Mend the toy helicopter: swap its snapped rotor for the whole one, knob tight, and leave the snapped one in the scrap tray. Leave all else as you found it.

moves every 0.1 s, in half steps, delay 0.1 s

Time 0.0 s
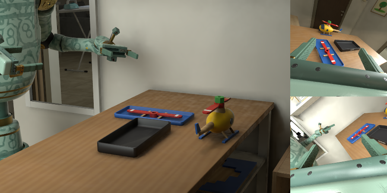C515 R413570631568508573567535434110e306579608 L483588743550507414415483450110e387578813

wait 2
L506496496496498498500
L516492490492494498500e509512491
L527490482486490497500e516518486
L537486476481488497500e523524478
L547482470476484499500e529532470
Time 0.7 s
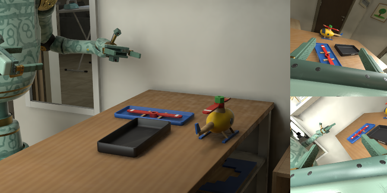C515 R413570631568508573567535434110e306579608 L487587741554500416418480447110e389581812

L557482464473482500500e537536463
L565486457470478502500e543540455
L571488449470476507500e550540447
L576494440471476512500e558538440
L576502426475478519500e565534434
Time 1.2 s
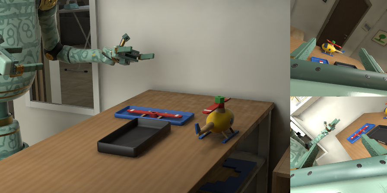C515 R413570631568508573567535434110e306579608 L504583729568482429429464440110e399590801

L574510408480482526500e573530427
L567518386486486531500e580524422
L557520367492494537500e585514418
L539524349502502539500e588502415
L518524329513512540500e595490411
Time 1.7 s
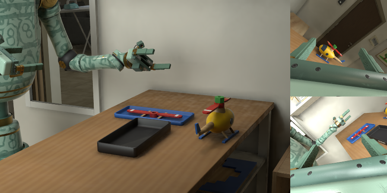C515 R413570631568508573567535434110e306579608 L521587701580492440448439439110e419597781

L496520323524520537500e595478411
L475514325533530533500e593466415
L452508334543538526500e590452416
L435504350550544521500e588442421
L427500375554548514500e581432425
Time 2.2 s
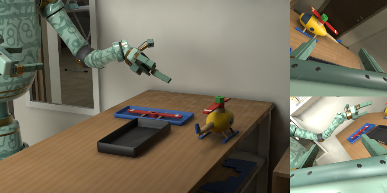C515 R413570631568508573567535434110e306579608 L516591656562531427451443434110e442591757

L425496401557550507500e576424431
L427492427561550500500e567418435
L435490456561548495500e559416442
L447484477558546492500e551414450
L459482497556542491500e542416457
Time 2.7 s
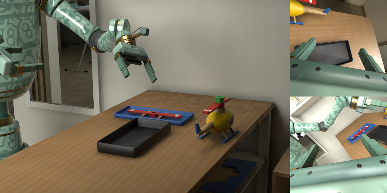C515 R413570631568508573567535434110e306579608 L499589635531569434424476439110e460572740

L469478511552540491500e533420461
L481476519547536491500e525426468
L490472524541530490500e520432474
L496472525537524490500e515442479
L499476524530520490500e511452483
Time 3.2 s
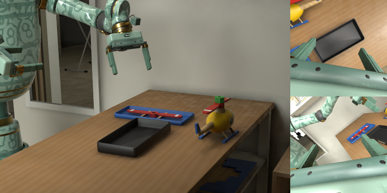C515 R413570631568508573567535434110e306579608 L493583639522589460408506462110e468553731

L501480521523516494500e508462488
L503482515515510497500e505470489
L502490510510506498500
hold
hold
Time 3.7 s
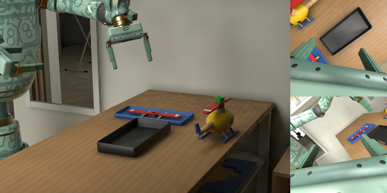C515 R413570631568508573567535434110e306579608 L494579643522594473405515475110e470544728

hold
B501500501
B503502503
B507505505
B512507508
L504500502 B517510512
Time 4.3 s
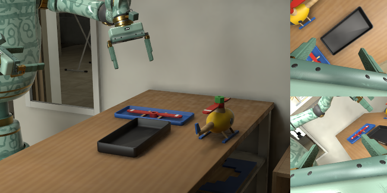C515 R415570631568508573567535434110e309579607 L495579644523594473405516474110e471544728

B520512515
B522514516
B524514518
B526516519
B527516520
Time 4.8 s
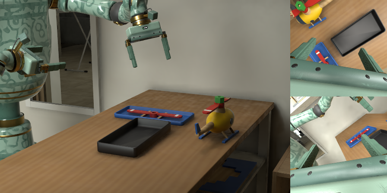C515 R432570633564508577570535438110e327579604 L511579650524594474406515469110e483544734

B527516520
R499498502 B526516520
B525516518
B523514516
B520512515
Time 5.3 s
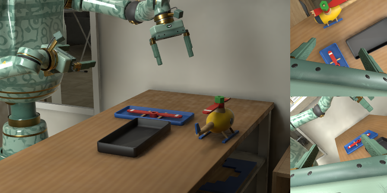C515 R454570638558508581575535443110e351579601 L532579660526594476409515462110e497544741

B516510513
B513508510
B509505506
hold
hold
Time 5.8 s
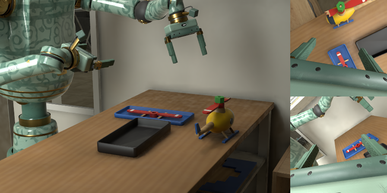C515 R467570641554508584577535447110e365579600 L544579667527594477410515458110e506544746

hold
hold
hold
hold
hold
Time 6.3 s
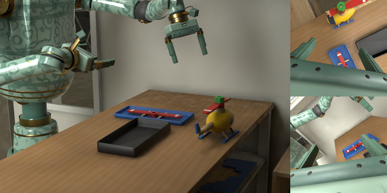C515 R467570641554508583577535447110e365579600 L544579667527594477410515458110e506544746

hold
hold
L500498500
Re502506496 Le504504500
Re501512494 Le506508501
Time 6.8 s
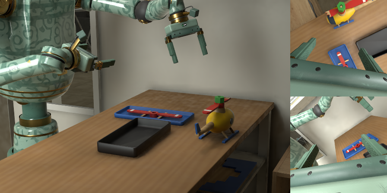C515 R467570641554508584577535447110e365579600 L544579667527594477410515458110e506544746

R500496500e502516492 L499498502e507512499
Re505516491 Le507510499
R497498501e503518490 Le509512500
Re504522488 Le510514498
Re506524488 Le513516497
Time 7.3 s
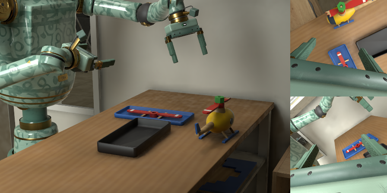C515 R466570641555508583577535446110e366583598 L544579667527594477410515458110e508546746

Re509526487 Le513516497
R499496502e510528485 Le514518498
Re510530485 Le515518497
Re511530483 Le515518497
Re513530484 Le515518497
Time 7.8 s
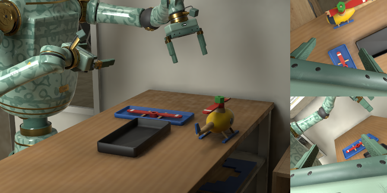C515 R467570641555508583577535446110e368590594 L544579667527594477410515458110e511551746

Re514530482 Le515518497
R497500501e514530482 Le515516497
Re515530483 Le516516495
Re518530482 Le516516495
Re519530481 Le516516495
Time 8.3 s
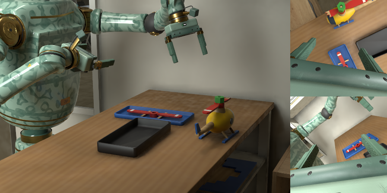C515 R466570641555508583577535446110e371597589 L544579667527594477410515458110e515556745

Re521530481 Le516516495
R499500502e521528481 Le513514496
Re521528481 Le513512496
Re523528481 Le513512496
Re523528481 L499500502e513514496
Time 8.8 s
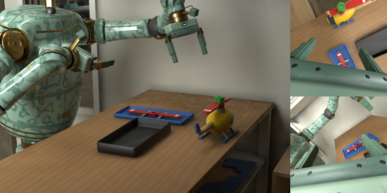C515 R466570641555508583577535446110e376605584 L544579667527594477410515458110e519559744

Re523524482 Le512512495
R497500501e519520485 Le509510496
Re516516486 L497500501e508508497
Re514514489 Le506506496
Re514512491 Le505506498
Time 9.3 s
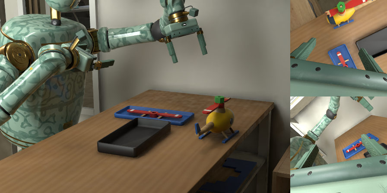C515 R466570641555508583577535446110e381610579 L544579667527593477410515458110e522562743

R499500502 L500500500
R499502502e509508496 Le504506497
hold
hold
hold
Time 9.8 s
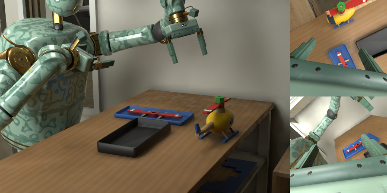C515 R467570641555507583577535446110e384613578 L544579667527594477410515458110e523564742

hold
hold
hold
L511510488497490501500
L522520471493480501500
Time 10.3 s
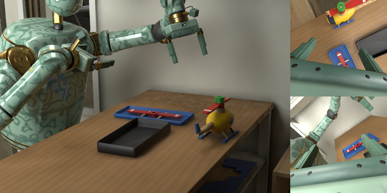C515 R467570641555507583577535447110e384613578 L544579666527593477411515458110e523563742

L534530456491474500500
L538532448489470499462
L541534447487466498500
L541534447486466497500
L541536447487466500500
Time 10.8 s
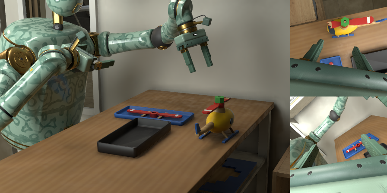C515 R467570641555507583577535446110e384613578 L553588654533592477425510435072e522568732

L541534447487466500500
L541534447487468498500
L539532450488468496500
L533526458488474496500
L524516470490480497500
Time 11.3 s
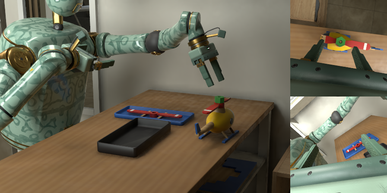C515 R467570641555507583577535446110e384613578 L564597641539589478447502415072e516571717

L514508485
hold
L500498500
hold
hold
hold
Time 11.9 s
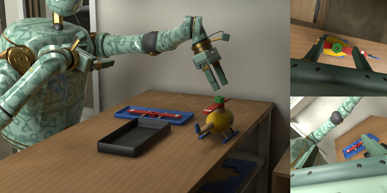C515 R467570641555507583577535447110e384613578 L566599638541588478452500412072e513571712

hold
L497496501
R497498501
hold
L500500500
hold
L497512501500502500488
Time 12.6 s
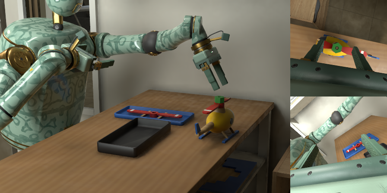C515 R466570641555507583577535447110e384613578 L566599638541588478452500412072e513571712

L495534504500508500500
L495548504500510500500
L497548501
L498536499
L497522501
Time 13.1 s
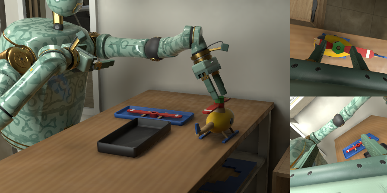C515 R466570641555507583577535447110e384613578 L566608638540588476448500414060e515577716

L499512502
hold
hold
hold
L499498502500500500460
L499498502500500500460
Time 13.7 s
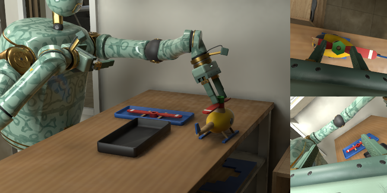C515 R466570641555507583577535447110e384613578 L566610638540588476448500414060e515579716

L499498502500500500460
hold
hold
hold
L494494508
L483486525
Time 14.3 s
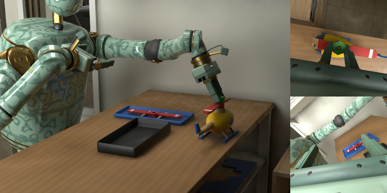C515 R466570641555507583577535447110e384613578 L566610638540588476448500415028e515579716

L472482542
R498498504 L462488557
L456492565
L455494567e524504575
L460498560e518500565
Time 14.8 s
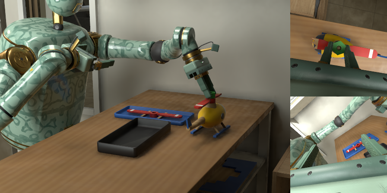C515 R467570641555507583577535447110e384613578 L558608649541588475448500414028e521582730

L466502550e511502553
R513504497494504499500 L476506533e507504535
R538516492487510500500 L489506517
R561526486478516500500 L495504504
R578534484471518499500 L498500499
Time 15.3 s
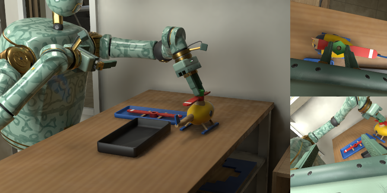C515 R470572640557511581575532443110e385611577 L552610660540588476448500414028e524584742

R583538482469520500500 L498500499500500500527
R584538480465518502500
R582540481463516506462 L499486502500500500526
R579542482462512508500 L499464502
R574542482461508509500 L500450500
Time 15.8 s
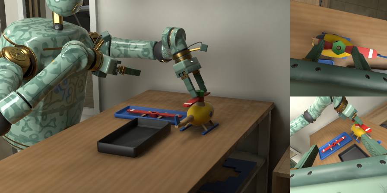C515 R491582635568533566565514426109e399603574 L552609660540588476448500414072e524583742

R571542485462502512500 L498450499
R568542485463498515500 L497460501502500505500
R565542486465496516500 L499470502505500512500
R561544486466492518500 L499478502511500517500
R557544489469488520500 L499480502515500523500
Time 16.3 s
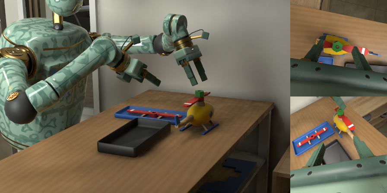C515 R510593631563559550565497424072e418594576 L552599660537590477448499414072e524575740

R555542490473484522500 L498482504518500527500
R551542492475480523500 L498486504517500529500
R547542492479478523500 L496492503518500527500
R543542495481476524500 L496498503516500526500
R538536497486478522500 L497502501513500522500
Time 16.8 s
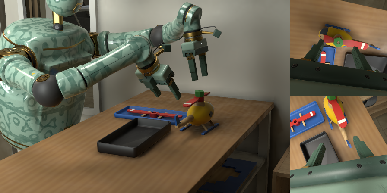C515 R524605628541581542577494436072e436584584 L551595660514599492448500415072e520566729

R528528498489482517500 L499504502511500519500
R517516497494488508500 L499502502508500511500
R507506499
R500500500499500502500
L499498502500500500500
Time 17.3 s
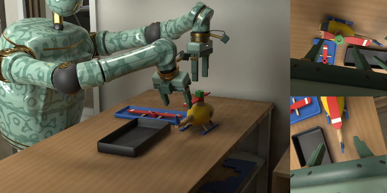C515 R530612627525588540585500448072e447579593 L551596660500600500448500415072e516563720

hold
hold
R504530502501500498488 L497498501500520500500
R507562504 L497498501500542500500
R505582503 L498500499500566500500
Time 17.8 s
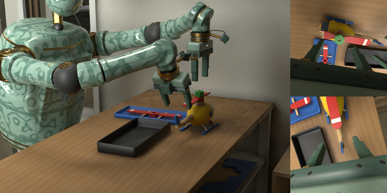C515 R531614627525588540585500448060e447580593 L551596661500600500444500417072e516563720

R502578501 L500500500500584500500
R498558499 L499498502500594500500
R498534499500500500460 L499498502500594500500e498508499
R500514500500500500460 L499498502498578499500
R499502502500500500469 L499502502500556500500
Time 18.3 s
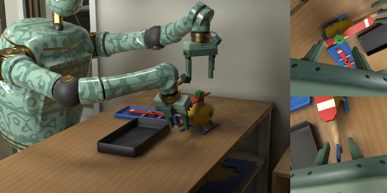C515 R531631627524588540585500448031e447589594 L551596661499600500403499476072e516567718

L497520501500530500500
L496538500500510500490
L498548504
L499548502
L497544501
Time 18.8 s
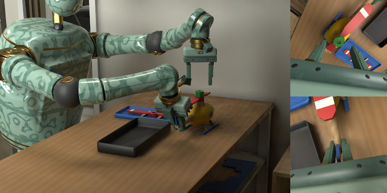C515 R531632627524588540585500448016e447589594 L551603661500600500400500503062e517573720

L497536501
L499520502
hold
hold
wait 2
L498498499500500500480
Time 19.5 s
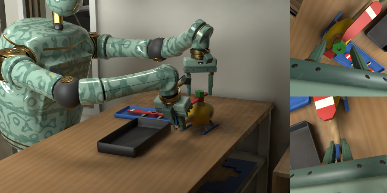C515 R531632627524588540585500448016e447589594 L551611661499600500400499502062e518579721

L496498498500500500460
L496498498500500500460
L497498501501500498486
hold
L497498501500496500500
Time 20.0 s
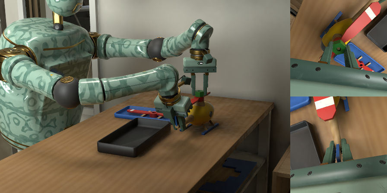C515 R531632627524588540585500448016e447589594 L551611660500600500400500502028e518578721

L500498500500478500500
L500498500500454500500
L500498500498424499500
L499498502499404497500
L499498502500394500500
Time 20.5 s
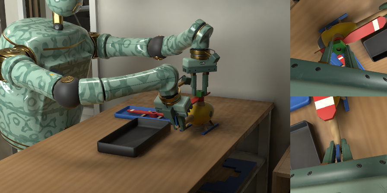C515 R531631627524588540585500448016e447589594 L551611661500600500407500464028e518577722

L500498500500392500500
L499498502500392500500
L499498502501392498500
L499498502501394498500
L499498502500394500500e500474504
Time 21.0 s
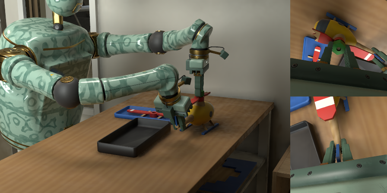C515 R531631627524588540585500448016e447589594 L550610660500600500478500403028e519572724

Re499506502 L499498502500394500500
L499498502500394500500
L499498502502394501500
L499498502502392501500
L499498502500392500500
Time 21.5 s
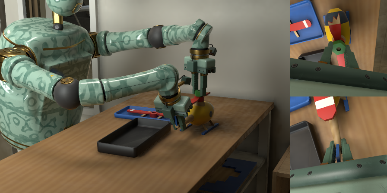C515 R531631627524588540585500448016e447590594 L551610660500600500567500426028e518566725

L498498504500394500500
L498500504502394501500e494472499
L498500504502394501500
L499500502500394500500
L499498502500394500500
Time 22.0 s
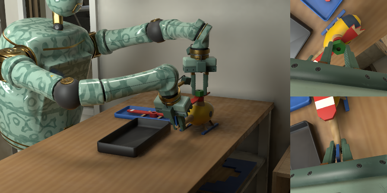C515 R531632627524588540585500448016e447590594 L551610660500600500599500513028e517560725

L498498504500394500500
L499500502500394500500e497492501
L497500501500394500500e500500500
L497500501500394500500
L497498501500392500500e500500500
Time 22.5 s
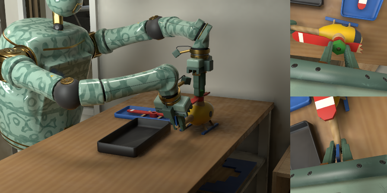C515 R531632627524588540586500448016e447590594 L551610660500600500545500589028e516557724

L497498501500392500500
L497498501500394500500e500502500
L497500501500396500500
L497500501500416500500e501504503
L497500501500438500500
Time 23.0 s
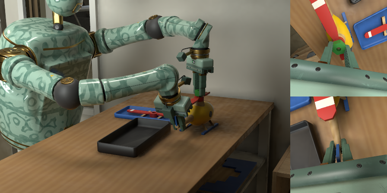C515 R531632627524588540586500448016e447590594 L551610660500600500454500589028e516557724

L499500502500466500500
hold
L497500501500498500500
hold
hold
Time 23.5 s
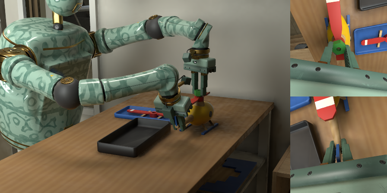C515 R531632627524588540586500448016e447590594 L551610660500600500436500577028e516557724

L498500499500502500515
hold
L499498502
hold
L499498502500504500500
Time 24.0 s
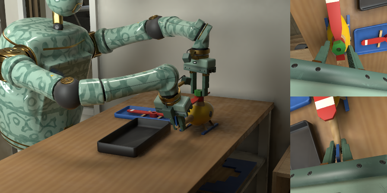C515 R531632627524588540586500448016e447590594 L551610661500600500437500577043e516557724

L498498499500522500500
L498498499500546500500
L499498502500576500500
L499500502500598500500
L498500499500608500500
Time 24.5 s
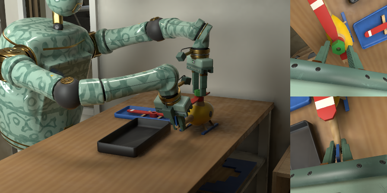C515 R531631627524588540586500448016e447590594 L551610661500600500473500596043e517559725

L498500499500612500500
L499498502500610500500
L499498502500610500500
L497498501500610500500
L497498501500612500500
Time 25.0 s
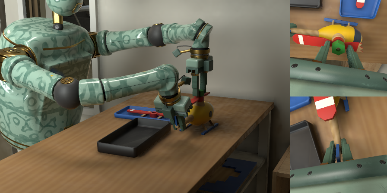C515 R531631627524588540586500448016e447590594 L551610660500600500566500575043e518565725

L499500502500612500500
L500498500500612500500
L498498499500610500500
L498498499500610500500
L497500501498610499500
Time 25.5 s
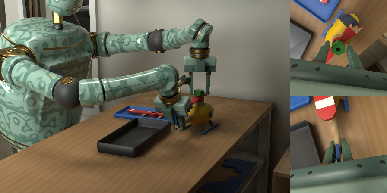C515 R531631627524588540586500448016e447590594 L551610660499600500599501484043e519570723

L499500502499612497500
L499498502501612498500
L498498499500612500500
L498498499500610500500
L499498502501610498500
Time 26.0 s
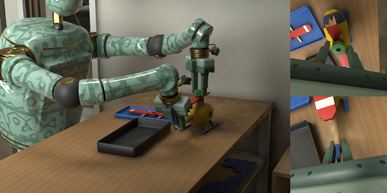C515 R531632627524588540586500448016e447590594 L551610660499600500539500408043e518576722

L497498501501610498500e499508497
L499500502500612500500
L500498500500612500500e500500500
L500498500500610500500e499496502
L499498502500610500500
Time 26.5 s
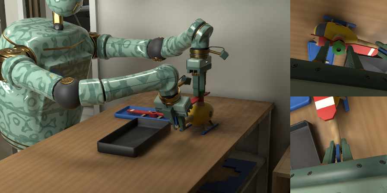C515 R531632627524588540586500448016e447590594 L551610660500600500443500418043e518578721

L497498501500608500500e500498504
L497500501500590500500
L499498502500564500500
L500498500500536500500
L500498500
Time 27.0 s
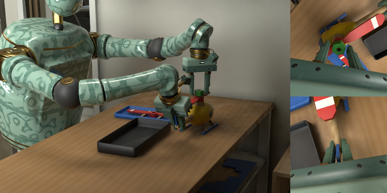C515 R531632627524588540585500448016e447590594 L551610661500600500402500482043e518578721

hold
L497498501500498500471
hold
hold
hold
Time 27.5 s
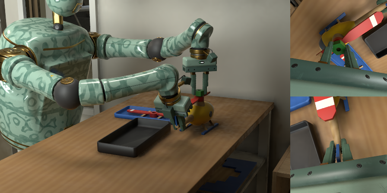C515 R531631627524588540585500448016e447590594 L551610660500600500401500483028e518578720

L499498502498496499500
L499498502498478499500
L499498502500456500500
L500498500500426500500
L499498502500404500500
L499498502500394500500
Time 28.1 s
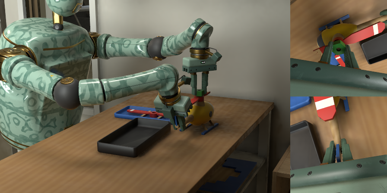C515 R531631627524588540585500448016e447590594 L551610660500600500411500454028e518577721

L499498502500394500500
L499498502500392500500
L499498502500392500500
L499498502500392500500
L499498502500392500500
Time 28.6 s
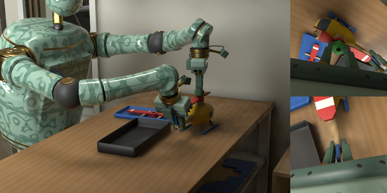C515 R531631627524588540585500448016e447590594 L551610660499600500487500401028e519572723

L499500502500392500500
L499500502501392498500
L499500502500392500500
L499500502500392500500
L499498502500392500500
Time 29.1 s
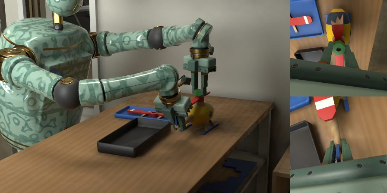C515 R531632627524588540585500448016e447590594 L551610660500600500575500434028e519567724

L499500502500392500500
L499500502500392500500e496474498
L499500502500392500500
L499500502500390500500
L499500502502390501500
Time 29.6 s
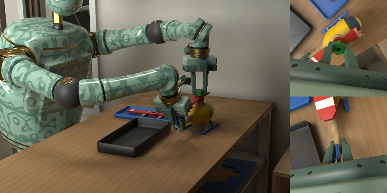C515 R531631627524588540585500448016e447590594 L551609660500600500597500525028e518561725

L499500502502392501500
L499500502500392500500
L499500502500394500500
L499500502500392500500e501498498
L499500502500392500500
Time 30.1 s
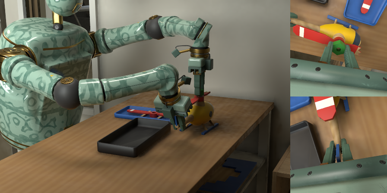C515 R531631627524588540585500448016e447590594 L551609660500600500532500595028e516557724

L499500502500392500500e501502503
L499500502500392500500
L499500502500396500500
L499500502500414500500
L499500502500436500500
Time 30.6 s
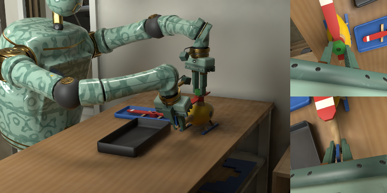C515 R531631627524588540585500448016e447590594 L551609660500600500440500580028e516556724

L499500502500466500500
hold
hold
L499500502500502500515
hold
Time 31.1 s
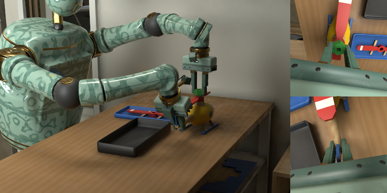C515 R531631627524588540585500448016e447590594 L551609660500600500419500559028e515554724

hold
hold
L497498501500504500500
L497498501500522500500
L498498499500546500500
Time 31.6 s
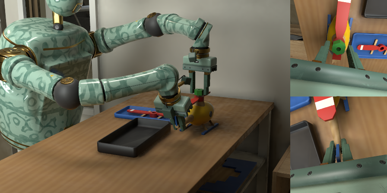C515 R531632627524588540585500448016e447590594 L551609661500600500421500561043e515554724

L498498499500576500500
L499498502500598500500
L499500502500608500500
L498498499500612500500
L498498499500610500500e503514499
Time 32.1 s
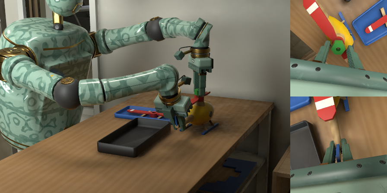C515 R531631627524588540585500448016e447590594 L551609661499600500487500599043e517559725

L497498501500610500500
L499500502498612499500
L499500502500612500500
L499500502500610500500
L498498499500610500500
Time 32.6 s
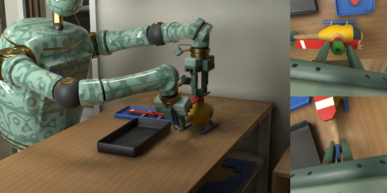C515 R531631627524588540585500448016e447590594 L551609661500600500577500564043e518564725

L498498499501612498500
L497498501501612498500
L497498501500610500500
L499498502500610500500
L498500499500610500500
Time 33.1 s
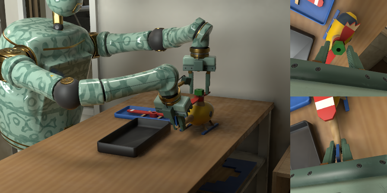C515 R531631627524588540585500448016e447590594 L551609661500600500595500469043e519569724

L498498499500612500500
L497500501500612500500
L499498502500610500500
L499498502500610500500
L498498499498610499500
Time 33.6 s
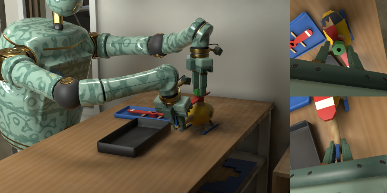C515 R531631627524588540585500448016e447590594 L551609661499600500525500403043e518575722

L498500499498612499500
L499498502501612498500e499506497
L499498502501612498500e501498503
L499498502500606500500
L499498502500588500500e501498503
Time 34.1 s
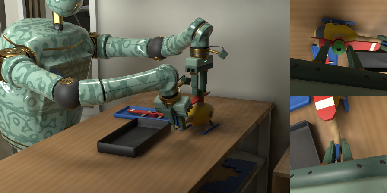C515 R531632627524588540585500448016e447590594 L551609660500600500431500427043e518577721

L498498499500564500500
L500498500498536499500
L497500501
hold
L499498502500498500471
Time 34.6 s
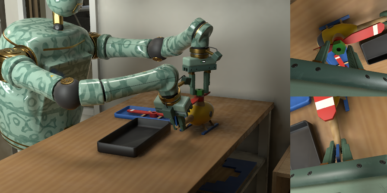C515 R531632627524588540585500448016e447590594 L551609660500600500408500460043e518578721

hold
hold
hold
L500498500500496500500
L500498500500478500500
L500498500500454500500
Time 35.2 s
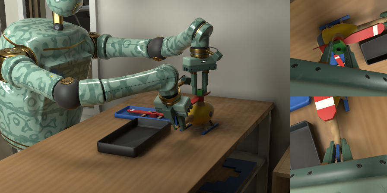C515 R531631627524588540585500448016e447590594 L551609660500600500410499457029e518578721

L497498501500424500500
L497498501500400500500
L499498502500390500500
L499498502500390500500
L499498502500390500500
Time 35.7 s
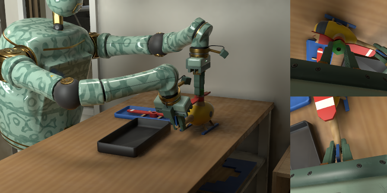C515 R531631627524588540585500448016e447590594 L551609660500600500467500406029e519574723

L499498502502386501500
L499498502500386500500
L499498502500388500500
L499498502500388500500
L499498502500388500500
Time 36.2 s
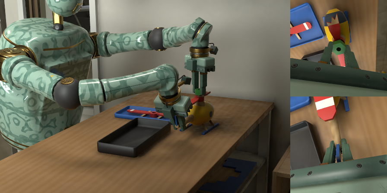C515 R531631627524588540585500448016e447590594 L551609660500600500563500422029e519569724

L499498502500388500500e495472504
L498498504500388500500
L498498504500388500500
L499498502500388500500
L499498502500388500500
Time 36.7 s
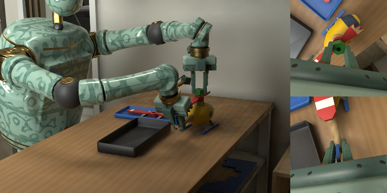C515 R531631627524588540586500448016e447590594 L551609660500600500599500512028e518563725

L499498502500388500500
L498498504500388500500
L499498502500388500500
L497498501500388500500
L497498501500388500500e498494499
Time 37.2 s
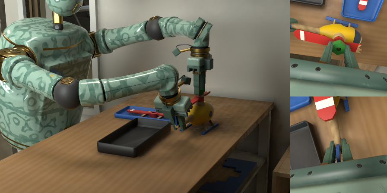C515 R531631627524588540585500448016e447590594 L551609660500600500542500591028e517558724

L497498501500388500500
L497498501500388500500e500500500
L497498501500388500500
L497498501500392500500
L497498501500410500500
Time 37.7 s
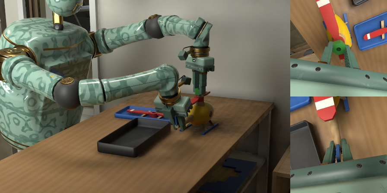C515 R531632627524588540586500448016e447590594 L551609660500600500445500584028e516556724

L497498501500434500500
L499498502500464500500
hold
hold
L499500502500500500515
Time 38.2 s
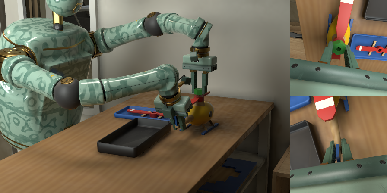C515 R531632627524588540586500448016e447590594 L551609660500600500417500555028e515554724

hold
hold
L498498499
L498498499500504500500
L497498501500522500500
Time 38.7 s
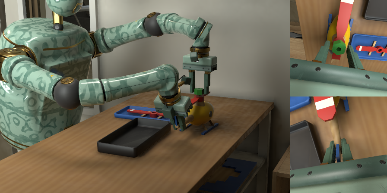C515 R531632627524588540586500448016e447590594 L551609660500600500417500556043e515554724

L499498502500546500500
L499498502500576500500
L500498500500598500500
L497498501500610500500
L497498501500612500500
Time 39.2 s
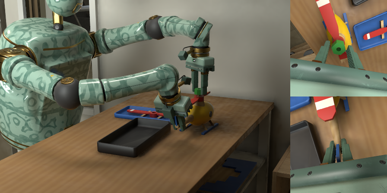C515 R531632627524588540586500448016e447590594 L551609660499600500464500593043e516557724

L497500501500610500500e504518505
L500500500500612500500
L500498500500612500500
L498498499500610500500
L497498501498610499500
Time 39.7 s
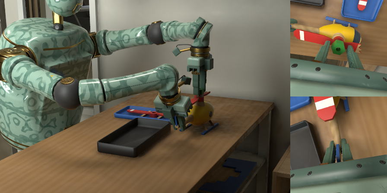C515 R531632627524588540586500448016e447590594 L551609660499600500559500580043e518562724

L497498501500612500500
L499498502501612498500
L498500499501612498500
L499498502500610500500
L497498501500610500500
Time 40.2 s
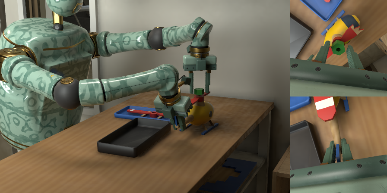C515 R531632627524588540586500448016e447590594 L551609660500600500600500493043e519568724

L498500499500610500500
L498500499500612500500
L499500502500612500500
L499498502500610500500
L499498502501610498500
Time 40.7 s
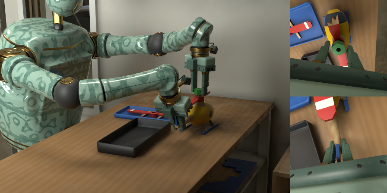C515 R531632627524588540586500448016e447590594 L551609661499600500547500412043e518574722

L498498499499612497500
L498498499500612500500e496508498
L497498501500610500500
L499498502500610500500e500500500
L499500502500608500500e501498503
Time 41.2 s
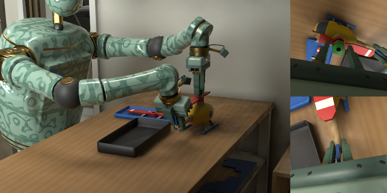C515 R531631627524588540585500448016e447590594 L550609660500600500451500413043e518577721

L500498500500588500500
L497498501500564500500
L497498501500536500500
hold
hold
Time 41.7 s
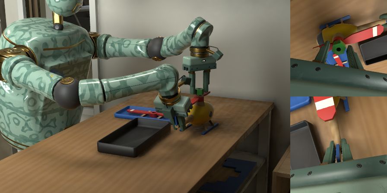C515 R531632627524588540585500448016e447590594 L551609660500600500410500456043e518578720

L500498500500498500471
hold
hold
hold
L499498502498496499500
L499498502500478500500
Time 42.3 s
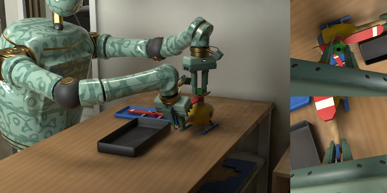C515 R531631627524588540585500448016e447590594 L551609660499600500410500455028e517578720

L499498502500454500500
L499498502500424500500
L499498502500402500500
L499498502500390500500
L499498502500390500500
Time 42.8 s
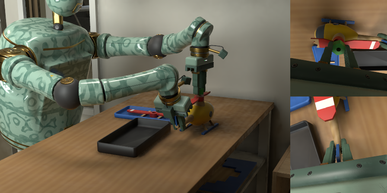C515 R531631627524588540585500448016e447590594 L551609660499600500444500417028e518575721

L499498502500388500500
L499498502500390500500
L499498502500388500500
L499498502500388500500e500472509
L499498502500390500500
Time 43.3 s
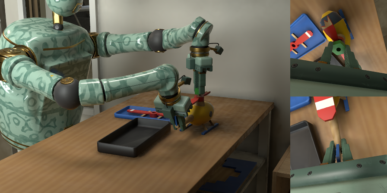C515 R531631627524588540585500448016e447590594 L551608660499600500540500408028e519570723

L499498502500390500500
L499498502500388500500
L499498502500388500500
L499500502500388500500
L499500502502388501500
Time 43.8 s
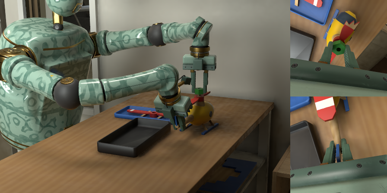C515 R531631627524588540585500448016e447590594 L551608660500600500599500484028e518564725

L499500502502388501500
L499500502500390500500
L499500502500390500500e494476499
L499500502500390500500
L499500502500388500500
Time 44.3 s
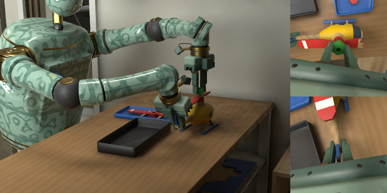C515 R531631627524588540585500448016e447590594 L551608660500600500566500575028e517558725

L499500502502388501500e497498496
L499500502500390500500e503504499
L499500502500390500500e502504501
L499500502500388500500
L499500502500392500500
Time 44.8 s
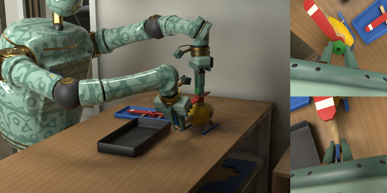C515 R531631627524588540585500448016e447590594 L551608660500600500472500596028e516557724

L499500502500410500500
L499500502500436500500
L499500502500466500500
L499500502500488500500
hold
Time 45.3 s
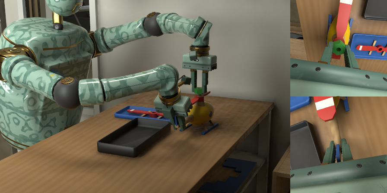C515 R531631627524588540585500448016e447590594 L551608660500600500417500556028e515554724

hold
L499500502500500500515
hold
hold
hold
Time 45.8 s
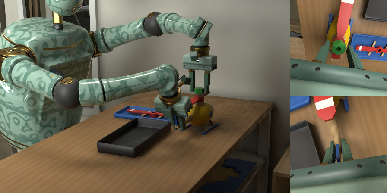C515 R531632627524588540585500448016e447590594 L551608661500600500416500554043e515554724

L497498501500512500500
L497498501500532500500
L498498499500560500500
L498498499500584500500
L499498502500598500500
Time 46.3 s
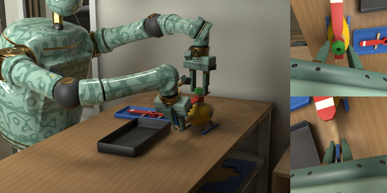C515 R531631627524588540585500448016e447590594 L551608660500600500437500577043e515555724

L499500502500604500500
L499498502500606500500
L498498499500606500500
L498498499500606500500
L497500501500604500500e504512497
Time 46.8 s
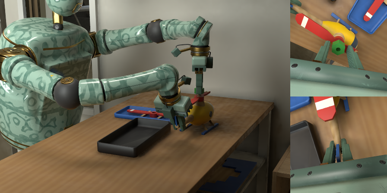C515 R531631627524588540585500448016e447590594 L551608660500600500526500597043e517561724

L497500501500604500500
L499498502500604500500
L499498502500604500500
L498498499500606500500
L498498499498606499500
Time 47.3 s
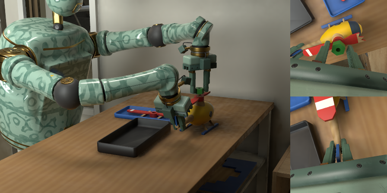C515 R531631627524588540585500448016e447590594 L551608661499600500594501535043e518565724

L499500502499604497500
L499500502501604498500
L497498501500604500500
L498498499500604500500
L499498502500606500500
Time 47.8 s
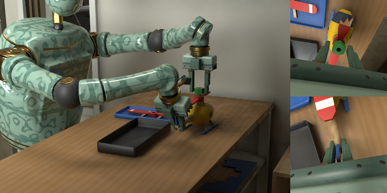C515 R531632627524588540585500448016e447590594 L551608660500600500583500445043e518570723

L499500502501606498500
L499498502501606498500
L498498499500592500500
L498498499500572500500
L497500501500546500500
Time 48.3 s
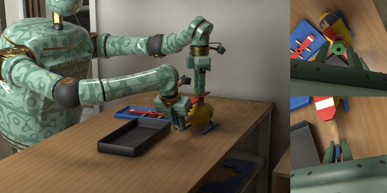C515 R531631627524588540585500448016e447590594 L551608660499600500509500400043e518575721

L499498502500522500500
hold
hold
L499498502499498497471
hold
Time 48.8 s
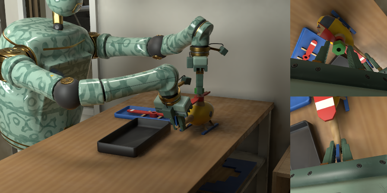C515 R531631627524588540585500448016e447590594 L551608660499600500494500400043e518576721

L497498501500500500500
hold
L498500499500488500500
L499498502500466500500
L499498502499436502500
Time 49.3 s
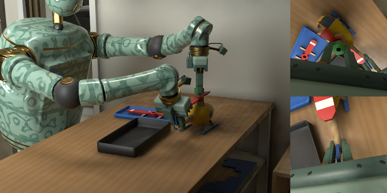C515 R531632627524588540585500448016e447590594 L551608660500600500500500400028e518576721

L499498502500410500500
L497498501500394500500
L497498501500386500500
L499498502499384502500
L499498502499386502500
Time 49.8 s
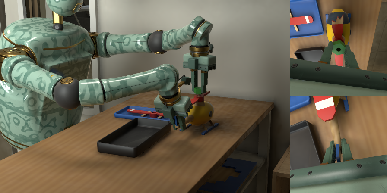C515 R531632627524588540585500448016e447590594 L551608660500600500577500436028e518571723

L500498500500386500500
L498500499500386500500
L500500500498386499500
L499500502498386499500
L499500502500386500500
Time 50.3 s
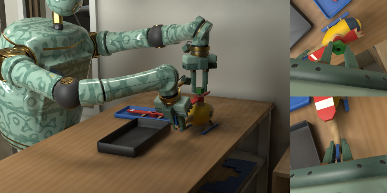C515 R531632627524588540585500448016e447590594 L551608660500600500594500533028e518566724

L500500500500386500500
L500500500500386500500
L499500502501386498500
L499500502501386498500
L499500502500388500500
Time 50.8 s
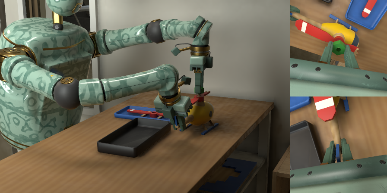C515 R531632627524588540585500448016e447590594 L550608660500600500520500598028e517561724

L499500502500388500500
L499500502501386498500e491474500
L499500502501398498500
L499500502500420500500
L499498502500448500500
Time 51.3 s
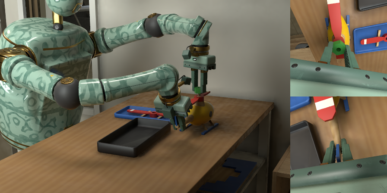C515 R531632627524588540585500448016e447590594 L550607660500600500431500572028e516555724

hold
L499494502
L499490502500500500500
L499488502
L499488502
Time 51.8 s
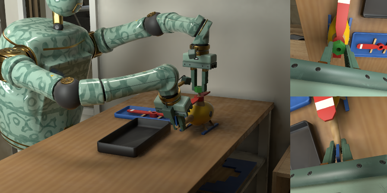C515 R531631627524588540585500448016e447590594 L551606661500600500420500560028e515554724

L498490499
hold
hold
hold
R498498499500502500540 L510482521499500497500
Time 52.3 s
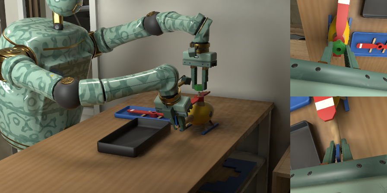C515 R531632627524588540585500448016e447590594 L551605660500600500420500560028e515553724

R498494499 L521470542498500495500
R496468498 L539474569497500492500
R496440498498500499521 L549490588499500488500
R500416504498502499500 L555498595497500487500
R506408519499506502500 L554498597497500487500e514494590
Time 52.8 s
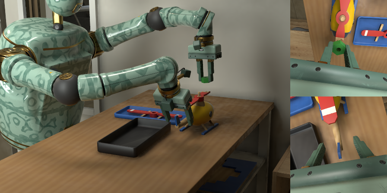C515 R531623626525589539585500447072e447587593 L560601676507600498420507560028e518550737

R522422545498516504500 L555498598497500487500e509498588
R537446568496522503500 L554498597498500486500e505504583
R547466585495528504500 L555500598498500486500e502506580
R551476589495528504500 L556498596497500487500e499512576
R547476587496528503500 L554494597497500487500e496516574
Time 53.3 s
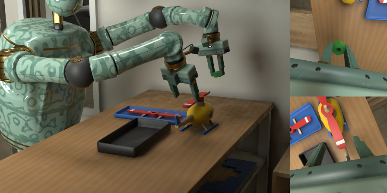C515 R540608641529590532574501433072e455576602 L575601701519598496422518560028e520550759

R544480581496526503500 L551500594497500487500e494520569
R535484563497520501500 L547498583497500487500e492516559
R523488543497512501500 L539498569498500490500e494512542
R509494518500506500500 L525496547499498493500
L515496528500498496500
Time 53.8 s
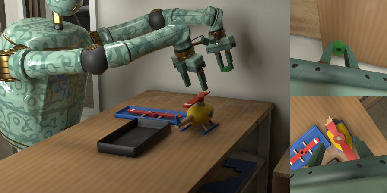C515 R549604658532592524561500421072e464570621 L587601722528596493424527560028e519554775

L506498510
L501498503501500498500
hold
hold
R507520504500500500497
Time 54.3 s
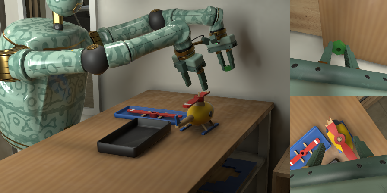C515 R549604658532591525561500421072e465570622 L588601725530595494425528559028e519555777

R514542507
R512550508
R504542505
R499526502
R498514499
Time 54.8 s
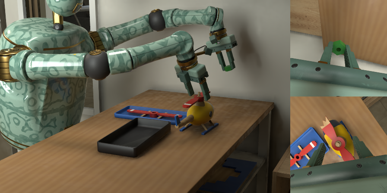C515 R551614659532592525561500421069e466575624 L588601725530595494424528559028e519555777

R498506499
hold
hold
R498498499500500500460
R498498499500500500460
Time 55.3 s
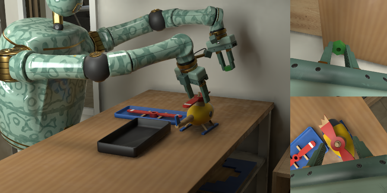C515 R551615659532591525561500421069e466576624 L588601725530595494424528559028e519555777

R500498500500500500460
R499498502500500500483
hold
hold
R497494501
R497472501
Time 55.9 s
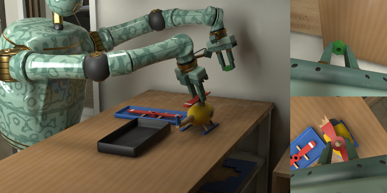C515 R551615659532592525561500421033e466576624 L588601725530595494424528559028e519555777

R497450501
R499444502
R499452502
R500472500
hold
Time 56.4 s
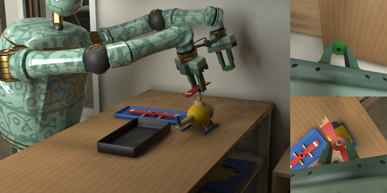C515 R551605659532591525561500421033e466570626 L588601725530595494424528559028e519555777

R497498501
R497498501
R495498497
R472496485498504499500
R445496472498506499500
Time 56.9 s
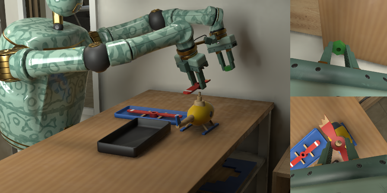C515 R551604659532591525561500421033e466569626 L588601725530595494424528559028e519555777

R421504457500508500500e455528396
R410518452502508501500
R407530453500510500500
R409536453499510502500
R413542455499510502500
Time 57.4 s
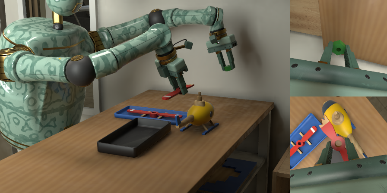C515 R532607649535591522555499416033e454576601 L588601725530595494424528559028e519555777

R415550456501508503500
R416554457499508502500
R418556458499508502500
R420556459499510502500
R423554461500508500500
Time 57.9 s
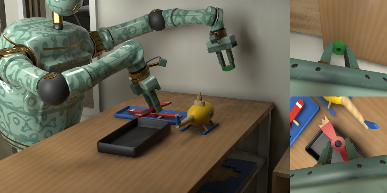C515 R510620638536591519548499412033e435586584 L588601725530595494424528559028e519555777

R439542469500506500500
R457528478
R479514489499502502500
hold
hold
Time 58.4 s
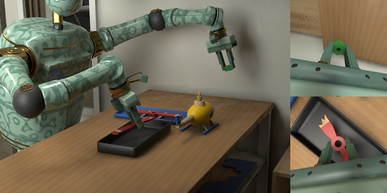C515 R497630631537591517544500410033e421591577 L588601725530595494424528559028e519555777

hold
R499518502
R499538502
R500544500
R498538499
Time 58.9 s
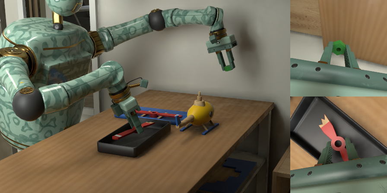C515 R497635631536592517544500410033e421593577 L588601725530595494424528559028e519555777

R498528499
R498520499
R500510500
R500504500500500500510
R500504500500500500509
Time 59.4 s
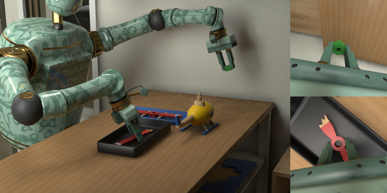C515 R496640631537591517544499410035e420597577 L588600725530595494424528559028e519555777

hold
hold
R499498502
R499472502
R499440506500502500531
R505432534500508500500
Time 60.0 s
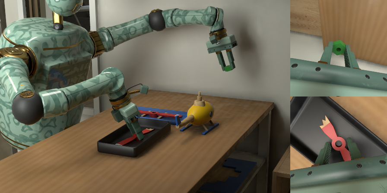C515 R497637631537592517543500410042e420596577 L588601725530595494424528559028e519555777

R512446565500514500500
R519468591499520502500
R521486603499522502500
R523496608501524503500
R523498608502524501500
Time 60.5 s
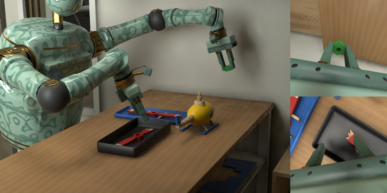C515 R501627651538592511529499404073e437590585 L588601725530595494424528559028e519555777

R522498610502524501500
R521498612500522500500e581464591
R520498609499522502500e573450598
R521498608499524502500e562448603
R519498604502522501500e551462607
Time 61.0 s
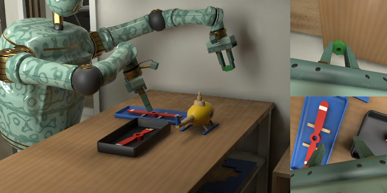C515 R508627679538593502507499400073e459584608 L588601725530595494424528559028e519555777

R517498594502520501500e538466598
R512500569502514501500e523476574
R509498543500510500500e511488548
R503498520
hold
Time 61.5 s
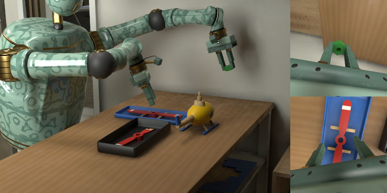C515 R512627698537593496493499400073e467576631 L588600725530595494424528559028e519555777

hold
hold
R502524492500500500497
R506548485
R504556488
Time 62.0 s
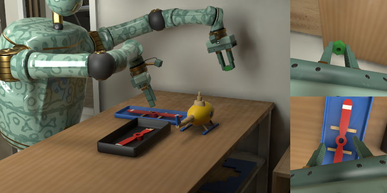C515 R512631697537593496493499400070e468577631 L588601725530595494424528559028e519555777

R502548496e498524495
R499532502e499508497
R499518502e499498497
Re499496497
R498500499
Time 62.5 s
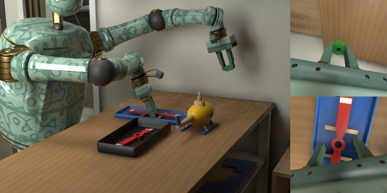C515 R513640696537593497493499400070e467582630 L588601725530595494424528559028e519555777

hold
R498498499500498500460
R497498501500498500460
R499500502500500500460
R499500502500500500483
hold
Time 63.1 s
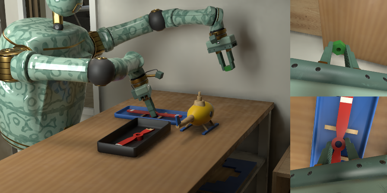C515 R513640696537593497493499400033e467581630 L588601725530595494424528559028e519555777

hold
R498496499
R498474499
R500450500
R499444502
R497454501
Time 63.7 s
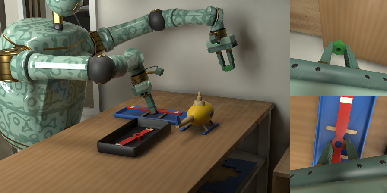C515 R513635696537593497493499400033e467578630 L588601725530595494424528559028e519555777

R498472499
hold
hold
R499498502
R500494500
R509476491500498500500
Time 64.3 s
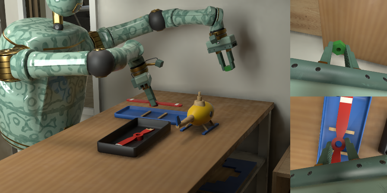C515 R513629696537593497493499400033e467574630 L588601725530595494424528559028e519555777

R519454481500494500500
R528432472500490500500
R536424465501488498500
R549436453501486498500
R560454443500484500500
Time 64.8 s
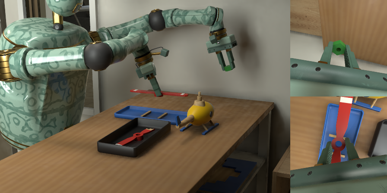C515 R518616690537593499500500400033e466567626 L588601725530595494424528559028e519555777

R566468437500480500500
R569470436501480498500
R567470435501480498500
R567472435498480499500
R566478437498480499500
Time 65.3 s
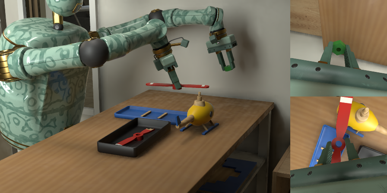C515 R535607674537593506516500401033e464564621 L588601725530595494424528559028e519555777

R565488439501480498500
R555496450501484498500
R540504462499488497500
R519502481
R505500494
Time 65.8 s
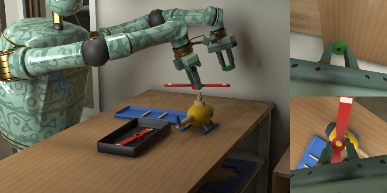C515 R550604660536593512531500405033e465565626 L588601725530595494424528559028e519555777

R500498500500498500500
hold
hold
R500510500
R501518498
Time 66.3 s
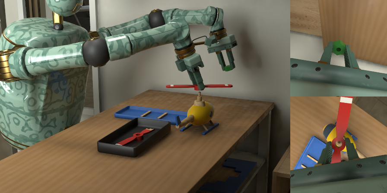C515 R551604659536593512533500406033e465565626 L588601725530595494424528559028e519555777

R501524498
R500520500
R499512502
hold
hold
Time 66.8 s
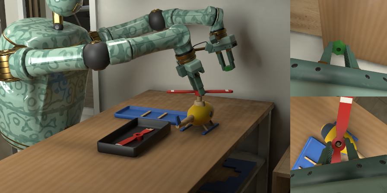C515 R552609659536593512533500406033e466568626 L588601725530595494424528559028e519555777

R498498499
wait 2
R499500502500500500509
R499502502
R497508501
R498514499
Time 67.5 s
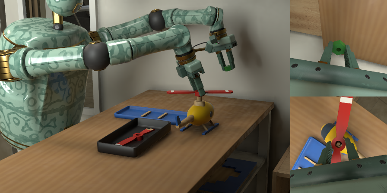C515 R552610659536593512533500406033e466568626 L588601725530595494424528559028e519555777

R498518499
R500518500
R500514500
R497510501
hold
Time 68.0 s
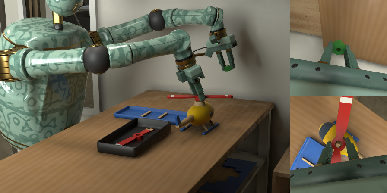C515 R552614659535593512533500406033e466570625 L588601725530595494424528559028e519555777

R498502499500500500523
hold
hold
hold
R497492501500500500504
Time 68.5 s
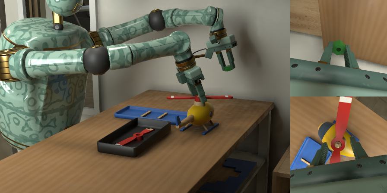C515 R552615658536593512533500406056e466571625 L588601725530595494424528559028e519555777

R497470501
R496446498500496500512
R489444486501484498500
R481458472502472496500
R479478462505466496500
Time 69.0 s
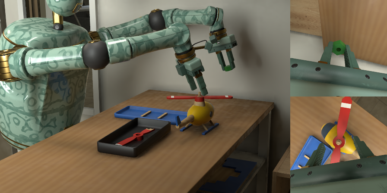C515 R551607658535593514537500407072e465566624 L588601725530595494424528559028e519555777

R477490461505464496500
R476496463505464496500
R476496463503464495500
R477496461505466496500
R475498460504466497500
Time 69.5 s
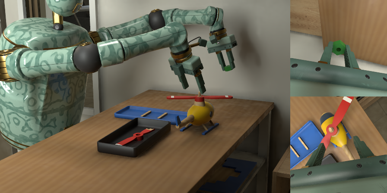C515 R545604648532591528565500424072e460567611 L588601725530595494424528559028e519555777

R470502453504464497500
R466506444503466495500
R459514432502474496500
R455522425501482498500
R460524437
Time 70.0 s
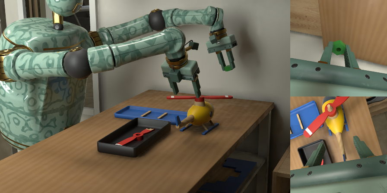C515 R537605634526589539584500446072e453570601 L588601725530595494424528559028e519555777

R472518454e470520467
R485508477
hold
hold
R502522510500500500488 L489498483501500503500
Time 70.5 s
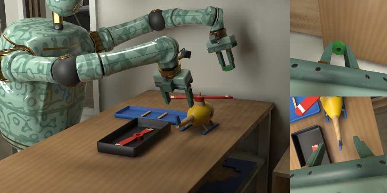C515 R531609624524588540586500449072e447573593 L588601725530595494424528559028e519555777

R503548515 L477498461502500505500
R503566513 L463498436503500508500
R501570507 L453498420501500512500
R498566504500502500500 L446496412502500514500
R499558502 L445496409502500514500
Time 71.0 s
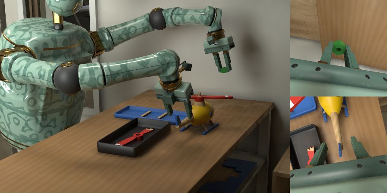C515 R532622626524589540586500449060e448580593 L582601713525597495423523560028e520553770

R500540500 L446498407503500513500
R500522500500500500460 L448498408503500513500
R498510499500500500460 L445496409503502513500
R497502501500500500460 L445496409502500514500
R497498501500500500472 L445496409502500514500
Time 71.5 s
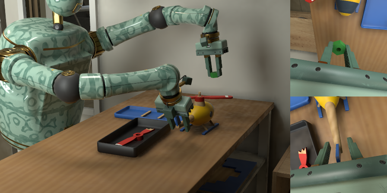C515 R532632626524589540586500448028e447585594 L568600689513599498421512560028e520550750

L447496410503500513500
R500498500 L454496423502500510500
L464498439503500508500
L475498460501500507500
L484498474
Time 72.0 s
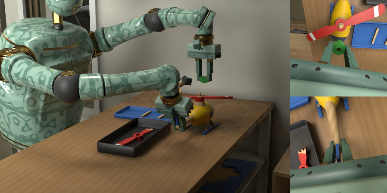C515 R532632626524589540586500448016e447585594 L555600667502600500420501560028e516551729

L492498489
hold
hold
hold
hold
hold
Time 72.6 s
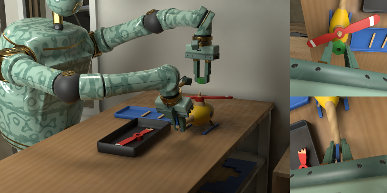C515 R532632626524589540586500449016e447585594 L553600664500600500420500560028e515551725

L492510489
L484522478
L484528478
L490524488
L496520495e501504498
L497514501
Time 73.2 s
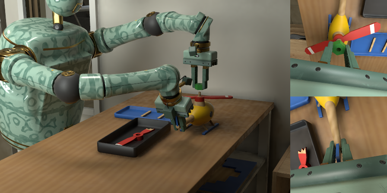C515 R532632626524589540586500449016e447585594 L551605660500600500420500560028e514554723

L497510501
L499510502
hold
hold
L499504502500522500500
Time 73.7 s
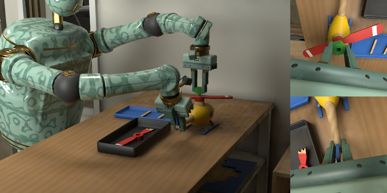C515 R532632626523589540586501449016e447585594 L551607660500600500420500560028e515554723

L499504502500548500500
L497504501500576500500
L498504499500598500500
L498502499500608500500
L500502500500610500500
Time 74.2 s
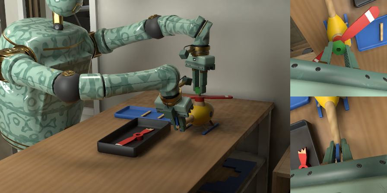C515 R532632626523589540586501449016e447585594 L551608660500600500458500591028e516557724

L500502500500610500500
L500502500500610500500
L497502501500610500500
L498502499498612499500
L498502499498612499500
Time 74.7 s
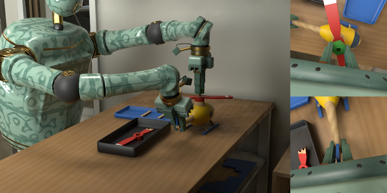C515 R532632626524589540586500448016e447585594 L551608660500600500552500585028e517563724

L498502499500610500500
L498500499500610500500
L498500499498610499500
L498500499498610499500
L497500501500610500500
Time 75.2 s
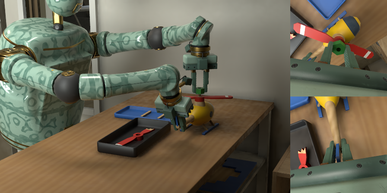C515 R532632626524589540586500448016e447585594 L551608660500600500600500503028e518568723

L497500501500612500500
L498500499500610500500
L498500499500610500500
L498498499498610499500
L497498501500610500500
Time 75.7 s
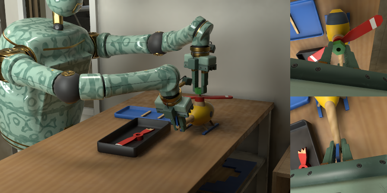C515 R532632626524589540586501448016e447585594 L551608660500600501558500418028e518573721

L497498501500610500500
L497498501500610500500e499508497
L497498501500610500500e500498500
L497498501500608500500e502496501
L497498501500610500500
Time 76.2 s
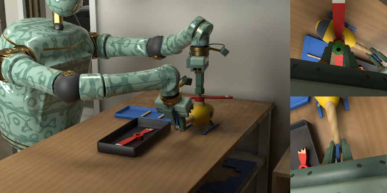C515 R532632626524589540586500449016e447585594 L551608660500600500463500407028e517576720

L498498499500610500500e499500497
L498498499500606500500
L497496501500588500500e500496500
L497496501500564500500
L497496501500534500500
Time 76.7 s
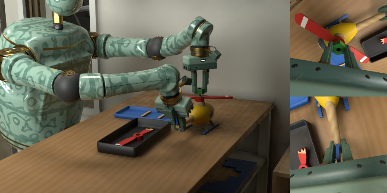C515 R532632626524589540586500449016e447585594 L551608660500600500403500474028e517577720

L497496501500512500500
hold
hold
L497496501500500500515
hold
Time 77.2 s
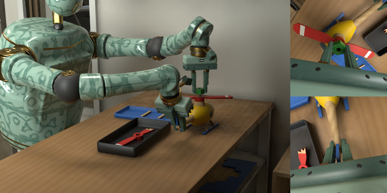C515 R532632626524589540586500449016e447585594 L551608660500600500401500489028e517577720

hold
hold
L500500500500488500500
L500500500500466500500
L499498502500438500500
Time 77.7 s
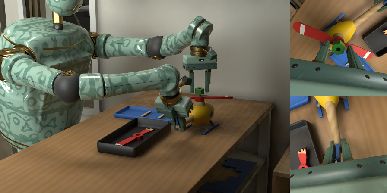C515 R532632626524589540586500449016e447585594 L551608660500600500401500483043e517577720

L499498502500412500500
L499498502500396500500
L499498502500390500500
L499498502500388500500
L497498501500390500500
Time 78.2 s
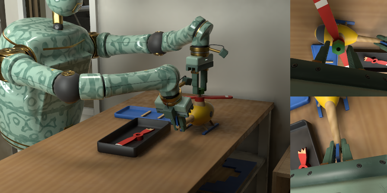C515 R532632626524589540586500449016e447585594 L551608660500600500448500414043e518573721

L497498501500390500500
L499498502500390500500
L500498500498390499500
L500500500500388500500
L497498501500388500500
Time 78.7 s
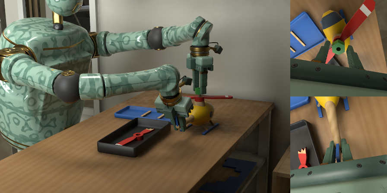C515 R532632626524589540586500449016e447585594 L551608660500600500544500410043e518568723

L497498501500390500500e497474505
L499498502500390500500
L499498502500390500500
L497498501500390500500
L499498502500388500500
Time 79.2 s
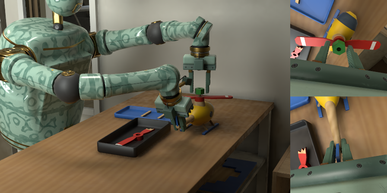C515 R532632626524589540586500449016e447585594 L551608660500600500599500489043e517562724

L500498500500388500500
L498498499498390499500e494474499
L497498501498390499500e498484504
L499498502500388500500
L499498502499388502500e500500500
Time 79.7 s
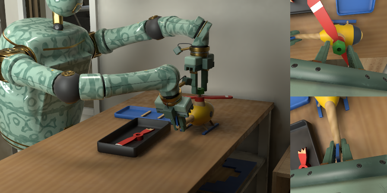C515 R532632626524589540586500449016e447585594 L551608660500600500562500578043e516557724

L500498500500388500500
L499498502500390500500e500502500
L497498501500390500500e502504501
L499500502500400500500
L499500502500422500500
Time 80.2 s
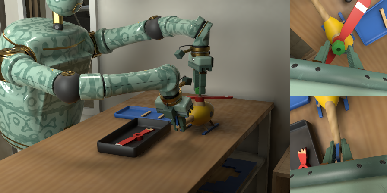C515 R532632626524589540586500449016e447585594 L551608660500600500468500595043e516557723

L498498499498450499500
hold
L499498502500494500500
L499498502
L497498501500500500471
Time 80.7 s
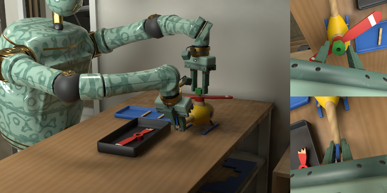C515 R532632626524589540586500449016e447585594 L551608660500600500440500580043e516556723

hold
hold
hold
L499498502500514500500
L499498502500534500500
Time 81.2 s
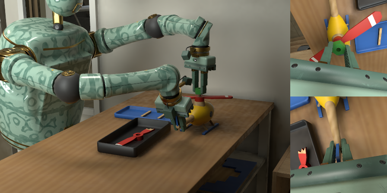C515 R532632626523589540586500449016e447585594 L551608660500600500441500581028e515556723

L499498502500560500500
L499498502500586500500
L500498500500604500500
L500498500500608500500
L498498499498610499500
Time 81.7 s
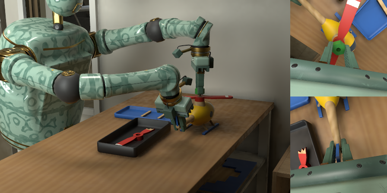C515 R532632626524589540586501448016e447585594 L551608660500600500506500600028e517560724

L497498501498610499500
L497498501500610500500
L497498501500610500500
L498498499500610500500
L497498501500608500500
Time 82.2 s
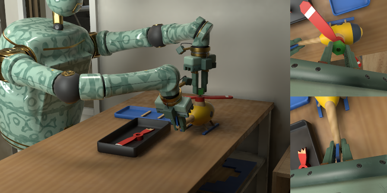C515 R532632626524589540586500448016e447585594 L551608660500600500587500549028e518565724

L497498501500608500500
L497498501500610500500
L496498498500610500500
L496498498500610500500
L496498498500608500500
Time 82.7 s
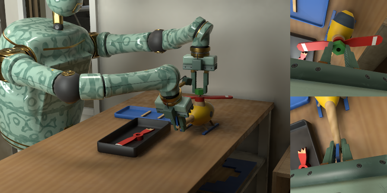C515 R532632626523589540586500449016e447585594 L551608660500600500589500454028e518571722

L497498501500608500500
L496498500500610500500
L496498500500610500500
L496498498500610500500
L498498499499608502500e498508495
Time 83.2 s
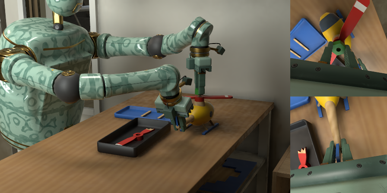C515 R532632626523589540586500449016e447585594 L551609660500600500511500401028e518576721

L497498501500610500500e500500500
L497498501500610500500e501498503
L497498501500610500500
L497498501500610500500e501500498
L497498501500608500500e501494503
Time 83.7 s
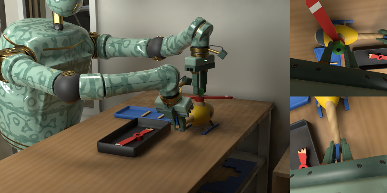C515 R532632626523589540586500449016e447585594 L551609660500600500423500437028e517577720

L497498501500608500500
L497498501500598500500
L498498499500578500500
L497496501500550500500
L499496502500522500500
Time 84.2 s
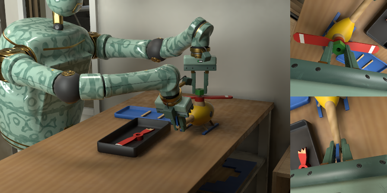C515 R532632626523589540586500449016e447585594 L551609660500600500401500515028e517579719

hold
hold
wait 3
L496494503
hold
hold
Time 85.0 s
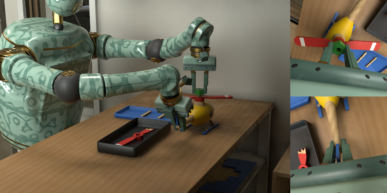C515 R532632626524589540586500449016e447585594 L551609660500600500402500520028e517579719

hold
L499496502500500500515
hold
hold
hold
L498500499500488500500
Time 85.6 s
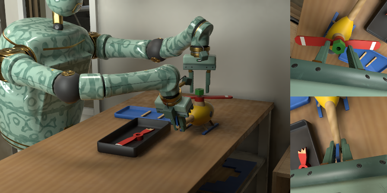C515 R532632626524589540586500449016e447585594 L551608660500600500402500520043e517579719

L498498499500466500500
L499498502500440500500
L499498502500412500500
L497498501500394500500
L498498499500390500500
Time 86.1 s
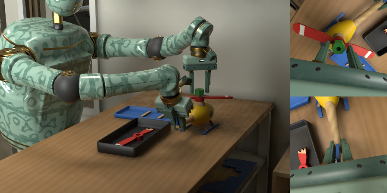C515 R532632626524589540586500449016e447585594 L551608660500600500402500479043e517577720

L500498500500390500500
L499498502500390500500
L497498501500390500500
L497498501500388500500
L500498500498388499500
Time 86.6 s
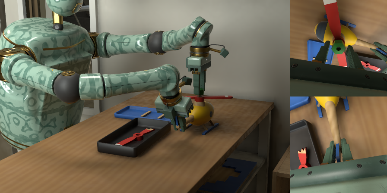C515 R532632626524589540586500449016e447585594 L551608660500600500465500406043e518572722

L499498502500388500500
L499498502500390500500
L497498501500390500500
L498498499500390500500
L500498500500388500500
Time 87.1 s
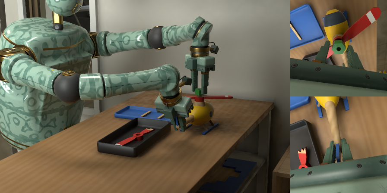C515 R532632626524589540586500449016e447585594 L551608660500600500561500420043e518567724

L499498502500388500500e496474503
L497500501500388500500
L497498501500390500500
L498498499498390499500
L499498502498390499500
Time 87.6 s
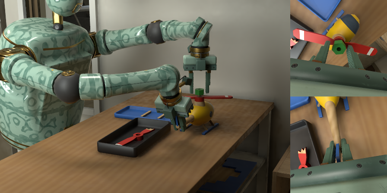C515 R532632626524589540586500449016e447585594 L551608660500600501600500509043e517561724

L499498502500390500500
L499498502499390502500
L498498499500388500500
L499498502500388500500e498496499
L499498502500390500500e502504501
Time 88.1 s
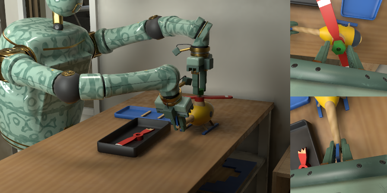C515 R532632626524589540586500449016e447585594 L551608660500600500545500589043e516557724

L499500502500402500500
L499498502500422500500e500500500
L498496499500450500500
hold
hold
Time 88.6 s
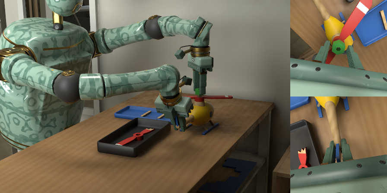C515 R532632626524589540586500449016e447585594 L551608660500600500470499595043e516557724

L499500502498500499500
L499500502498500499471
L499498502
hold
hold
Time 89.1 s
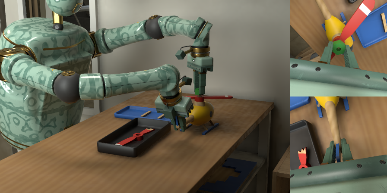C515 R532632626523589540586500449016e447585594 L551608660500600500468500595029e516557724

L497498501500512500500
L497498501500534500500
L497498501500562500500
L497498501500590500500
L497498501500606500500
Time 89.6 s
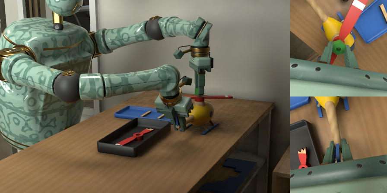C515 R532632626523589540586500449016e447585594 L551609660500600500491500600028e517558724

L497498501500610500500
L497498501500610500500
L497498501500612500500
L497498501500612500500
L497498501500612500500
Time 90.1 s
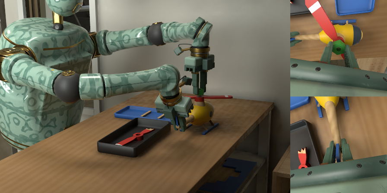C515 R532632626524589540586500449016e447585594 L551609660500600500578500562028e518564724

L498498499500612500500
L498498499500612500500
L497498501500612500500
L497496501500612500500
L497496501500612500500
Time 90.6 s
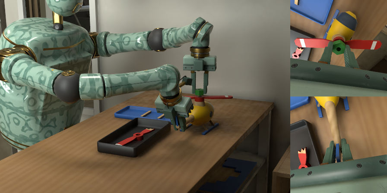C515 R532632626523589540586500449016e447585594 L551609660500600500594500467028e518570723

L497498501500612500500
L497498501500612500500
L497496501500614500500
L497496501500612500500
L497496501500612500500
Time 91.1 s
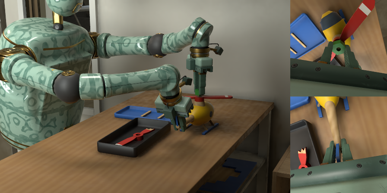C515 R532632626523589540586500449016e447585594 L551609660500600500521500402028e518575721

L497496501500612500500e499504497
L497498501500612500500
L499496502500612500500e500498500
L500498500500612500500e502494501
L498496499500612500500e501492503
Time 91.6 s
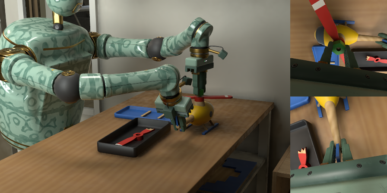C515 R532632626523589540586500449016e447585594 L551609660500600500428500430028e517578720

L497496501500612500500
L497496501500602500500
L497498501500580500500
L497496501500550500500
L497496501500522500500
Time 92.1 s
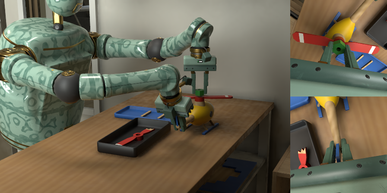C515 R532632626524589540586500449016e447585594 L551609660500600500401500514028e517579719

L497496501500506500500
hold
hold
L497496501500500500515
hold
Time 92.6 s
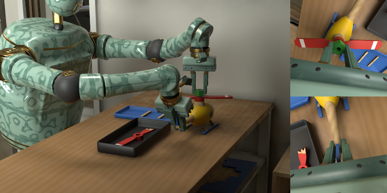C515 R532632626524589540586500449016e447585594 L551609660500600500403500524033e517580719

L499498502
hold
L499500502500488500500
L499498502500466500500
L500498500500438500500
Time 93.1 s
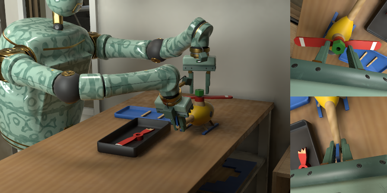C515 R532632626524589540586500449016e447585594 L551609660500600500402500518043e517579719

L498498499500412500500
L497498501500396500500
L499498502500390500500
L499498502498388499500
L499498502498388499500
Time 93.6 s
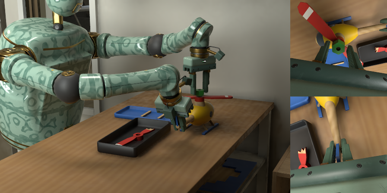C515 R532632626524589540586500449016e447585594 L551609660500600500422500438043e518575721

L497498501500390500500
L500498500500390500500
L500498500500390500500
L499498502500388500500
L497498501500388500500
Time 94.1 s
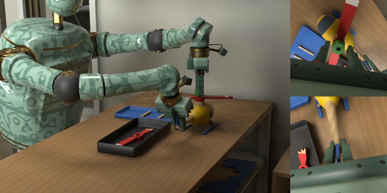C515 R532632626524589540586500449016e447585594 L551609660500600500511500401043e518570723

L497498501498390499500
L499498502498390499500e500474509
L499498502499388502500
L500498500499390502500
L498498499500390500500
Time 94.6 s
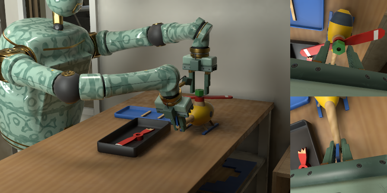C515 R532632626524589540586500449016e447585594 L551609660500600500590500456043e518564724

L497498501500390500500
L497498501500390500500
L499500502500388500500
L499498502500388500500e492474498
L499498502500390500500
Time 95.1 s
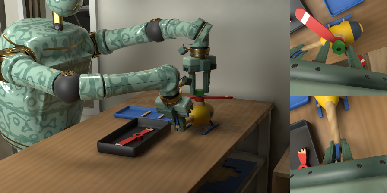C515 R532632626524589540586500449016e447585594 L551609660500600500585500553043e517560724

L499496502500390500500e497492496
L498498499500388500500
L499500502500388500500e502506501
L497498501498402499500
L499498502498424499500
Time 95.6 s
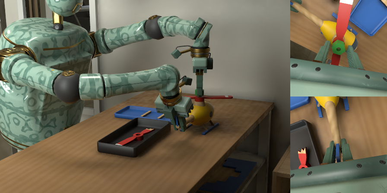C515 R532632626524589540586500449016e447585594 L551609660500600500502500600043e516557724

L499498502500450500500e500500500
L498498499
L500500500500494500500
hold
L499498502500500500471
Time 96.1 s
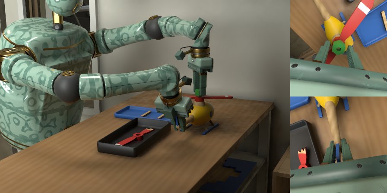C515 R532632626524589540586500449016e447585594 L551609660500600500472500596043e516557724

hold
hold
hold
L497498501500512500500
L497498501500534500500
L497498501500562500500
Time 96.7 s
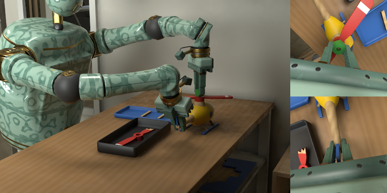C515 R532632626524589540586500449016e447585594 L551609660500600500475500597028e516557724

L497498501500588500500
L497498501500606500500
L497498501500610500500
L497498501500610500500
L497498501500612500500
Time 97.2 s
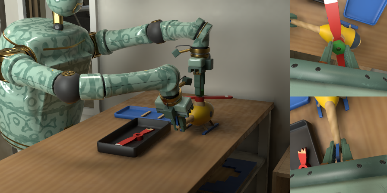C515 R532632626524589540586500449016e447585594 L551609660500600500550500586028e518562724

L497498501500612500500
L497498501500610500500
L497498501500610500500
L497498501500610500500
L498498499500612500500
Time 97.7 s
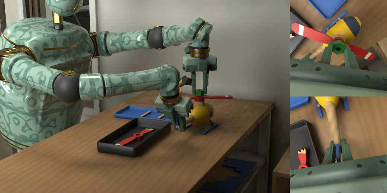C515 R532632626523589540586500449016e447585594 L551609660500600500600500504028e519568724

L498498499500610500500
L497498501500612500500
L497498501500612500500
L497498501500612500500
L497498501500610500500
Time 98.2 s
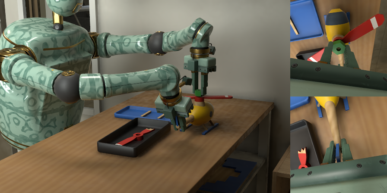C515 R532632626523589540586500449016e447585594 L551609660500600500556500417028e518573722

L497498501500612500500
L497498501500612500500
L497498501500610500500e498508495
L497498501500610500500e500500500
L497498501500610500500e500496500
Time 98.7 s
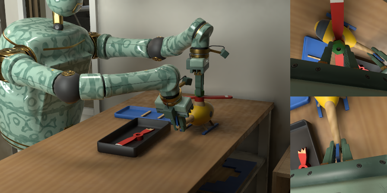C515 R532632626523589540586500449016e447585594 L551610660500600500460500408028e518578720

L500498500500612500500
L500498500500610500500e499502497
L497498501500612500500
L497498501500598500500
L497496501500578500500
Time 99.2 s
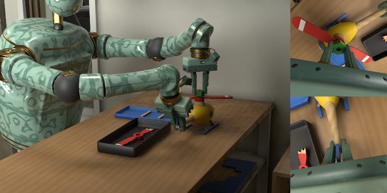C515 R532632626523589540586500449016e447585594 L551610660500600500401500484028e517578720

L497496501500550500500
L497496501500522500500
hold
hold
L499496502500500500515
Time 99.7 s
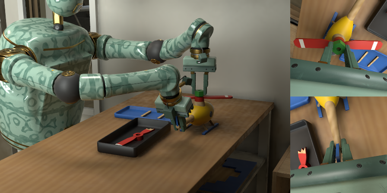C515 R532632626523589540586500449016e447585594 L551610660500600500403500523028e517580719

hold
hold
hold
L498500499500496500500
L498500499500478500500
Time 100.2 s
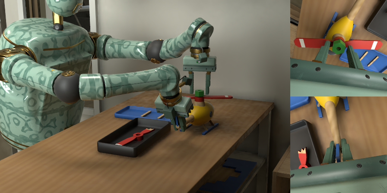C515 R532632626523589540586500449016e447585594 L551609660500600500403499523043e517580719

L499498502500456500500
L499498502498430499500
L499498502498408499500
L497500501500398500500
L497498501500394500500
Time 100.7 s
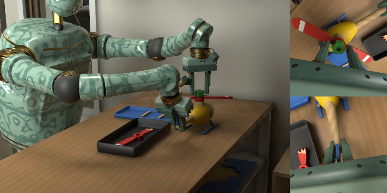C515 R532632626523589540586500449016e447585594 L551610660500600500406500467043e518578720

L499498502500394500500
L500498500500396500500
L500498500500396500500
L497498501500394500500
L499498502500394500500
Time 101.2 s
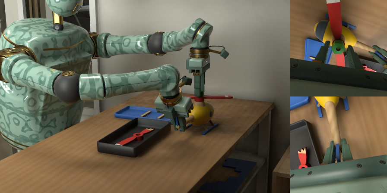C515 R532632626523589540586500449016e447585594 L551610660500600500472500404043e518573722

L499498502500394500500
L499498502500394500500
L497498501498396499500
L497498501498396499500
L499498502500396500500
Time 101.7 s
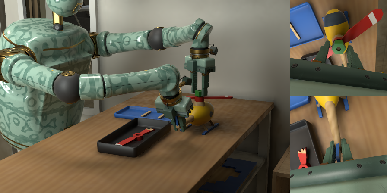C515 R532632626523589540586500449016e447585594 L551610660500600500563500422043e519568724

L499498502500396500500
L498498499500396500500
L497498501499396502500
L498498499499396502500e494478499
L499498502500396500500
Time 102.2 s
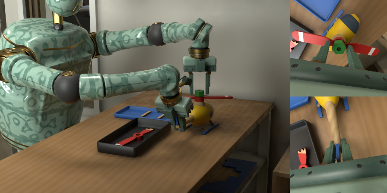C515 R532632626523589540586500449016e447585594 L551610660500600500600500505043e518564724

L499498502500398500500
L499500502500416500500
L499498502500440500500
L498498499500468500500
L497498501500488500500
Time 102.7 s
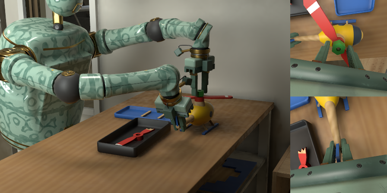C515 R532632626524589540586500449016e447585594 L551610660500600500570500571043e517559724

hold
L499498502500500500471
hold
hold
hold
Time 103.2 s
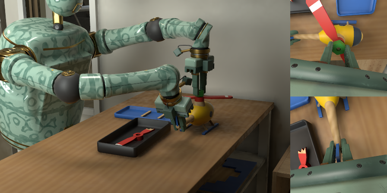C515 R532632626523589540586500449016e447585594 L551610660500600500569500573029e517559724

L500498500500506500500
L500498500500524500500
L499498502498548499500
L497498501498578499500e505506503
L497498501500602500500
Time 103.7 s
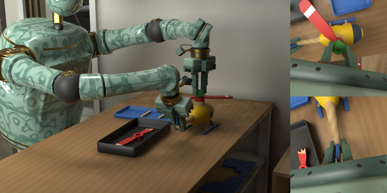C515 R532632626524589540586500448016e447585594 L551610660500600500584500554029e517560724

L498498499500612500500
L498498499500614500500
L497498501500616500500
L497498501500616500500
L497498501500614500500
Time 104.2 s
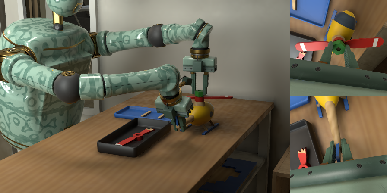C515 R532632626523589540586500449016e447585594 L551610660500600500590500457029e518565724

L497498501500614500500
L497498501500614500500
L497498501500616500500e500514496
L497498501500616500500
L497498501500616500500
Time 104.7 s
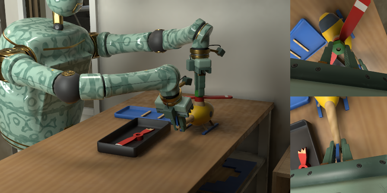C515 R532632626523589540586500449016e447585594 L551610660500600500509500400028e519571723

L497498501500614500500
L498498499500616500500
L497498501500616500500
L497498501500610500500
L497498501500592500500
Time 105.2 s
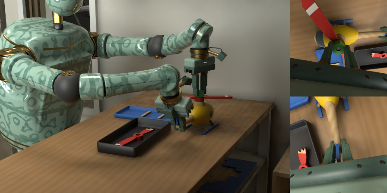C515 R532632626523589540586500449016e447585594 L551610660500600500419500442028e518576722

L497498501500568500500
L497498501500538500500
L497498501
hold
hold
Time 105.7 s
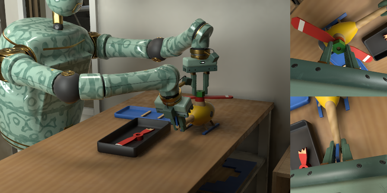C515 R532632626524589540585501448016e447585594 L551610660500600500403500477030e517579720

L496498500500504500522
hold
L497498501
hold
R499498502499500497540 L499498502496500500500
L499496502489498499500
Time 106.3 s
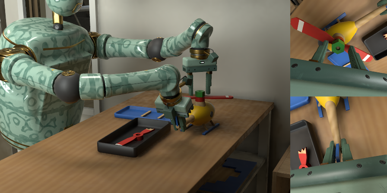C515 R532632626523589540586501448016e447585594 L551610660500600500402500479052e517579720

R498484499498500499539 L499496502482494495500
R497458496 L498496499474492493500
R492432494 L500496500470492493500
R488414492 L500496500468492493500
R480410487500508500500 L498498499469490491500
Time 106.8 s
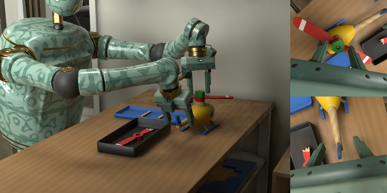C515 R531624625524589539586500448072e447581593 L551609660505598482403500474052e521586730

R464418482499520502500 L498500499469490491500
R451436477498528504500 L500500500473492491500
R447456475500532504500 L500500500477494493500
R447470477500534504500 L500500500485496494500
R446476479498534504500
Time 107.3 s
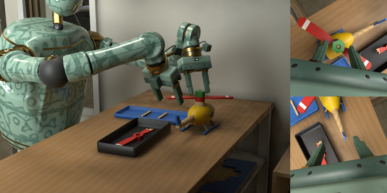C515 R522606621530589534575501433072e437572585 L551609660515590458406500467052e521598740

R447476477498534504500 L497498501498500499500
R448476478498532504500
R457482483500526504500
R470486489500520504500 L500500500
R483492494499510502500
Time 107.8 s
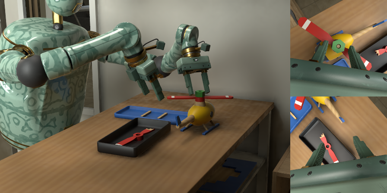C515 R509600615536590524552502415072e425570577 L551609660516588456406500466052e521600742

R492496498499504502500
hold
R499500502500500500500
hold
hold
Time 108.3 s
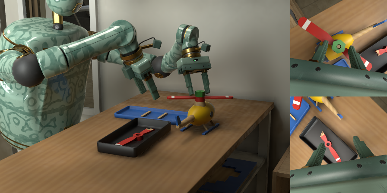C515 R507599614536591522548502412072e423569577 L551610660516588456406500466052e521600741

hold
hold
L498500499
L498502499
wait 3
L500498500500498500488
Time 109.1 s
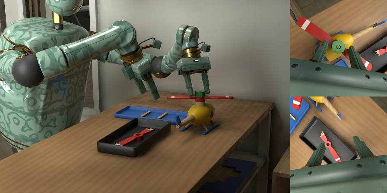C515 R507599614536591522548502412072e423569577 L551610660516588456406500466052e521600741

L503498499500496500463
hold
hold
L500498500
L501496498
L507490486
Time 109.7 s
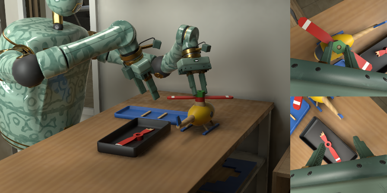C515 R507599614536591522548502412072e423569577 L552610659516588456406500465028e521600741

L516484470
L524482454
L528486445
L530490441
L532494442
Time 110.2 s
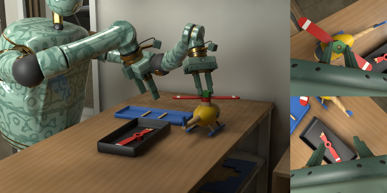C515 R507599614536591522548502412072e423569577 L556608650516589457406499465028e520595731

L525498452
L517502466
L509502482
L503502495
hold
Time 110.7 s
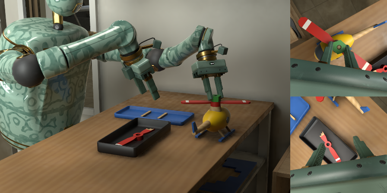C515 R507599614536591522548502412072e423569577 L562610640516589457406500465028e516588719

L497498501498500499527
hold
L499498502
hold
L499496502500500500517
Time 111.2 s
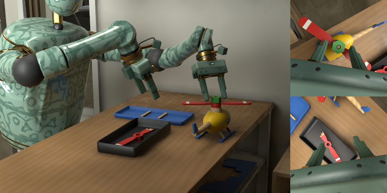C515 R507599614536591522548502412072e423569577 L562610639517588456406500465055e516589719

L493468505
L486438515502500501500
L467428535505500503500
L446434553508500502500
L432446566510500503500
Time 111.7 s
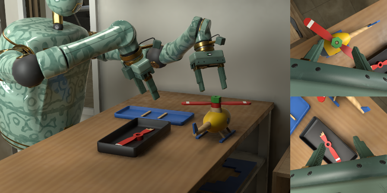C515 R507599614536591522548502412072e423569577 L559600643516589457406500465072e518585721

L430456572511500505500
L440468559511500505500
L458480543509500505500
L477490522
hold
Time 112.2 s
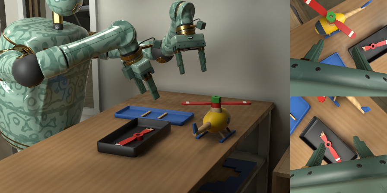C515 R507599614536591522548502412072e423569577 L544589658515592464407501464072e523582734

L497500501
L497500501502500501500
hold
hold
hold
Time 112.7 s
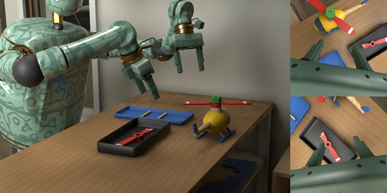C515 R507599614536591522548502412072e423569577 L543589659513593465407500464072e523581735

hold
hold
hold
hold
hold
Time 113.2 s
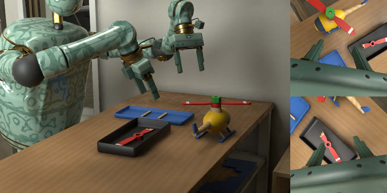C515 R507599614536591522548502412072e423569577 L543589659513593465407500464072e523581735

hold
hold
hold
hold
hold
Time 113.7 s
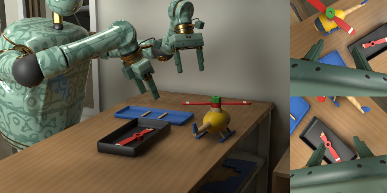C515 R507599614536591522548502412072e423569577 L543589659513593465407500464072e523581735

done
